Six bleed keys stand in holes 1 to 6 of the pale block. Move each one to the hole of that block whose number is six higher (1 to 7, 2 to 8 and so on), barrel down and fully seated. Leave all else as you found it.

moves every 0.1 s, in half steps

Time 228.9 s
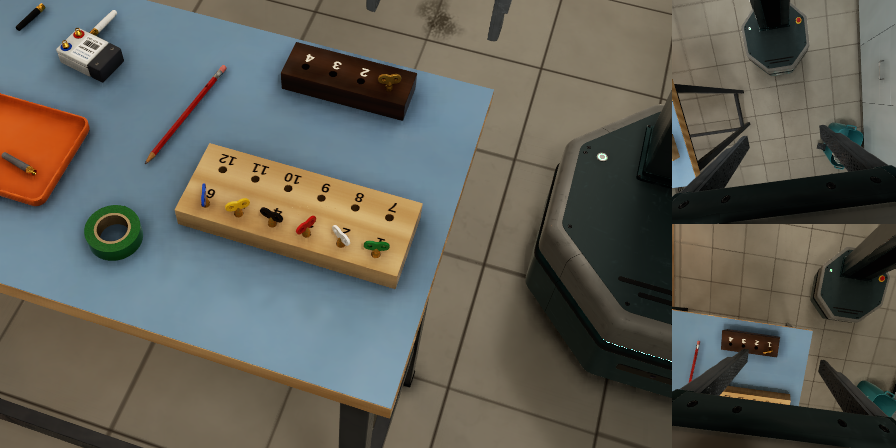C559 R526690434500600500595500468128e509641516 L628669359500600500595500468128e712614349

R503498501500500500460 L503498501
R501500490500510500460
R495504474500524500460
R488510450500538500460e493568435
R482516430500544500460e493568413
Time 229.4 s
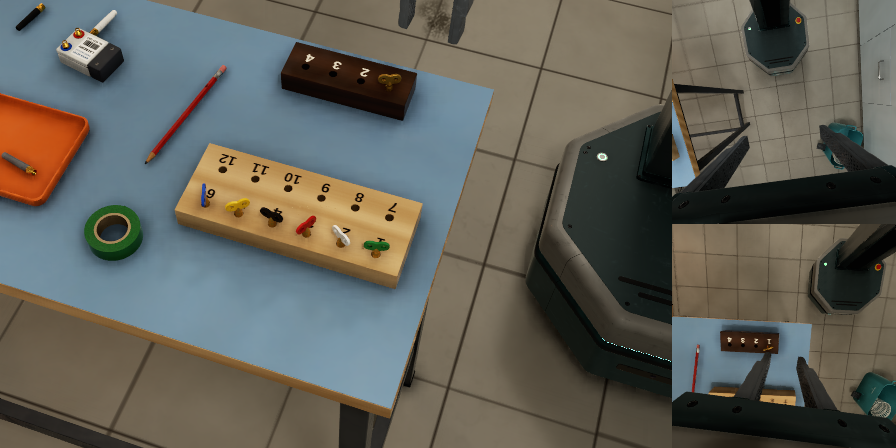C559 R525691430501600500590500456035e508646511 L628669358500600500595500468128e712614349

R479520413500548500471e494554401
R476522406501548502500e496542400
R476522403499550503500e498526403 L504498502
R476522403499550503500e500514409
R476524403499550503500e501502411
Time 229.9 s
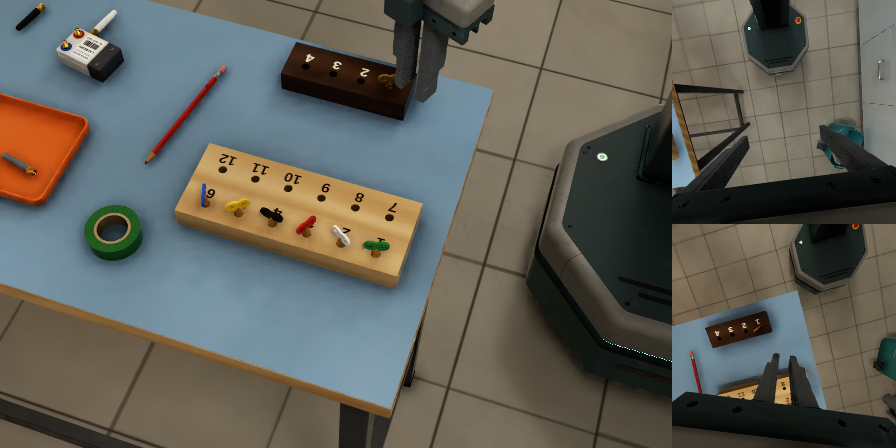C559 R520695412501600501571500429018e508654493 L628669358500600500595500468128e711614349

R474524402498550501500e504500411
R474526402498550501500e506500415
R474526402497550502500e509500415
R475528404498550504500e513508412
R475528404498550504500e518516411
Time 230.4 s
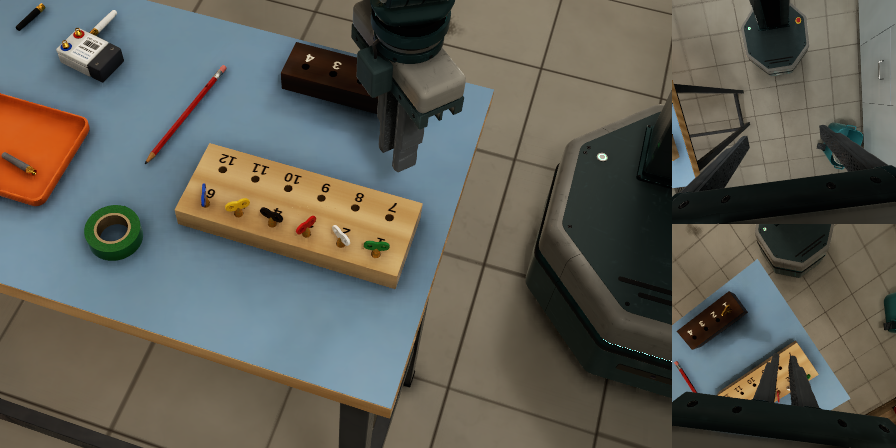C559 R514701393500600501544500410018e509654477 L628669358500600500595500468128e712614349

R476530410498550501500e521518412
R479530418498550501500
R482528430498550501500
R486528442498550501500
R490524456498550501500
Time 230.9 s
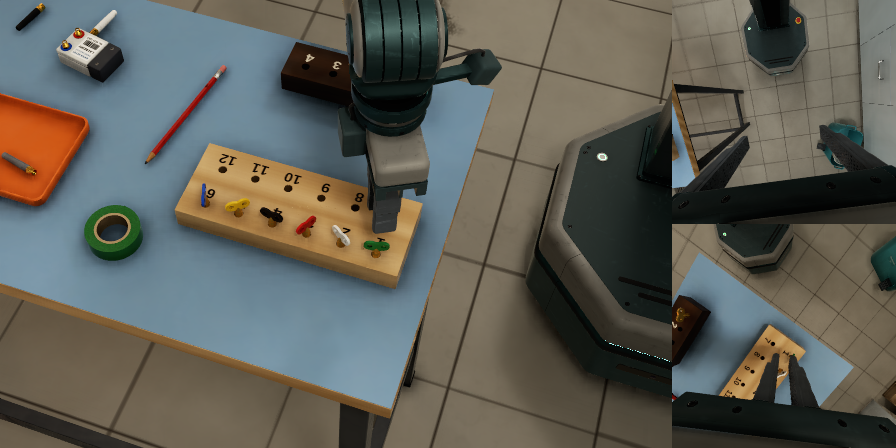C559 R510707378501600501512500401018e512657462 L628669358500600500595500468128e712614349

R493522468498550501500
R497516481499540503500
R499510491499526503500
hold
hold
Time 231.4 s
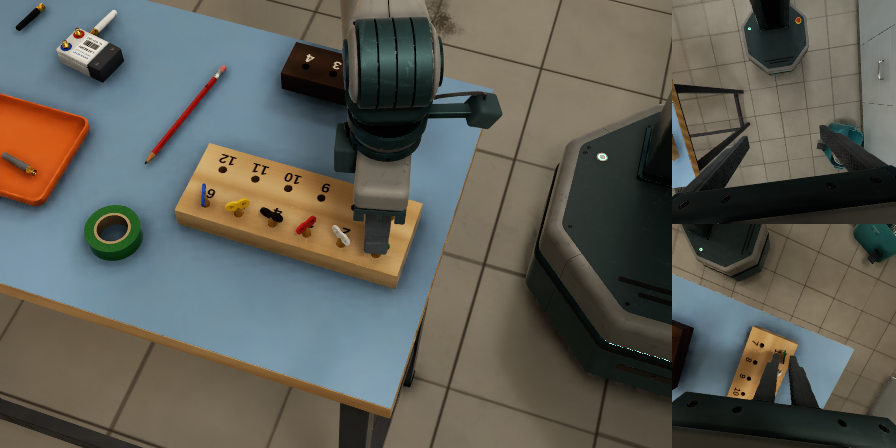C559 R509710375500600500491500400018e514659458 L628669358500600500595500468128e712614349

hold
hold
hold
hold
R504496502
R505494504
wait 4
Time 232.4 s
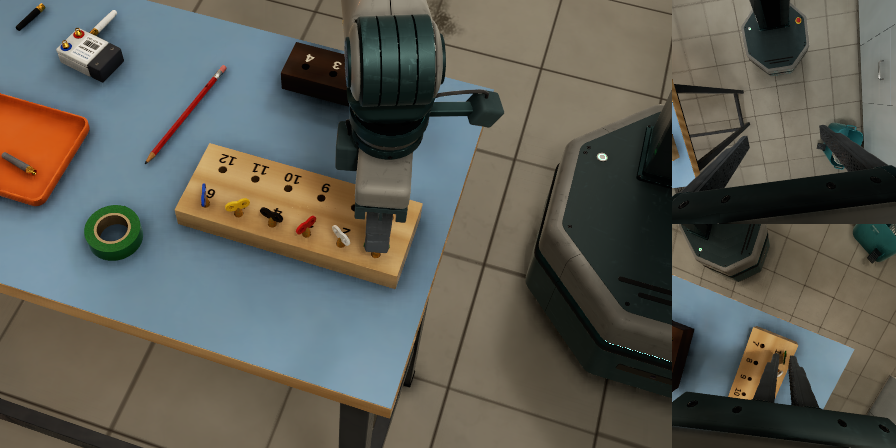C559 R510709375500600500491500400018e514659458 L628669358500600500595500468128e712614349

R503512501
R502524499500498500500
R502530499
R503526501
R503516501
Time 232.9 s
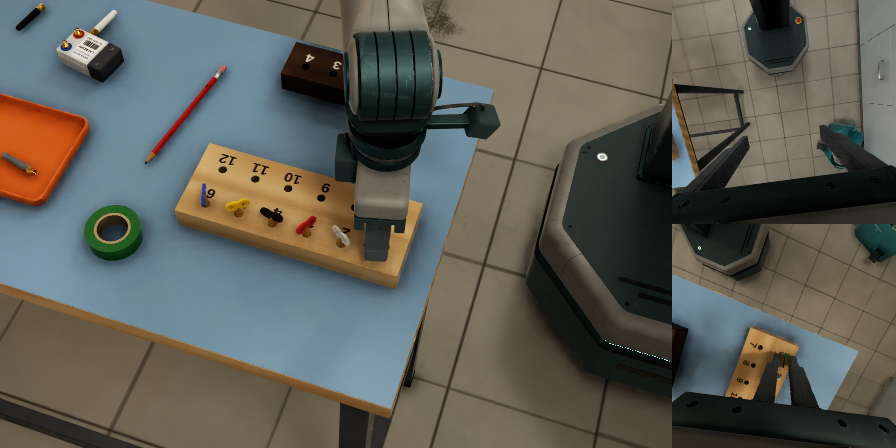C559 R510714375500600500491500400018e514661459 L628669358500600500595500468128e712614349

hold
hold
R503498501500500500482
hold
hold
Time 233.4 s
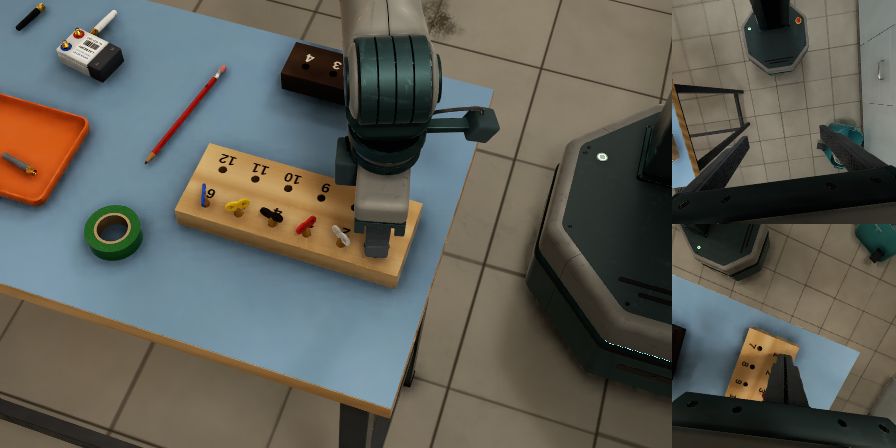C559 R510715375500600500491500400002e514662459 L628669358500600500595500468128e712614349

hold
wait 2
R502486503
R502474503
R502460503
R503456505
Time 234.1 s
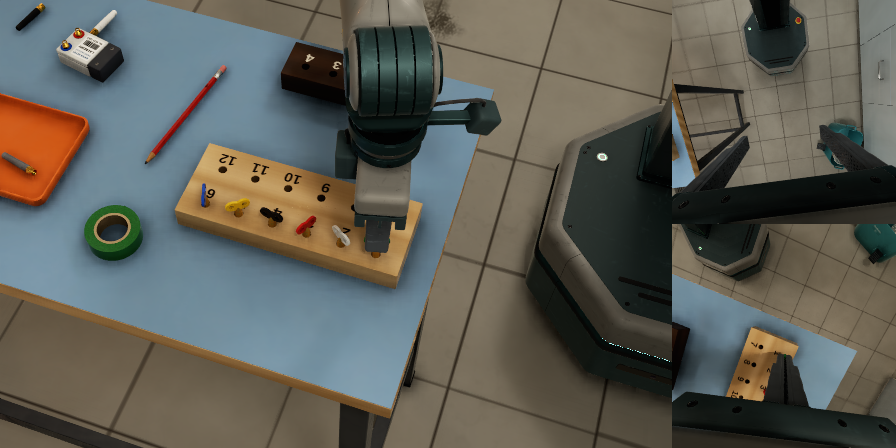C559 R510711375500600500491500400002e514661458 L628669358500600500595500468128e712614349

R509460521
R515470538
R523484557
R524498566
R522510558
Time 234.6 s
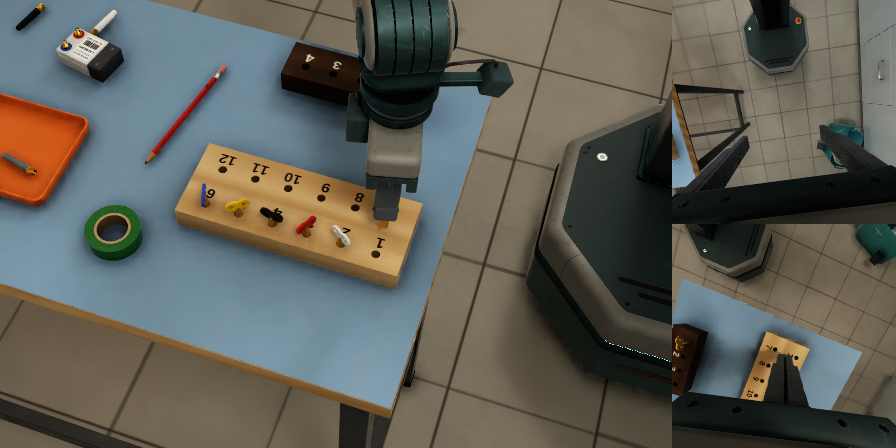C559 R512708383499600500491500400002e512659465 L628669359500600500595500468128e711614349

R518518541e491500537
Re497502517
R507508510
hold
hold
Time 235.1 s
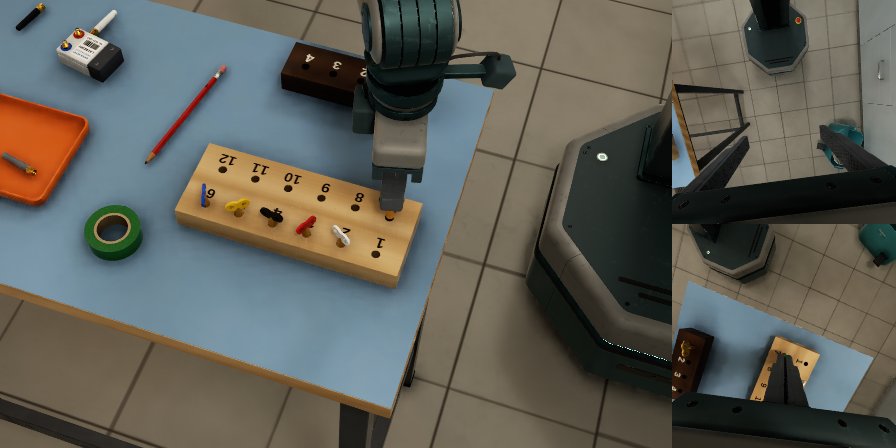C559 R514710387500600500491500400002e511659470 L628669358500600500595500468128e712614349

hold
R503500501
R503504501
R503510501
R501514502
R501520502
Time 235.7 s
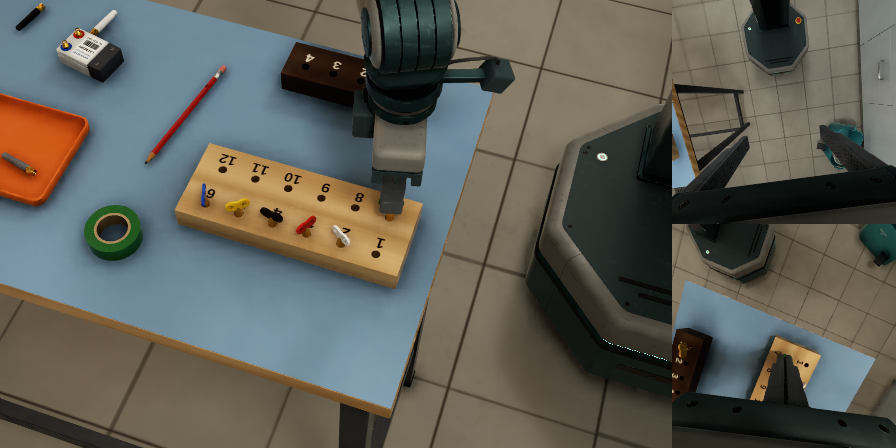C559 R514712386500600500491500400002e511660470 L628669358500600500595500468128e712614349

R501522502
hold
R504508502
hold
hold
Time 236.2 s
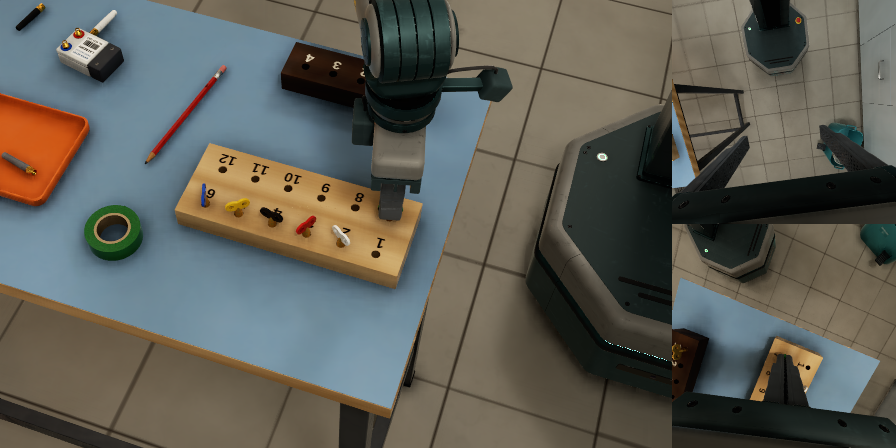C559 R514715387500600500491500400002e511661471 L628669358500600500595500468128e712614349

hold
R503498501500500500516
hold
hold
hold
R500490500500508500500
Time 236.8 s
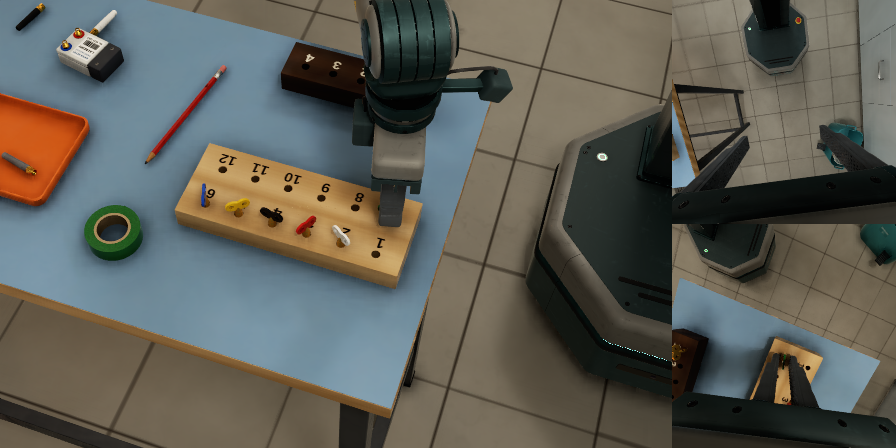C559 R514715386500600500491500400018e511661470 L628669358500600500595500468128e712614349

R496476498500522500500
R489466495498536501500
R481462489498544501500
R473468484500548500500
R467474479500548500500
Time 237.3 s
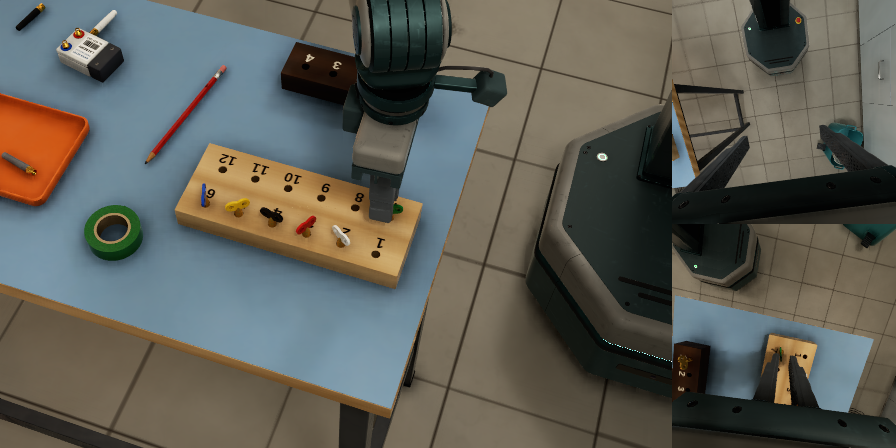C559 R511710385500600500471500404018e511660469 L628669359500600500595500468128e712614349

R463482477500548500500
R462488475500548500500
R463494477500550500500
R466498477498550501500e508498468
R471504481499550503500e507496474
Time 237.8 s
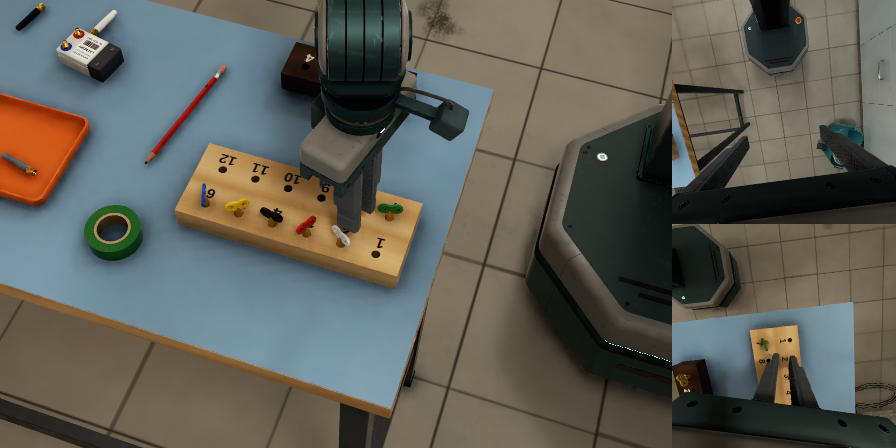C559 R503708380501600500441501419018e513659463 L628669358500600500595500468128e712614349

R478508486499550503500e506498479
R484506491499542503500e506504484
hold
R499500498
hold
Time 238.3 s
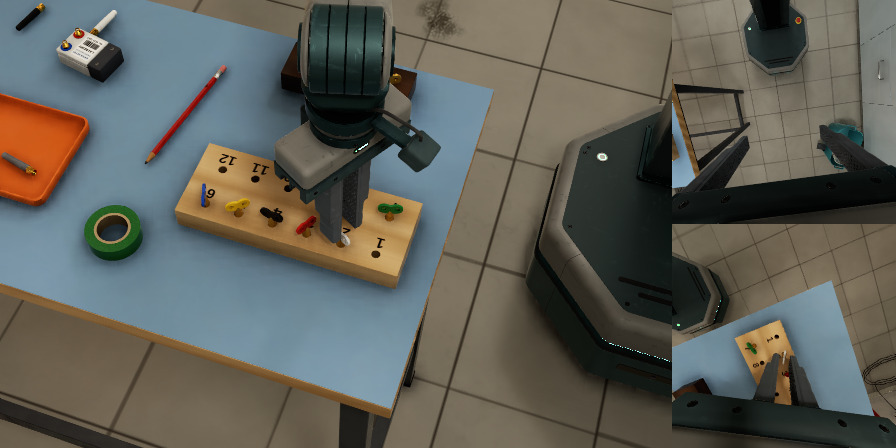C559 R500710378500600500424500436018e513659461 L628669358500600500595500468128e712614349

hold
hold
R504510502500504500500
R504522502500506500500
R502528503
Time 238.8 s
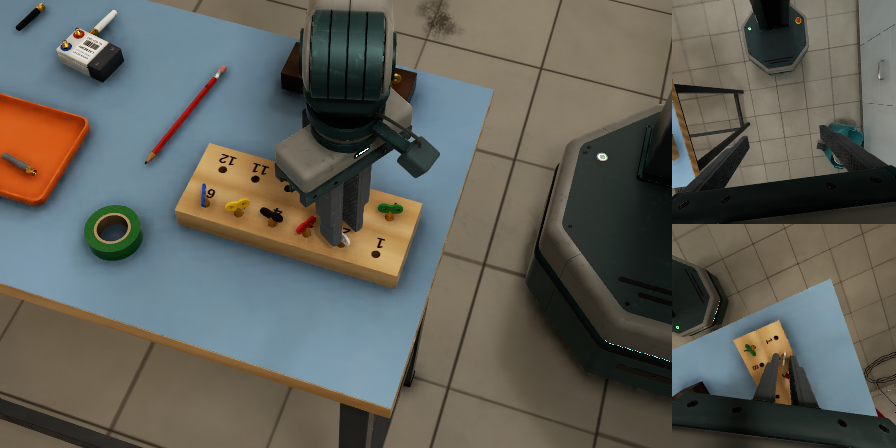C559 R500712378499600500422500437018e513660461 L628669358500600500595500468128e712614349

R501524502500504500500
R501514502
R503506501
hold
R503498501500500500482
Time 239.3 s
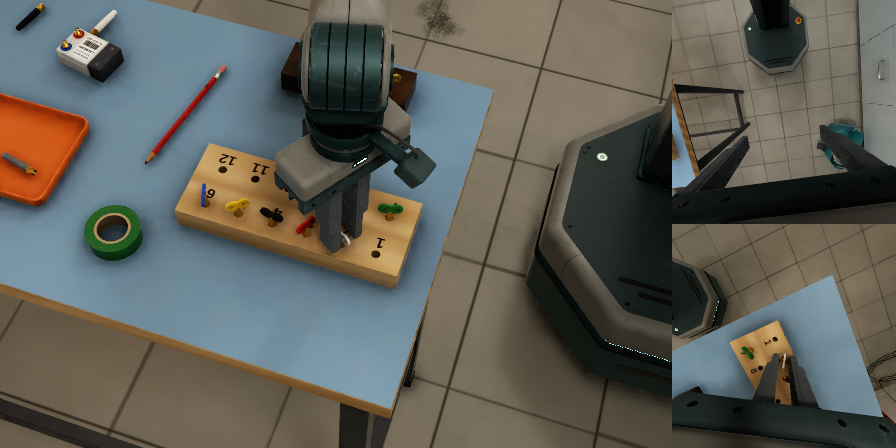C559 R500715378500600500421500438018e514662461 L628669358500600500595500468128e712614349

hold
hold
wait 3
R504486502
R504474502
R504462502
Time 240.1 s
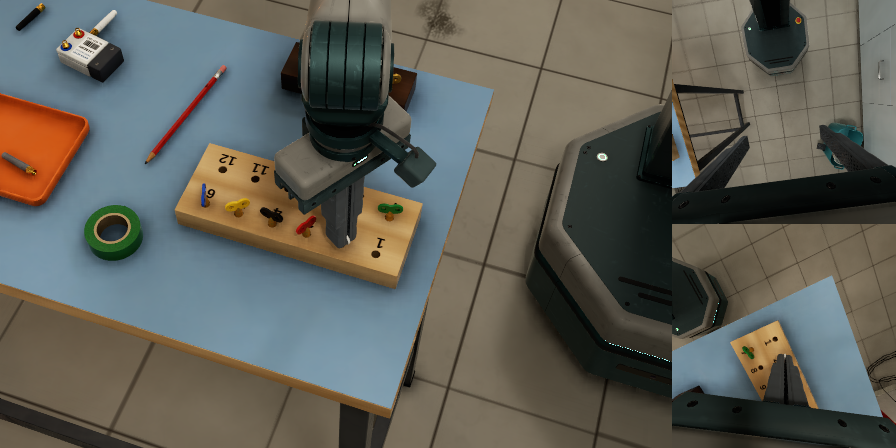C559 R500714378500600500421500438002e514661461 L628669358500600500595500468128e712614349

R503456505
R509460521
R514470539
R522486558
R524498566
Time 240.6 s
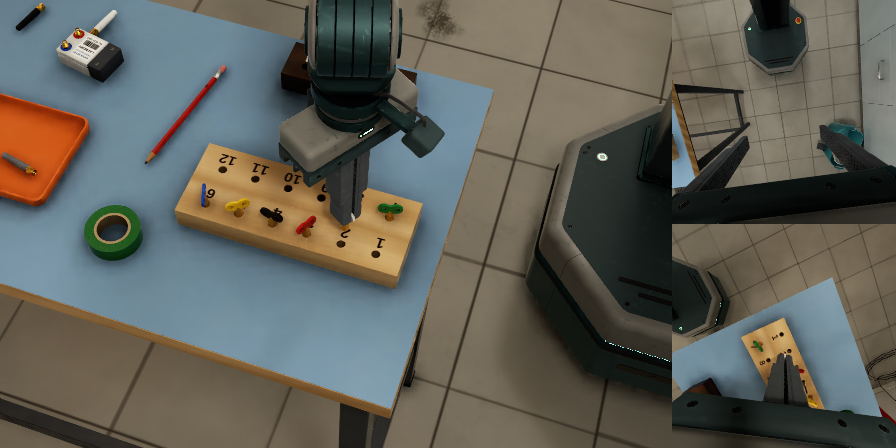C559 R502707382499600500421499438002e512659465 L628669358500600500595500468128e712614349

R522510558
R518516541
R510514522
hold
hold
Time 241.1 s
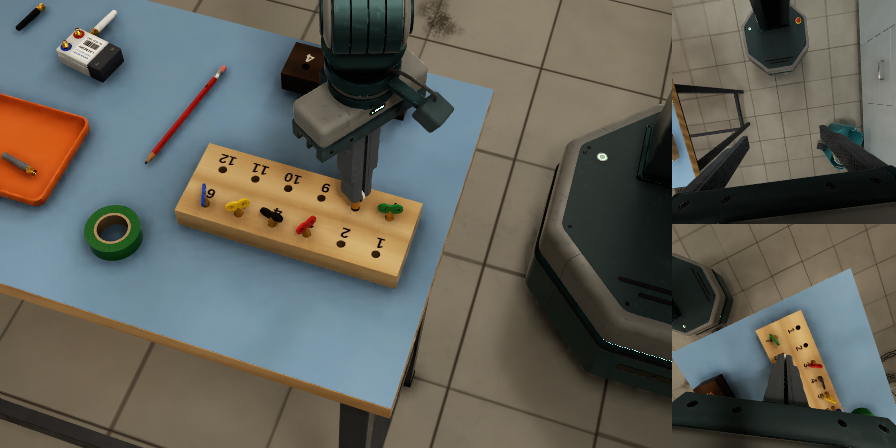C559 R504710390500600500421500438002e510660473 L628669358500600500595500468128e712614349

hold
hold
R502500503
R502504503
R501510502
R503514501
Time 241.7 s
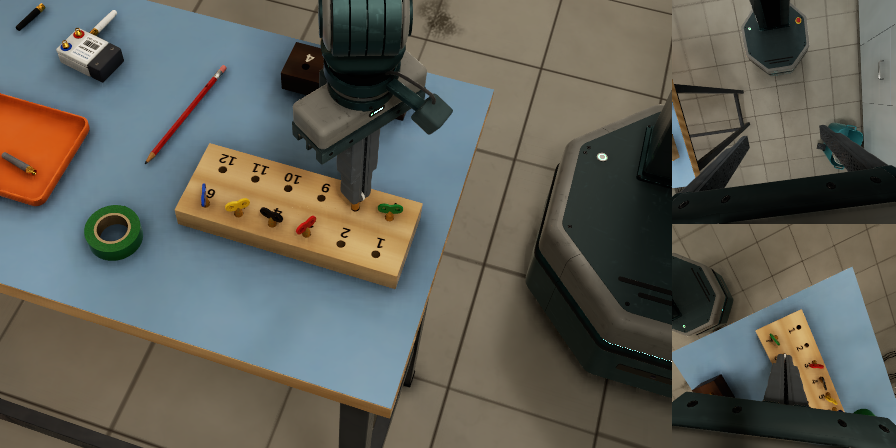C559 R504711390500600500421500438002e510660473 L628669358500600500595500468128e712614349

R503520501
R503522501
R501518502
hold
hold
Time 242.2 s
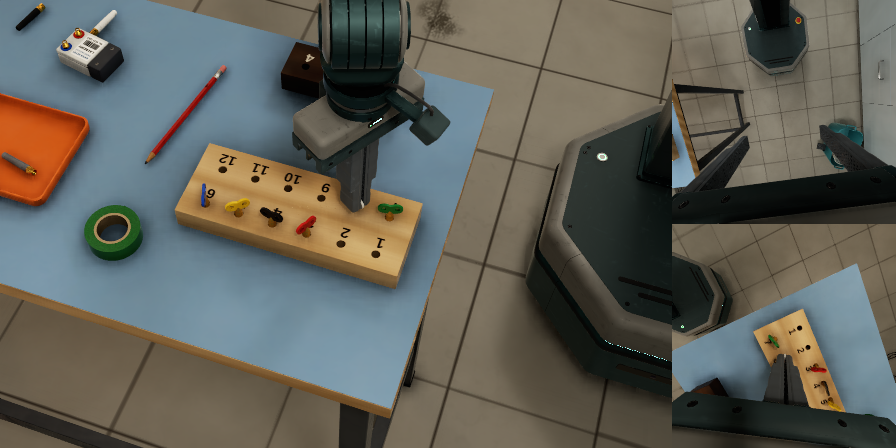C559 R504715390500600500421500438002e511662474 L628669359500600500595500468128e712614349

hold
R504498502500500500516
hold
hold
hold
R501494502500498500500
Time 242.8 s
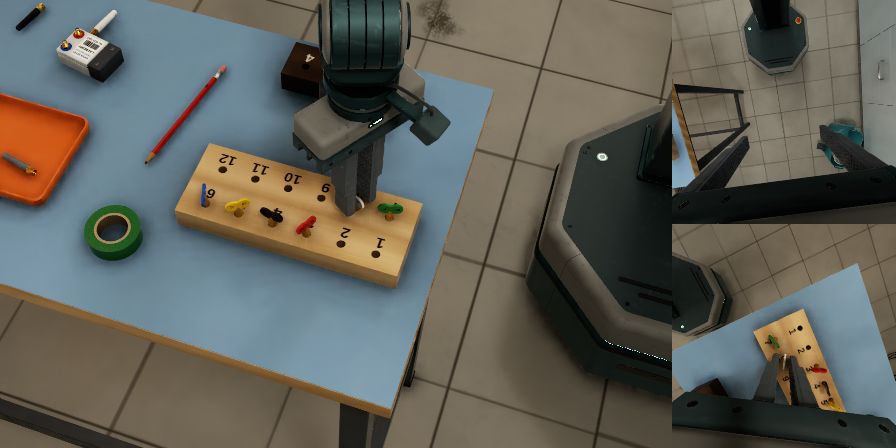C559 R504715390500600500421500438018e511662474 L628669358500600500595500468128e712614349

R493478497500484500500
R483460489500468500500
R470454479500454500500e502478470
R458460470498448501500e503476457
R449476467500446500500
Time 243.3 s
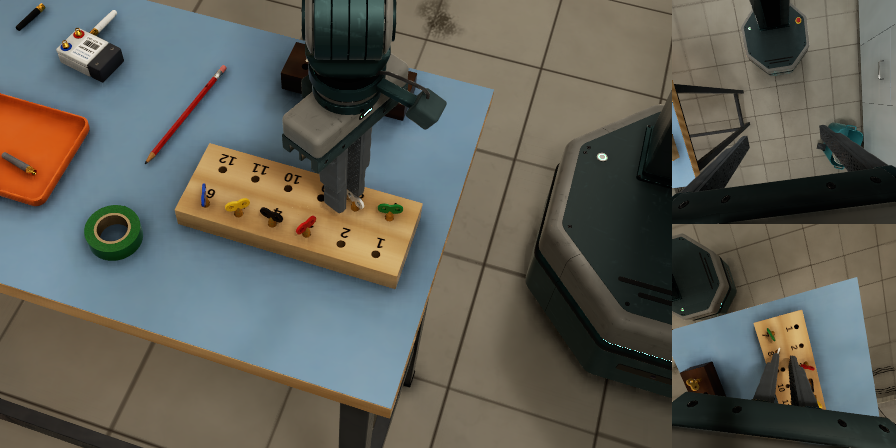C559 R500710387500600500435500424018e511659470 L628669358500600500595500468128e712614349

R446488466500446500500
R452500472501446502500
R463506477499442503500
R478506486499424503500
R490504492498402501500
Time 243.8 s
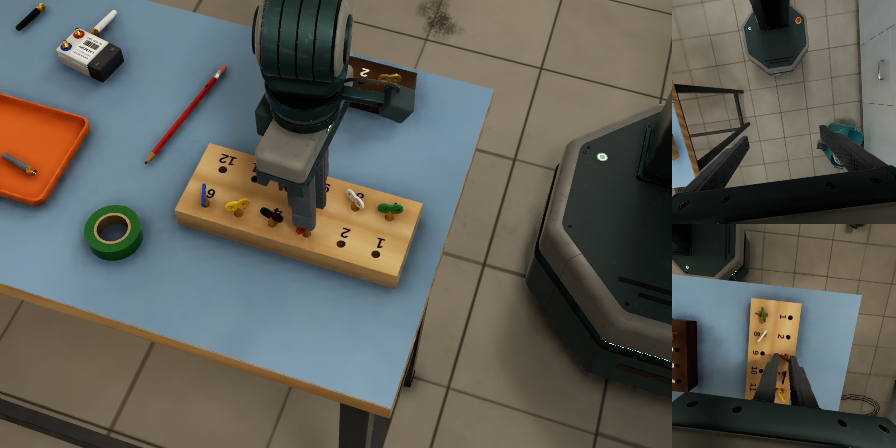C559 R491709382500600501468501405018e512657463 L628669358500600500595500468128e712614349

R498500497498386501500
R500498500498378501500
R501496502500376500500e500488500
R502496503500380500500
R504496502500410500500
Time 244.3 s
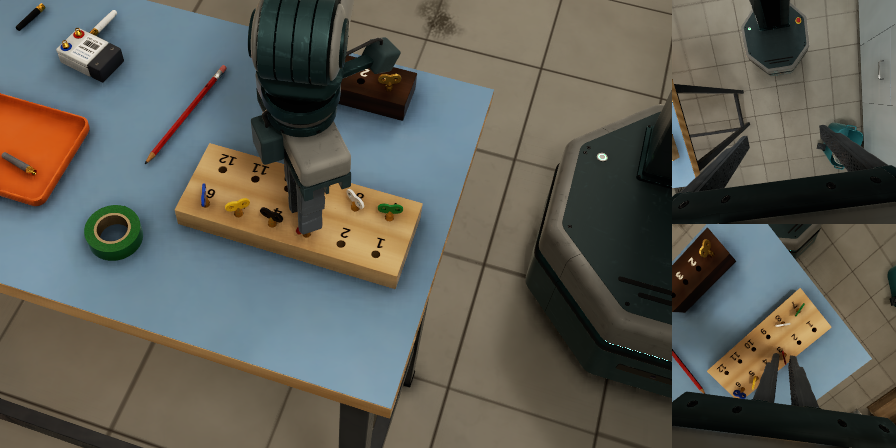C559 R491710381500600500544500410018e512656463 L628669359500600500595500468128e712614349

hold
hold
hold
hold
hold
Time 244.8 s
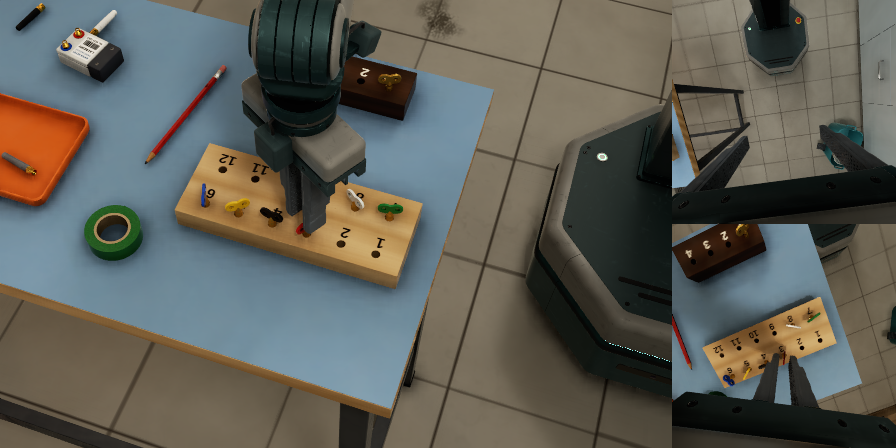C559 R491710381500600500564500423018e511655463 L628669358500600500595500468128e712614349

R503510501500490500500
R503520501500482500500
R503528501
R501524502
hold
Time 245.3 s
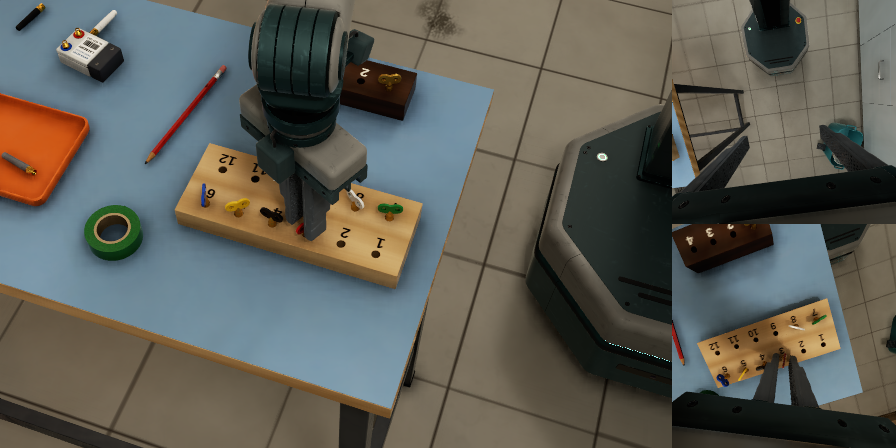C559 R491714381500600500569500428018e512656463 L628669358500600500595500468128e712614349

R503506501498498501500
hold
R504498502500498500482
hold
R501496502500500500500
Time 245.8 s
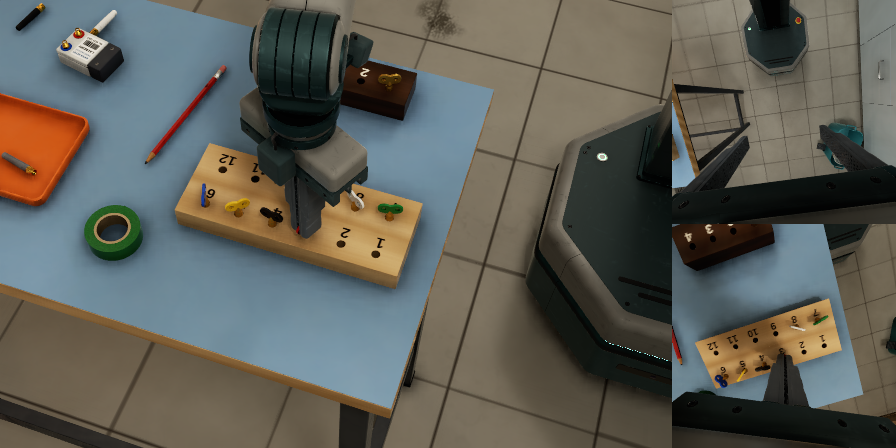C559 R491715381500600500570500429002e512657464 L628669359500600500595500468128e712614349

hold
R503496501
hold
hold
R502486503
R502474503
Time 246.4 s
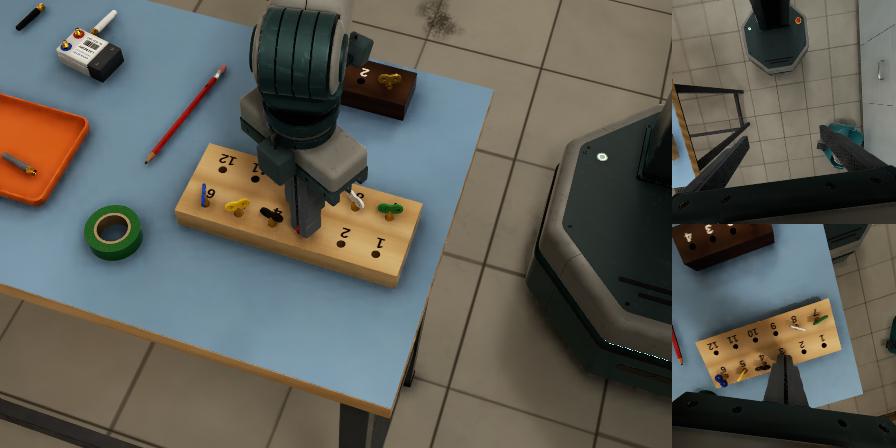C559 R491714381500600500570500429002e512657464 L628669358500600500595500468128e712614349

R503460501
R503456505
R509460521
R517470539
R522484558
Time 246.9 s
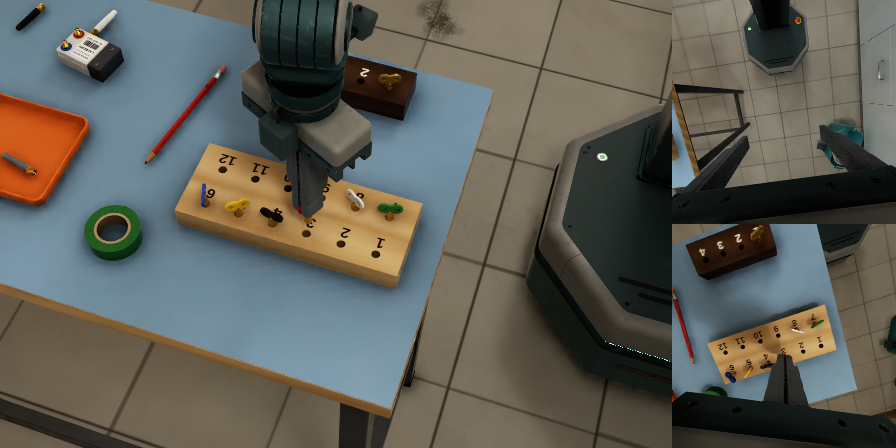C559 R492707384500600499570500429002e511654466 L628669358500600500595500468128e712614349

R526498564
R522510558
R517516539
R512514521
R507508510
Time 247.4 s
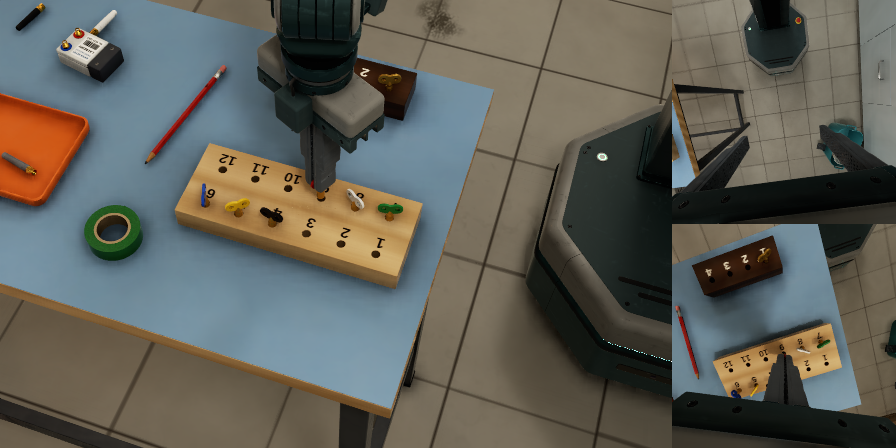C559 R495709393500600500570500429002e509655476 L628669359500600500595500468128e712614349

hold
hold
hold
hold
R503500501
R503504501
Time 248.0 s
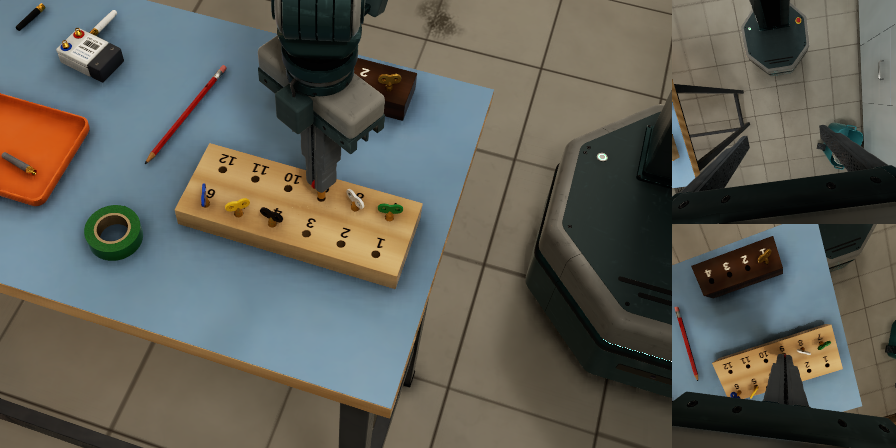C559 R495710393500600500570500429002e509655477 L628669358500600500595500468128e712614349

R503510501
R501514502
R501520502
R501522502
hold
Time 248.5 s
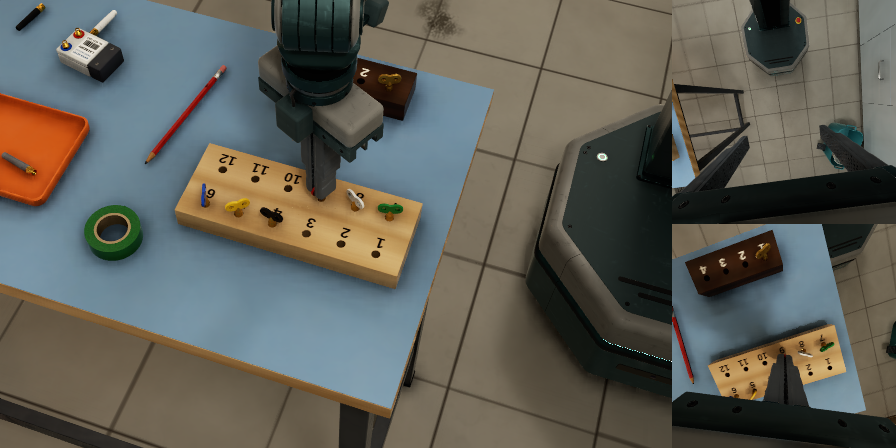C559 R495714393500600500570500429002e509656477 L628669359500600500595500468128e712614349

hold
R503502501501500502500
hold
hold
hold
hold
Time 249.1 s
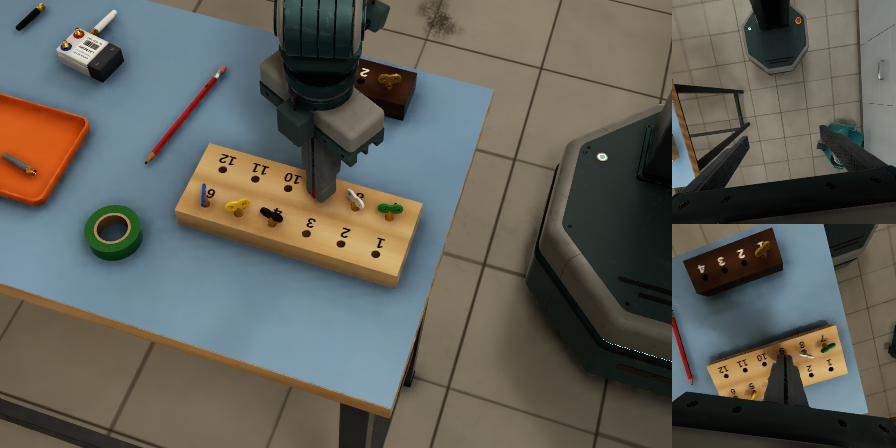C559 R495715393500600500570500429002e509657477 L628669359500600500595500468128e712614349

R502498503500500500516
hold
hold
hold
R502494499498502501500
R495478496498516501500
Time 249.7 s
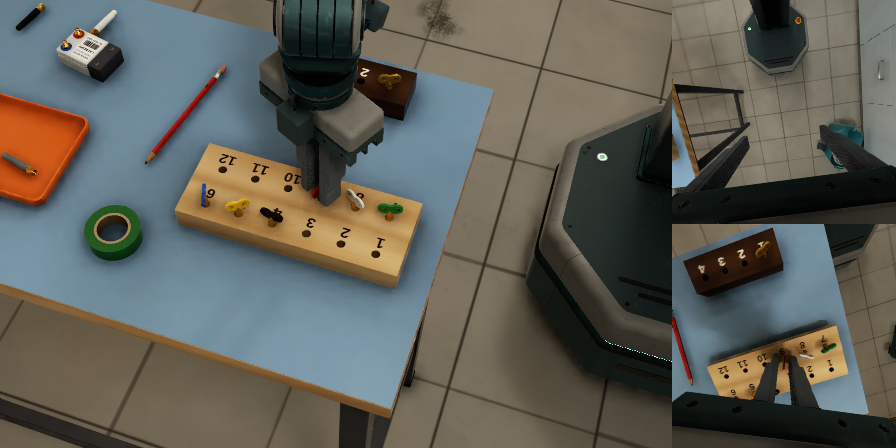C559 R495715393500600500570500429018e509657477 L628669358500600500595500468128e712614349

R485460488500532500500e502486477
R470454479500546500500
R458460473500552500500
R449476467500554500500
R446488466500556500500
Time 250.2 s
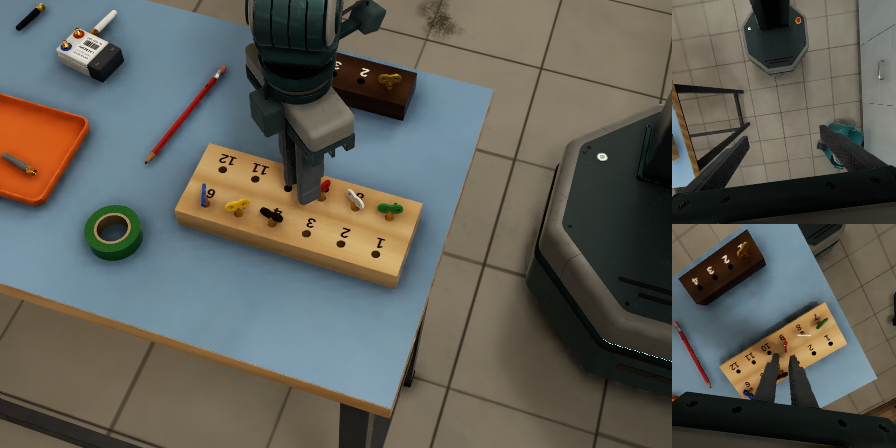C559 R489708389500600500548500413018e510654471 L628669358500600500595500468128e712615349

R453500469500556500500
R463506477499558503500
R477508487499574503500
R488504493499592503500
R497500499498608501500
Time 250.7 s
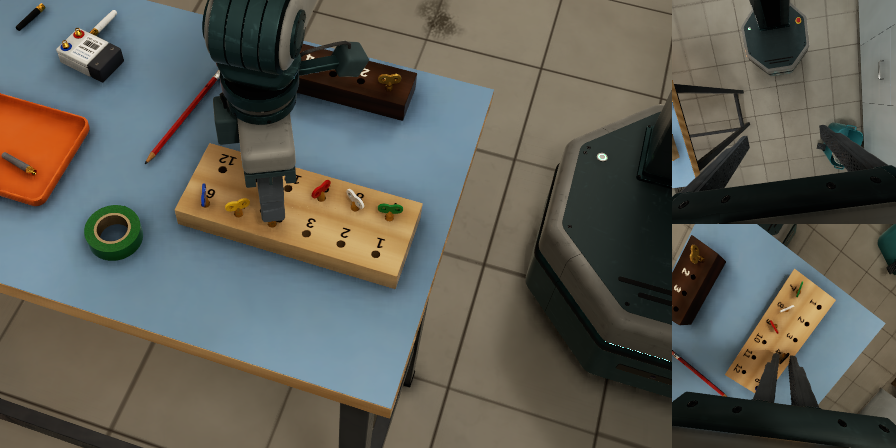C559 R481710385500600500506500400018e511655464 L628669358500600500595500468128e712614349

R501498502498610501500e502506489
R503498501500584500500
hold
R503496501500522500500
hold
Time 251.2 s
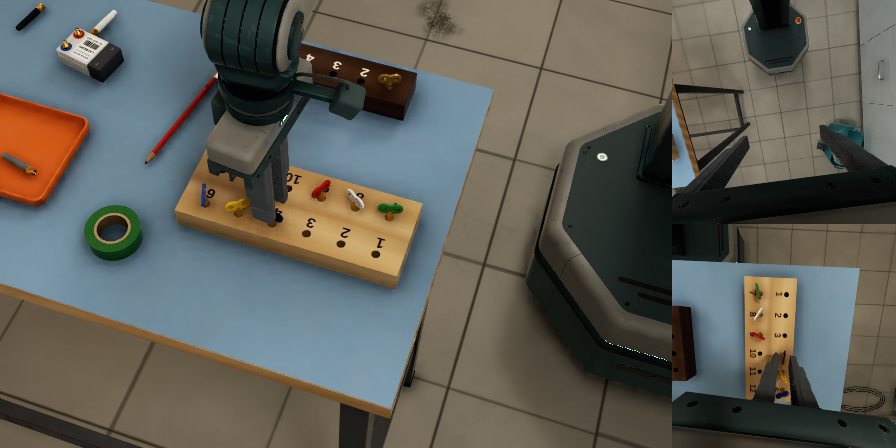C559 R481710384500600500457500410018e512656463 L628669358500600500595500468128e712614349

R504496502
hold
hold
R503510501500498500500
R503522501
R503528501
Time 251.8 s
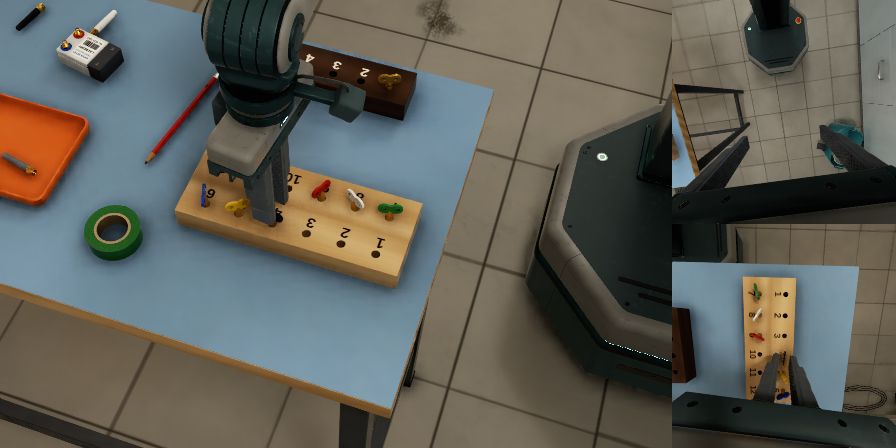C559 R481711384500600500456500410018e512656463 L628669358500600500595500468128e712614349

R503524501
R504514502
hold
hold
R501498502498498501482
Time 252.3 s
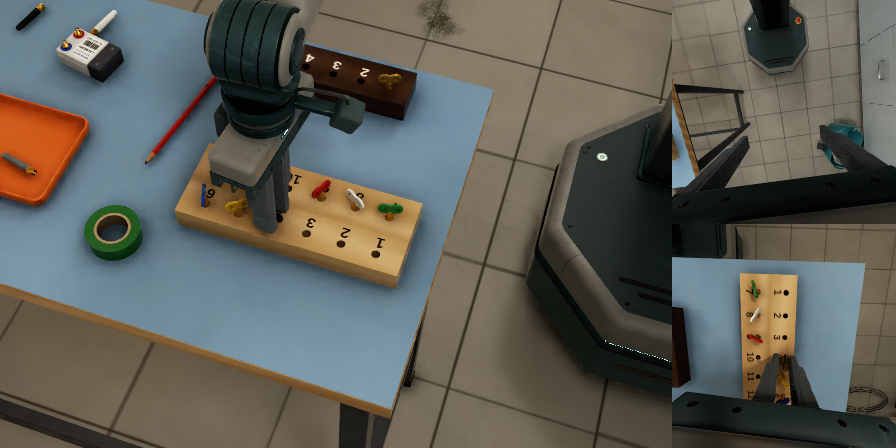C559 R481714384500600500457500410018e512658464 L628669359500600500595500468128e712614349

hold
hold
R504496502500500500500
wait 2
R503496501
hold
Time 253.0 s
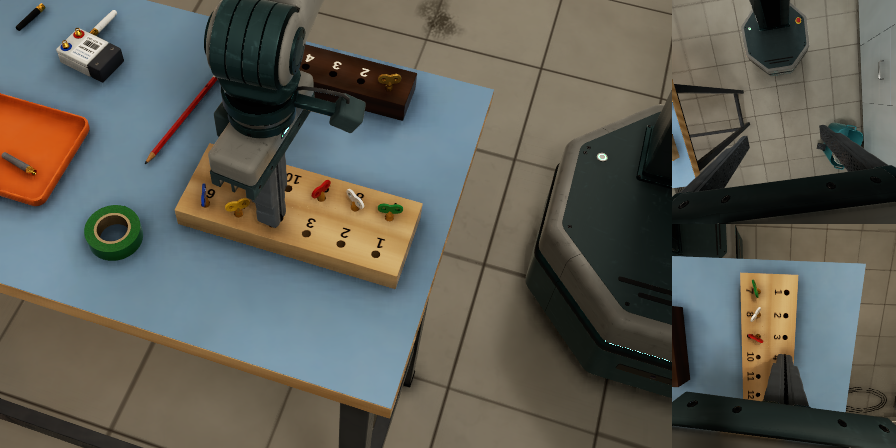C559 R481714385500600500457500410002e512658464 L628669358500600500595500468128e712614349

hold
R503486501
R504474502
R504460502
R503456505
R509462521
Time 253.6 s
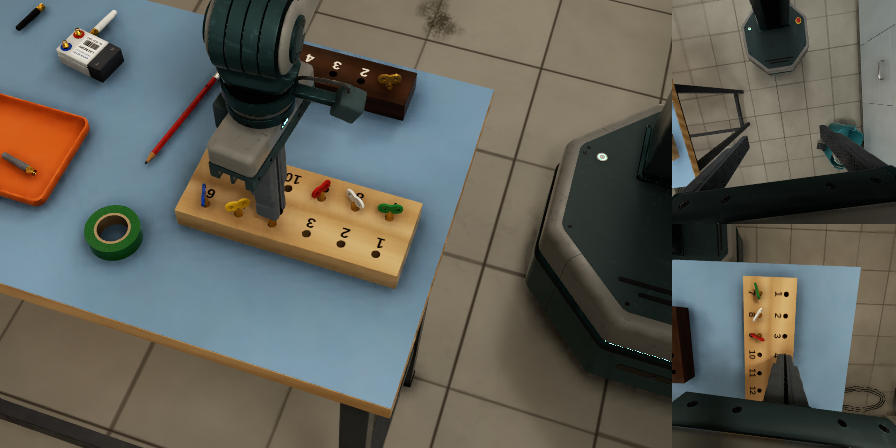C559 R481710385500600500457500410002e512656464 L628669358500600500595500468128e712614349

R515470538
R522484558
R525496567
R522510558
R518516541
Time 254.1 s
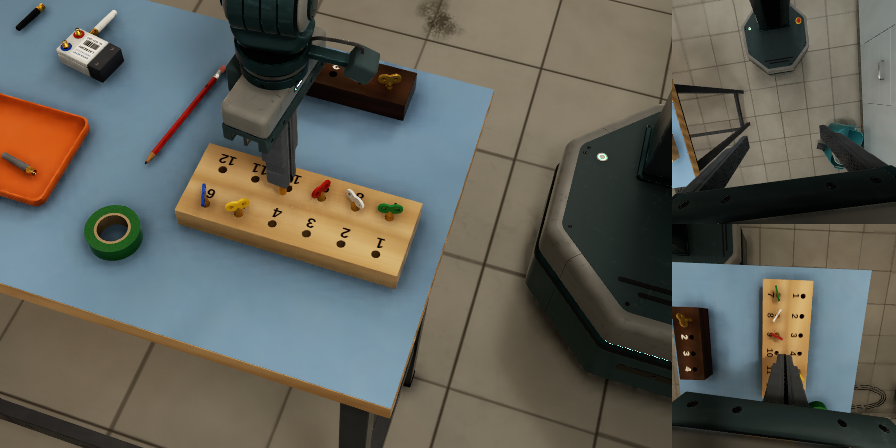C559 R484708394499600499457499410002e509656475 L628669359500600500595500468128e712614349

R510514522
hold
hold
hold
hold
R504500502
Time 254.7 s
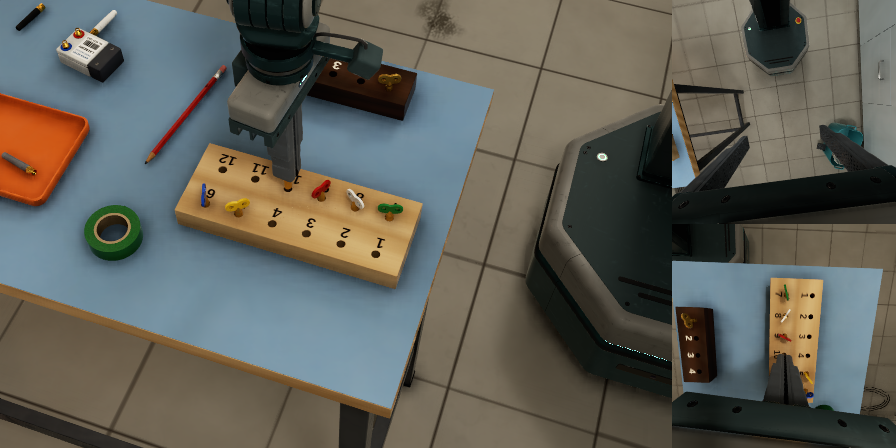C559 R485710396500600500457500410002e509656477 L628669358500600500595500468128e712614349

R503504501
R503510501
R503516501e501502494
R502520503
R502522503
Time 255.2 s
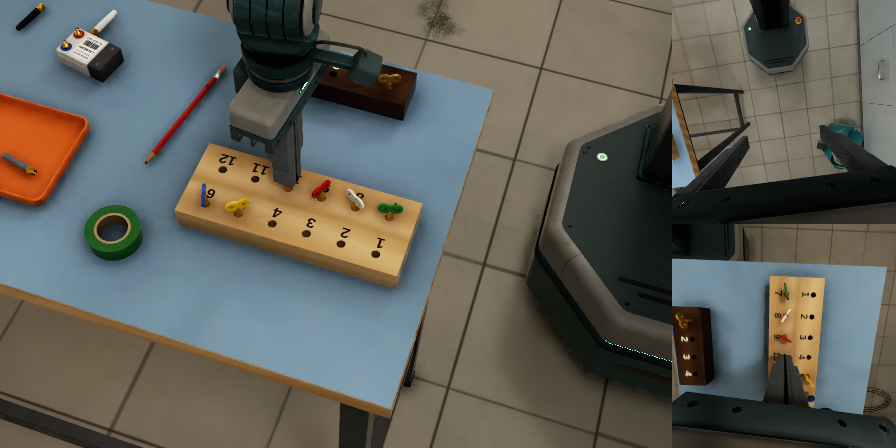C559 R485713396500600500457500410002e509657478 L628669358500600500595500468128e712614349

R502516503
hold
hold
hold
R503498501501500502516
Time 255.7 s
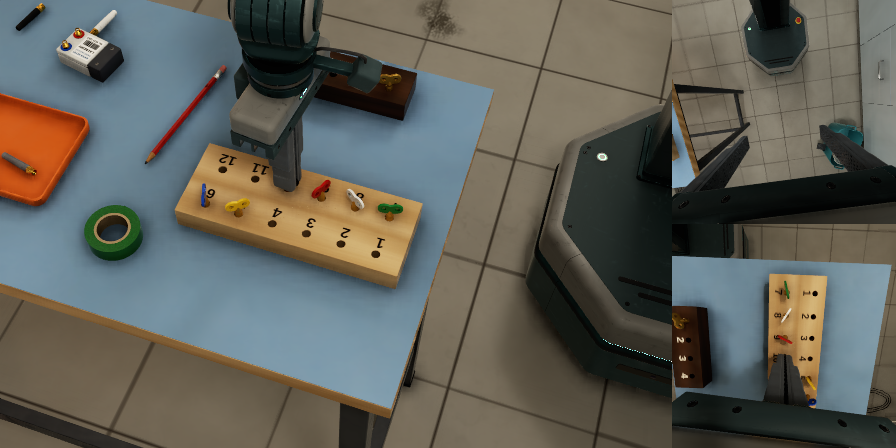C559 R485715396500600500457500410003e509657478 L628669358500600500595500468128e712614349

hold
hold
R503496501500500500500
R503494501500498500500
R497480499500484500500
R491466494500468500500
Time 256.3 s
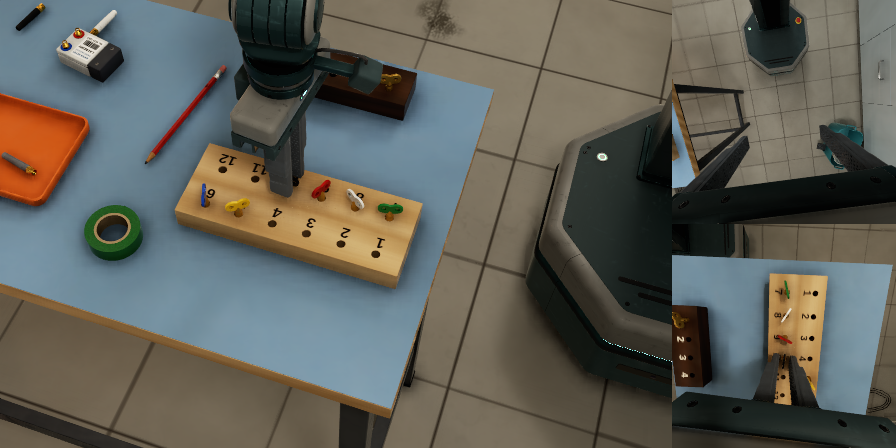C559 R485714396500600500459500409018e509657478 L628669358500600500595500468128e712614349

R480458487500456500500
R470462479500448500500
R462472475500446500500
R457482471500446500500
R455492472498446501500
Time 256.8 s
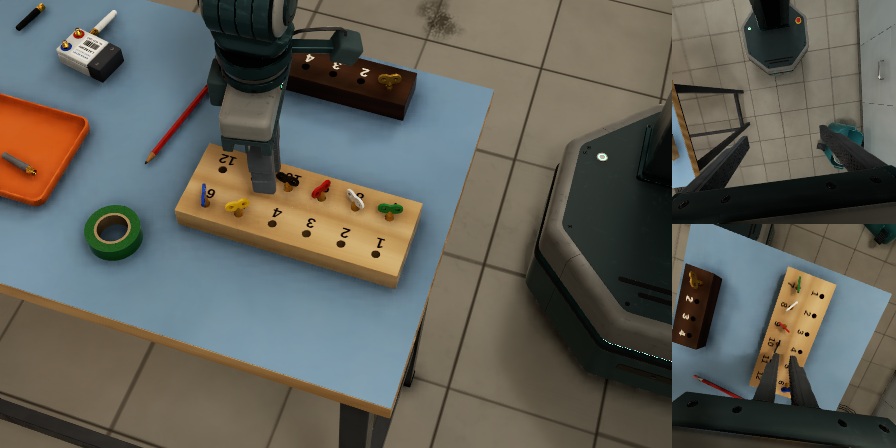C559 R479708392500600500490500401018e510655471 L628669358500600500595500468128e712614349

R458498473498446501500
R466504477499446503500
R475506483499448503500
R484506491499462503500
R493502497
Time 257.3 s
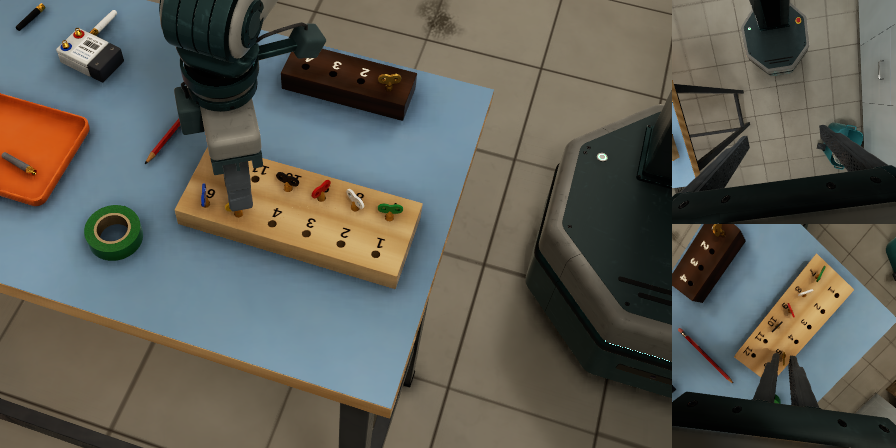C559 R472709388500600500524500403018e511654463 L628669358500600500595500468128e712614349

R498500501501490502500
hold
hold
hold
R503510501500496500500
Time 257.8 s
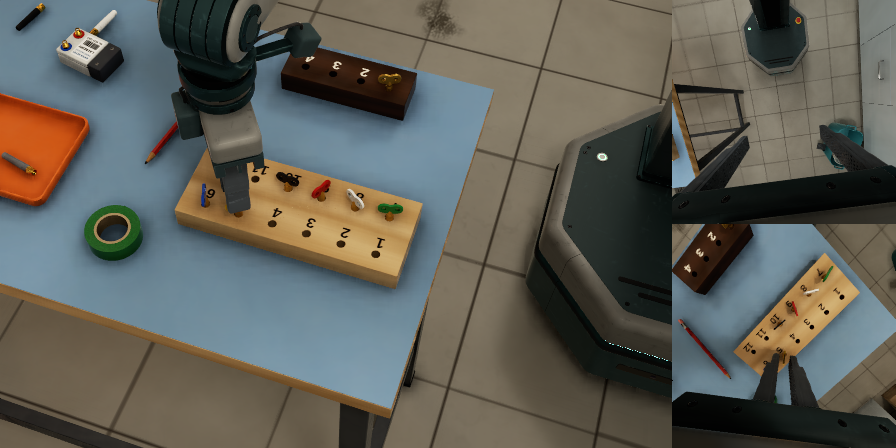C559 R472710388500600500528500404018e511654463 L628669358500600500595500468128e712614349

R504522502500494500500
R504526502
R503522501
R503514501498498501500
hold
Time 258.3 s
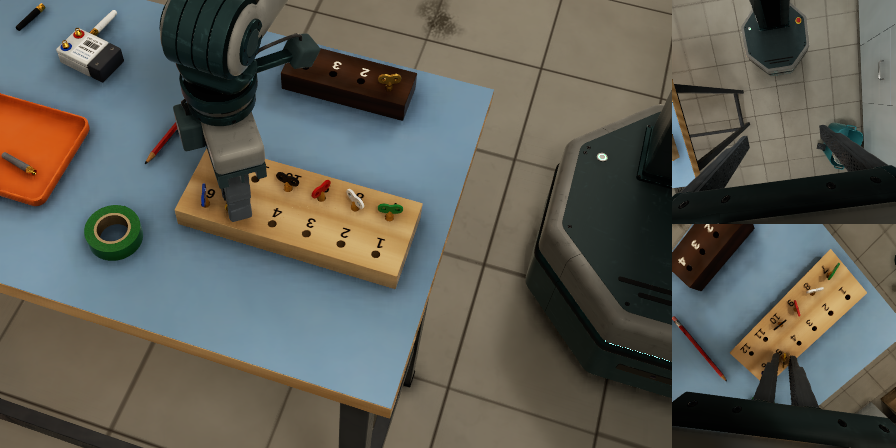C559 R472714388500600500531500405018e512655463 L628669358500600500595500468128e712614349

hold
R504498502500500500482
hold
R503496501
hold
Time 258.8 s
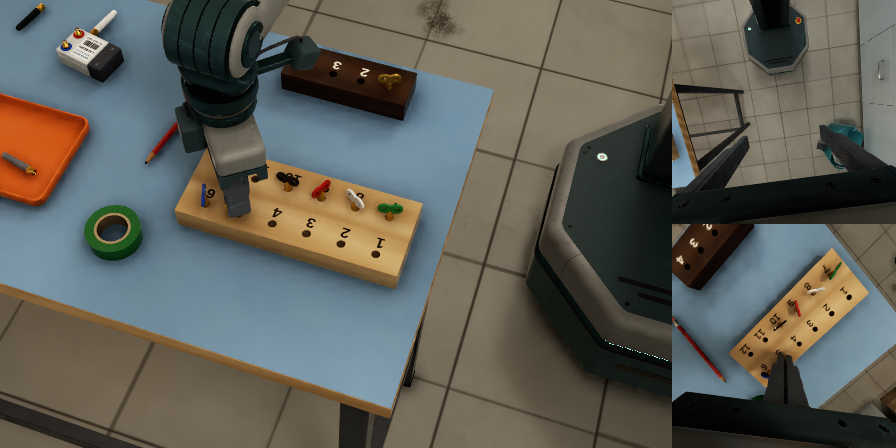C559 R472715388500600500531500405002e512656463 L628669358500600500595500468128e712614349

hold
hold
R504484502
R504474502
R502462503
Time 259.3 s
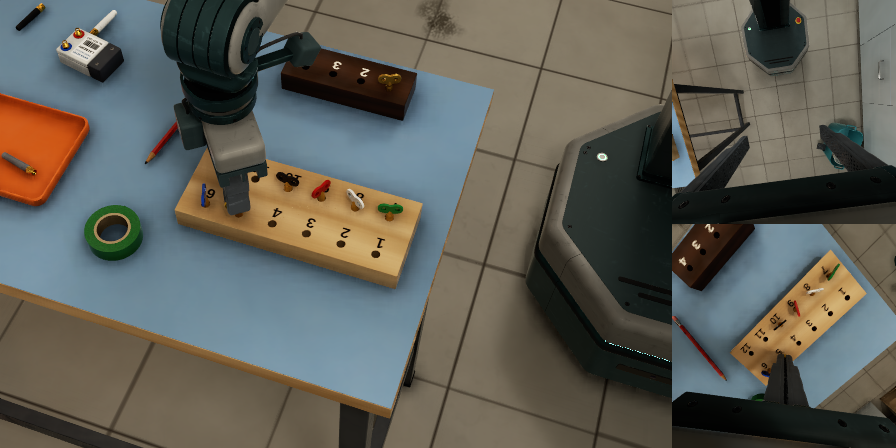C559 R472713388500600500531500405002e512655463 L628669358500600500595500468128e712614349

R503458505
R509460521e493482514
R515468538
R522484558
R525498567
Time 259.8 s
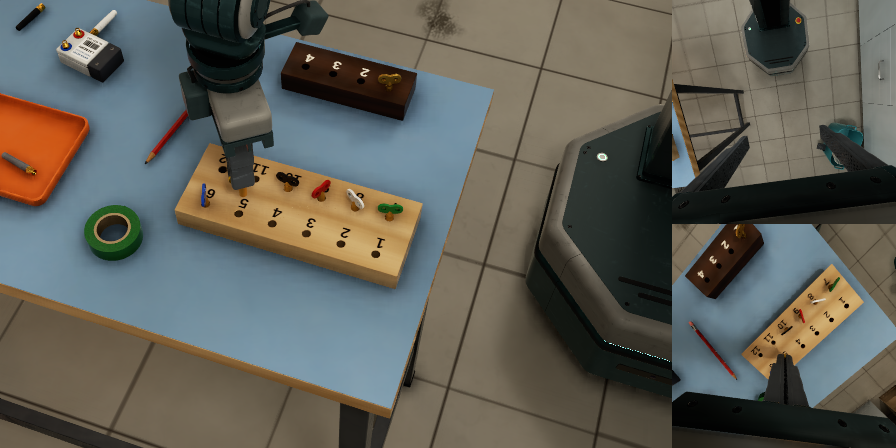C559 R474707393499600500531500405002e510652469 L628669358500600500595500468128e712614349

R522510558
R518516541
R512514521
hold
hold
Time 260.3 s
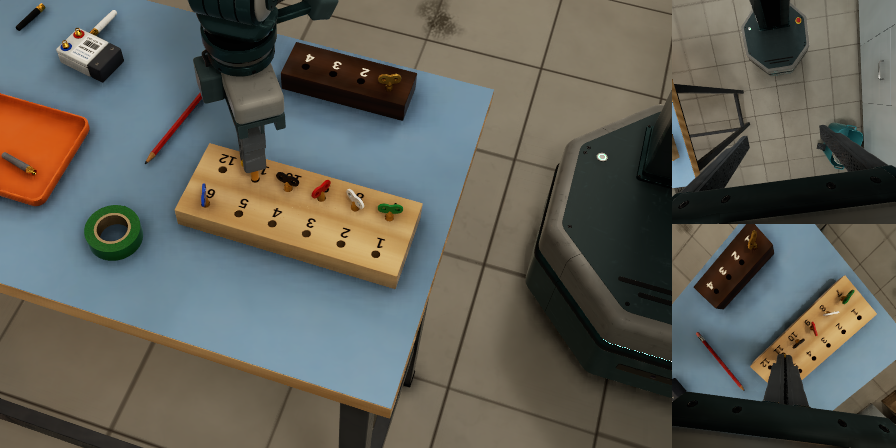C559 R476710399500600500531500405002e508653478 L628669358500600500595500468128e712614349

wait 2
R502500503
R502504503
R502510503
R503514501
R503518501
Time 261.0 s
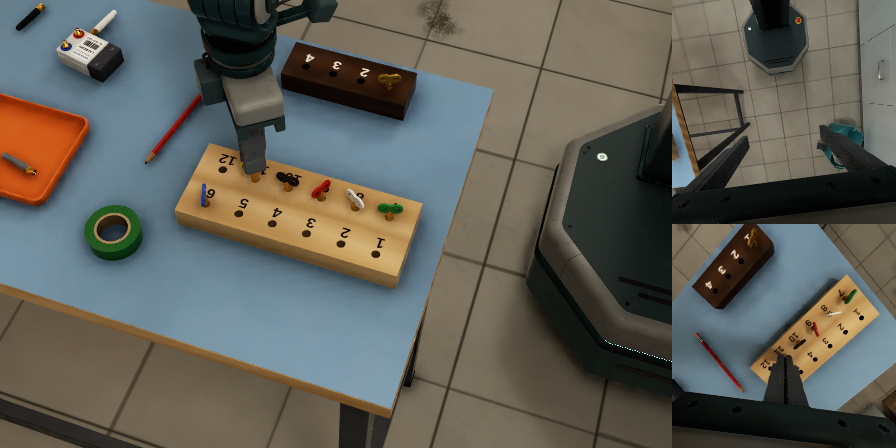C559 R476711400500600500531500405002e508654478 L628669358500600500595500468128e712614349

R503522501
hold
hold
hold
R504498502
hold
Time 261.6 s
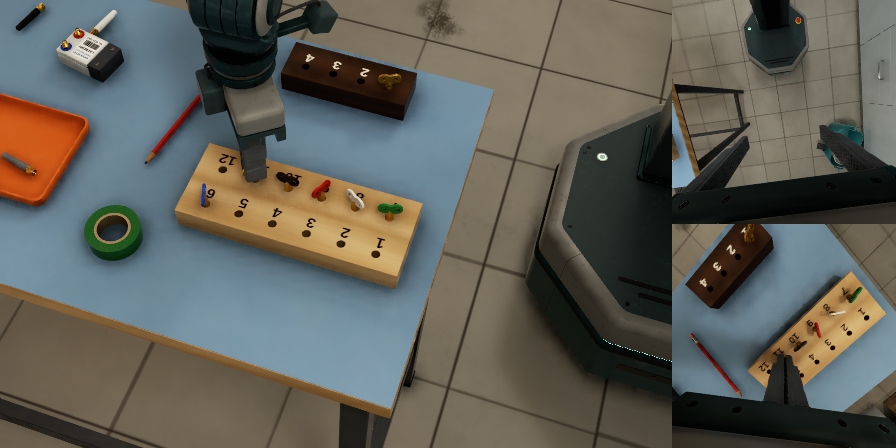C559 R476715400500600500531500405002e509655478 L628669359500600500595500468128e712614349

hold
R501498502500500500516
hold
hold
hold
R503494501500498500500
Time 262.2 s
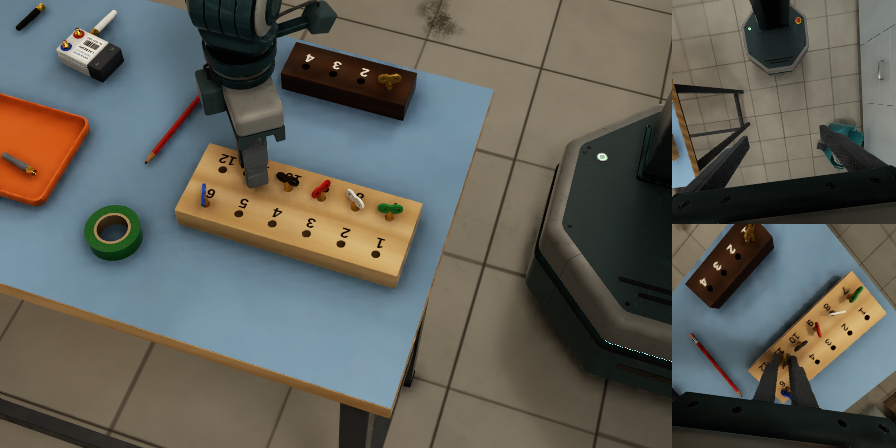C559 R476715400500600500531500405018e509655478 L628669358500600500595500468128e712614349

R495478496500484500500
R486460490500468500500
R471454481500454500500
R458460473500448500500
R449474467500446500500
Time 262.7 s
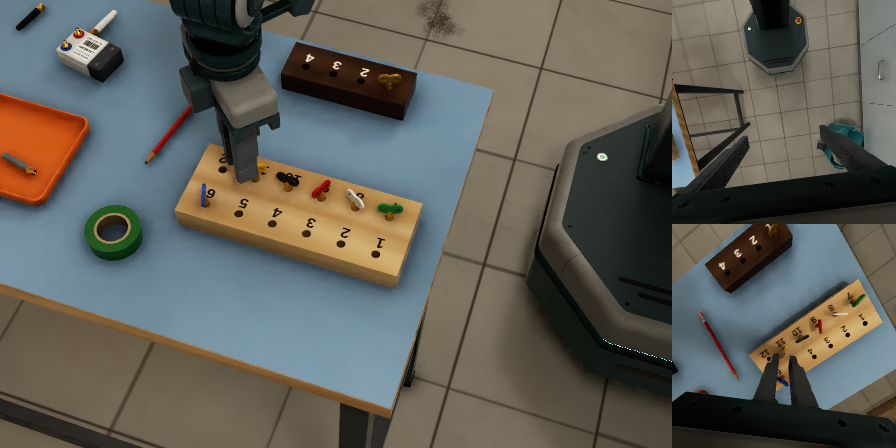C559 R472709397500600500549500413018e509653473 L628669359500600500595500468128e712614349

R446488466498444501500
R454500471499444503500
R464506478499440503500
R477506487499422503500
R488504493499400503500
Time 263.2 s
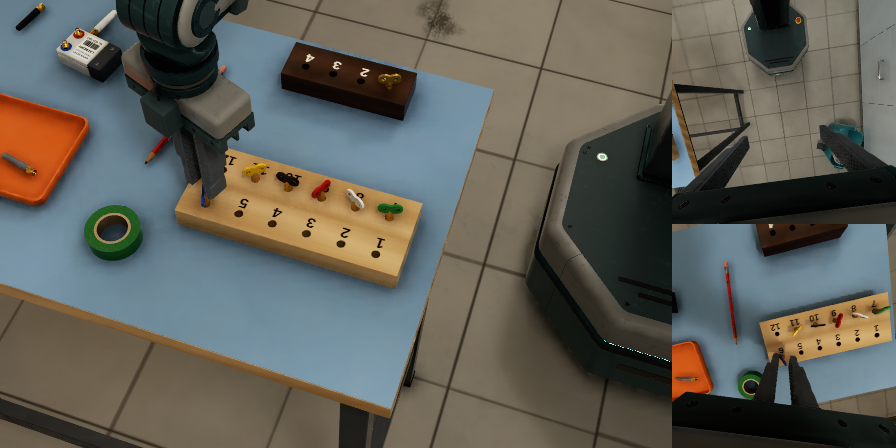C559 R463709392501600500579499439018e511651462 L628669358500600500595500468128e712614349

R496500498499380503500e503490486
R503498501499376503500
R504496502501406502500
R504496502500444500500
hold
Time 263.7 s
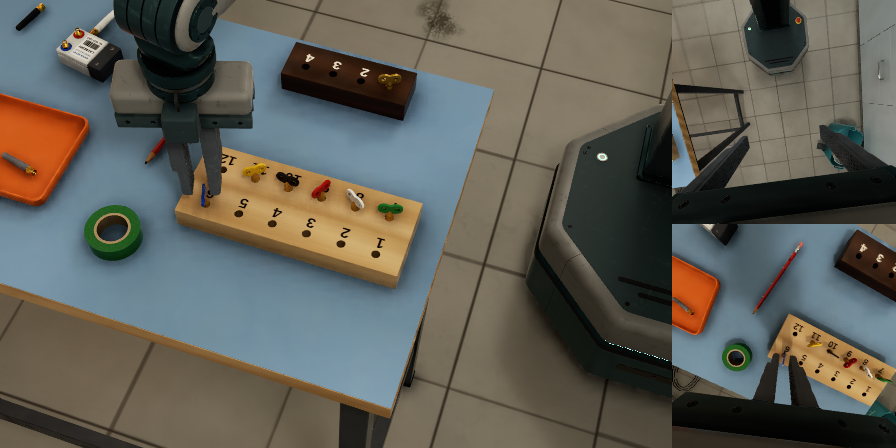C559 R462710391500600500600500502018e511650461 L628669359500600500595500468128e712614349

hold
hold
hold
R503510501500504500500
R503522501500506500500
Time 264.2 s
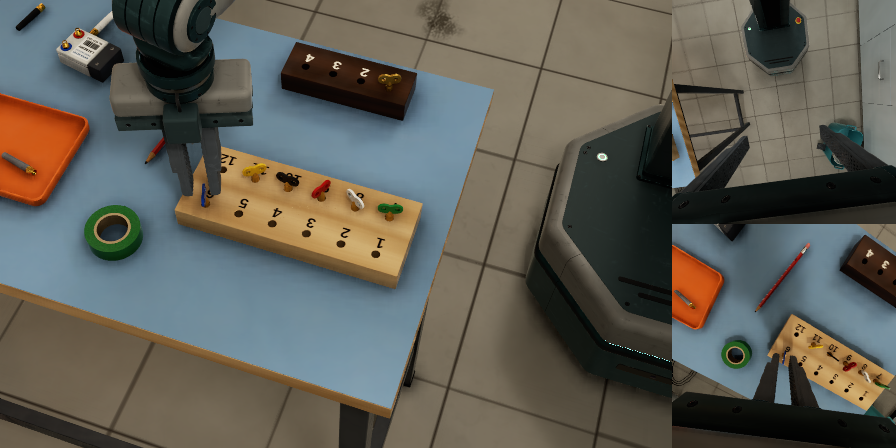C559 R462710391500600500600500505018e511650461 L628669359500600500595500468128e712614349

R503528501
R504524502
R504514502
hold
hold
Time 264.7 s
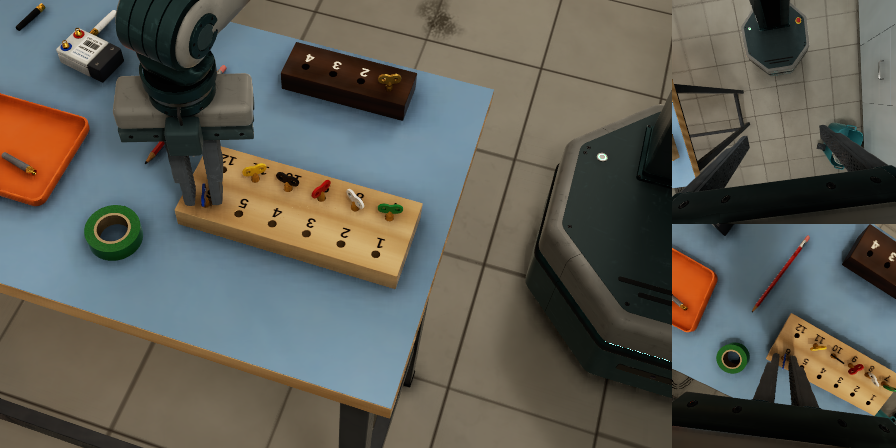C559 R462714391500600500600500503018e512652461 L628669358500600500595500468128e712614349

R504498502498500501482
hold
hold
hold
hold
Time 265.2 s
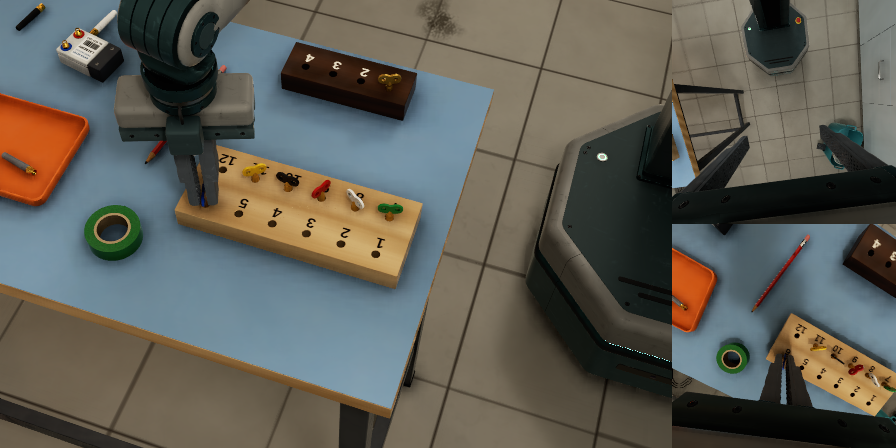C559 R462715391500600500600500503002e512652462 L628669359500600500595500468128e712614349

hold
hold
hold
R503484501
R503472501
R503460501
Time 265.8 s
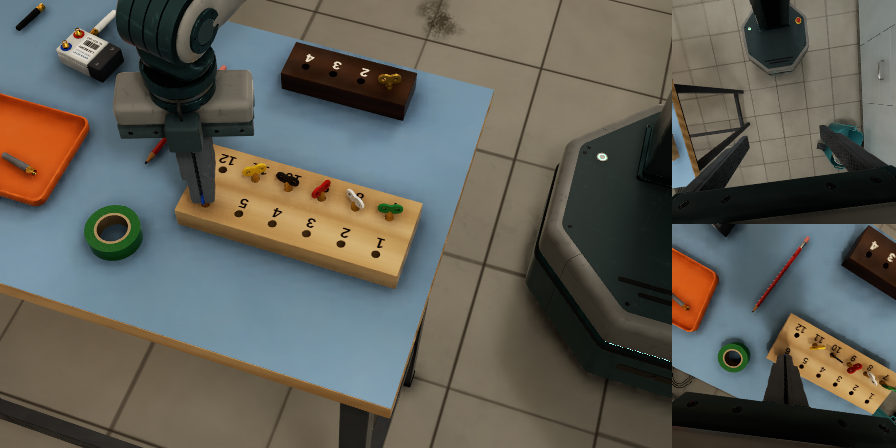C559 R462713391500600500600500503002e511651462 L628669358500600500595500468128e712614349

R503456505
R509460521
R517470539
R523484559
R525498567
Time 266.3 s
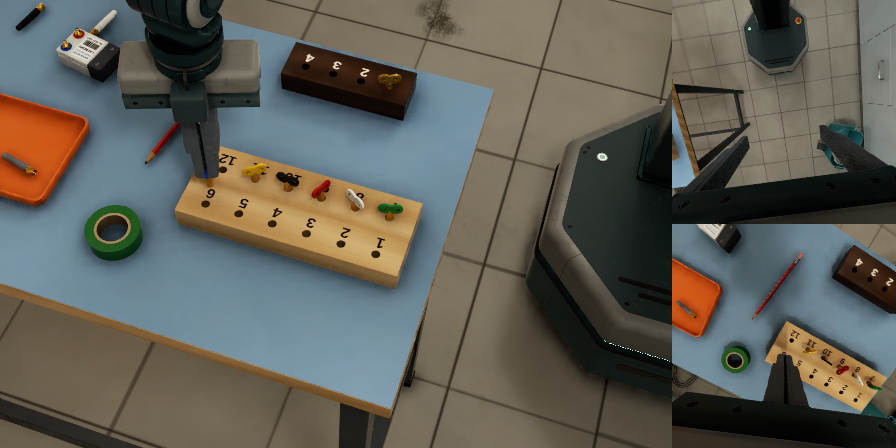C559 R464707397499600500600501503002e510650468 L628669358500600500595500468128e712614349

R522510558
R518516541
R513514523
hold
hold
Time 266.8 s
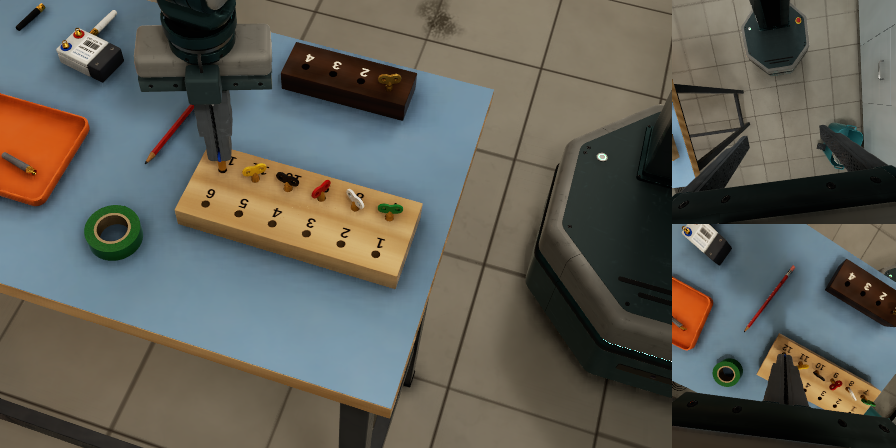C559 R467710403500600500600500503002e508651478 L628669358500600500595500468128e712614349

hold
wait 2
R503500501
R503504501
R503510501
R501514502
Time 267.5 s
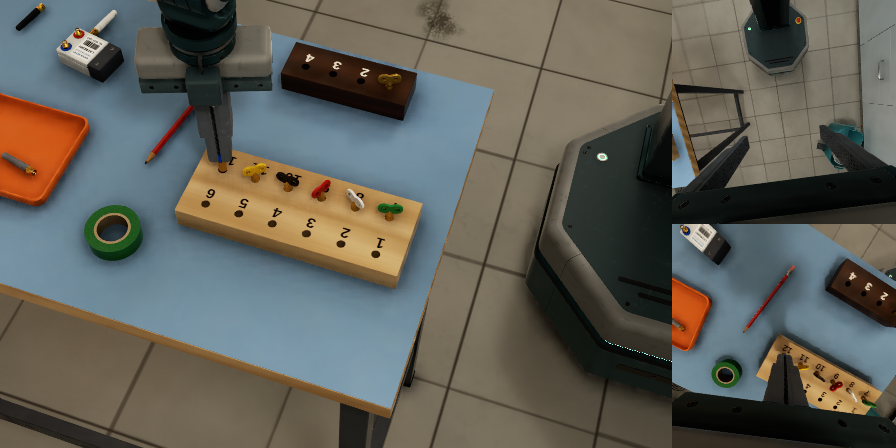C559 R467711403500600500600500503002e508651478 L628669358500600500595500468128e712614349

R501520502
R503522501
R503516501
hold
hold
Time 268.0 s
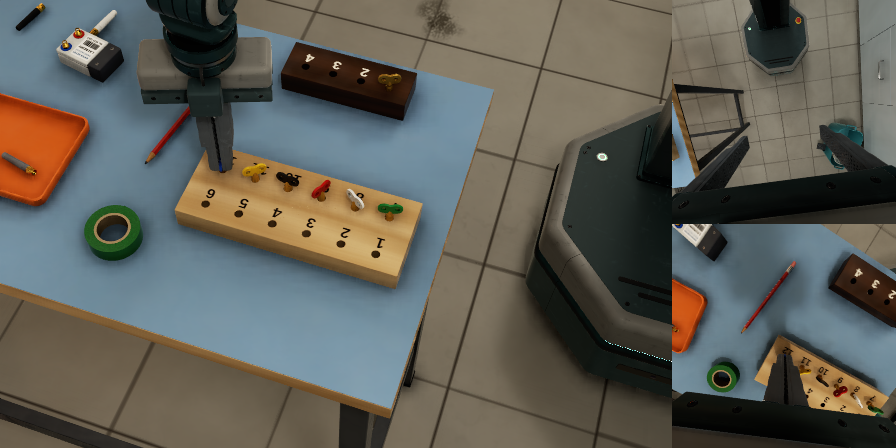C559 R466715403500600500600500503002e508653478 L628669358500600500595500468128e712614349

hold
R504498502500500500516
hold
hold
hold
R501494502
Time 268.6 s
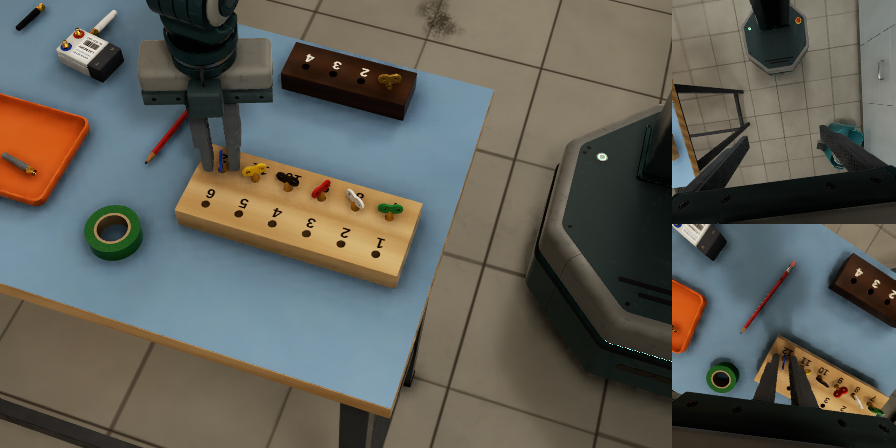C559 R466715403500600500600500503018e508653478 L628669358500600500595500468128e712614349

R503480501
R503458501e499482491
R506426501
R508398504501500502532
R517378508
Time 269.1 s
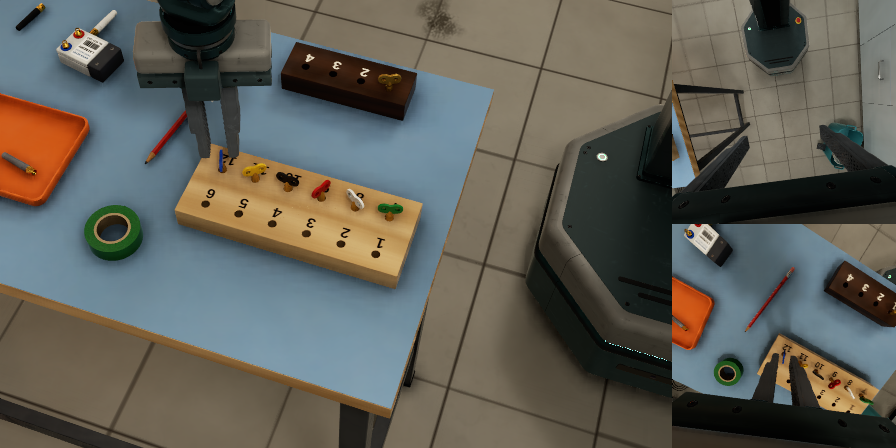C559 R467706403500600500600500503034e508649478 L628669358500600500595500468128e712614349

R521370510
R525384512
R527406511
R521440510
hold
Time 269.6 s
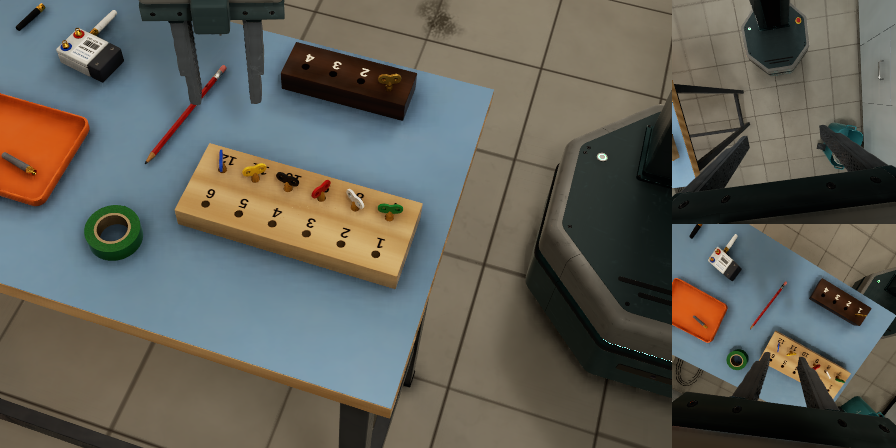C559 R471686404499600500600501503050e507643478 L628669358500600500595500468128e712614349

hold
hold
R504496502
hold
hold
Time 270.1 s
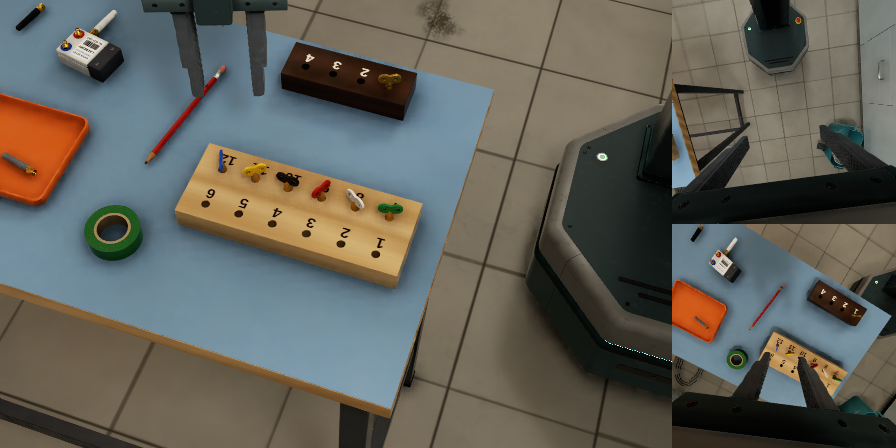C559 R471685405499600500600501503050e507643478 L628669358500600500595500468128e712614349

hold
hold
hold
hold
hold
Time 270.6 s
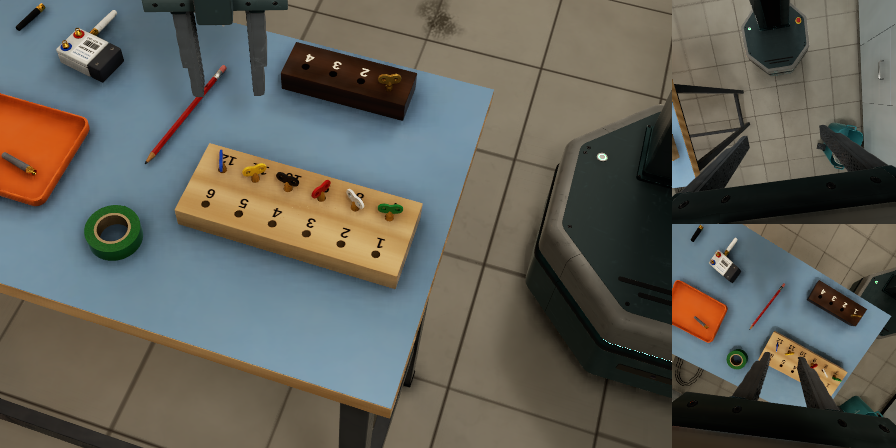C559 R471685405500600500600500503050e507643478 L628669358500600500595500468128e712614349

done
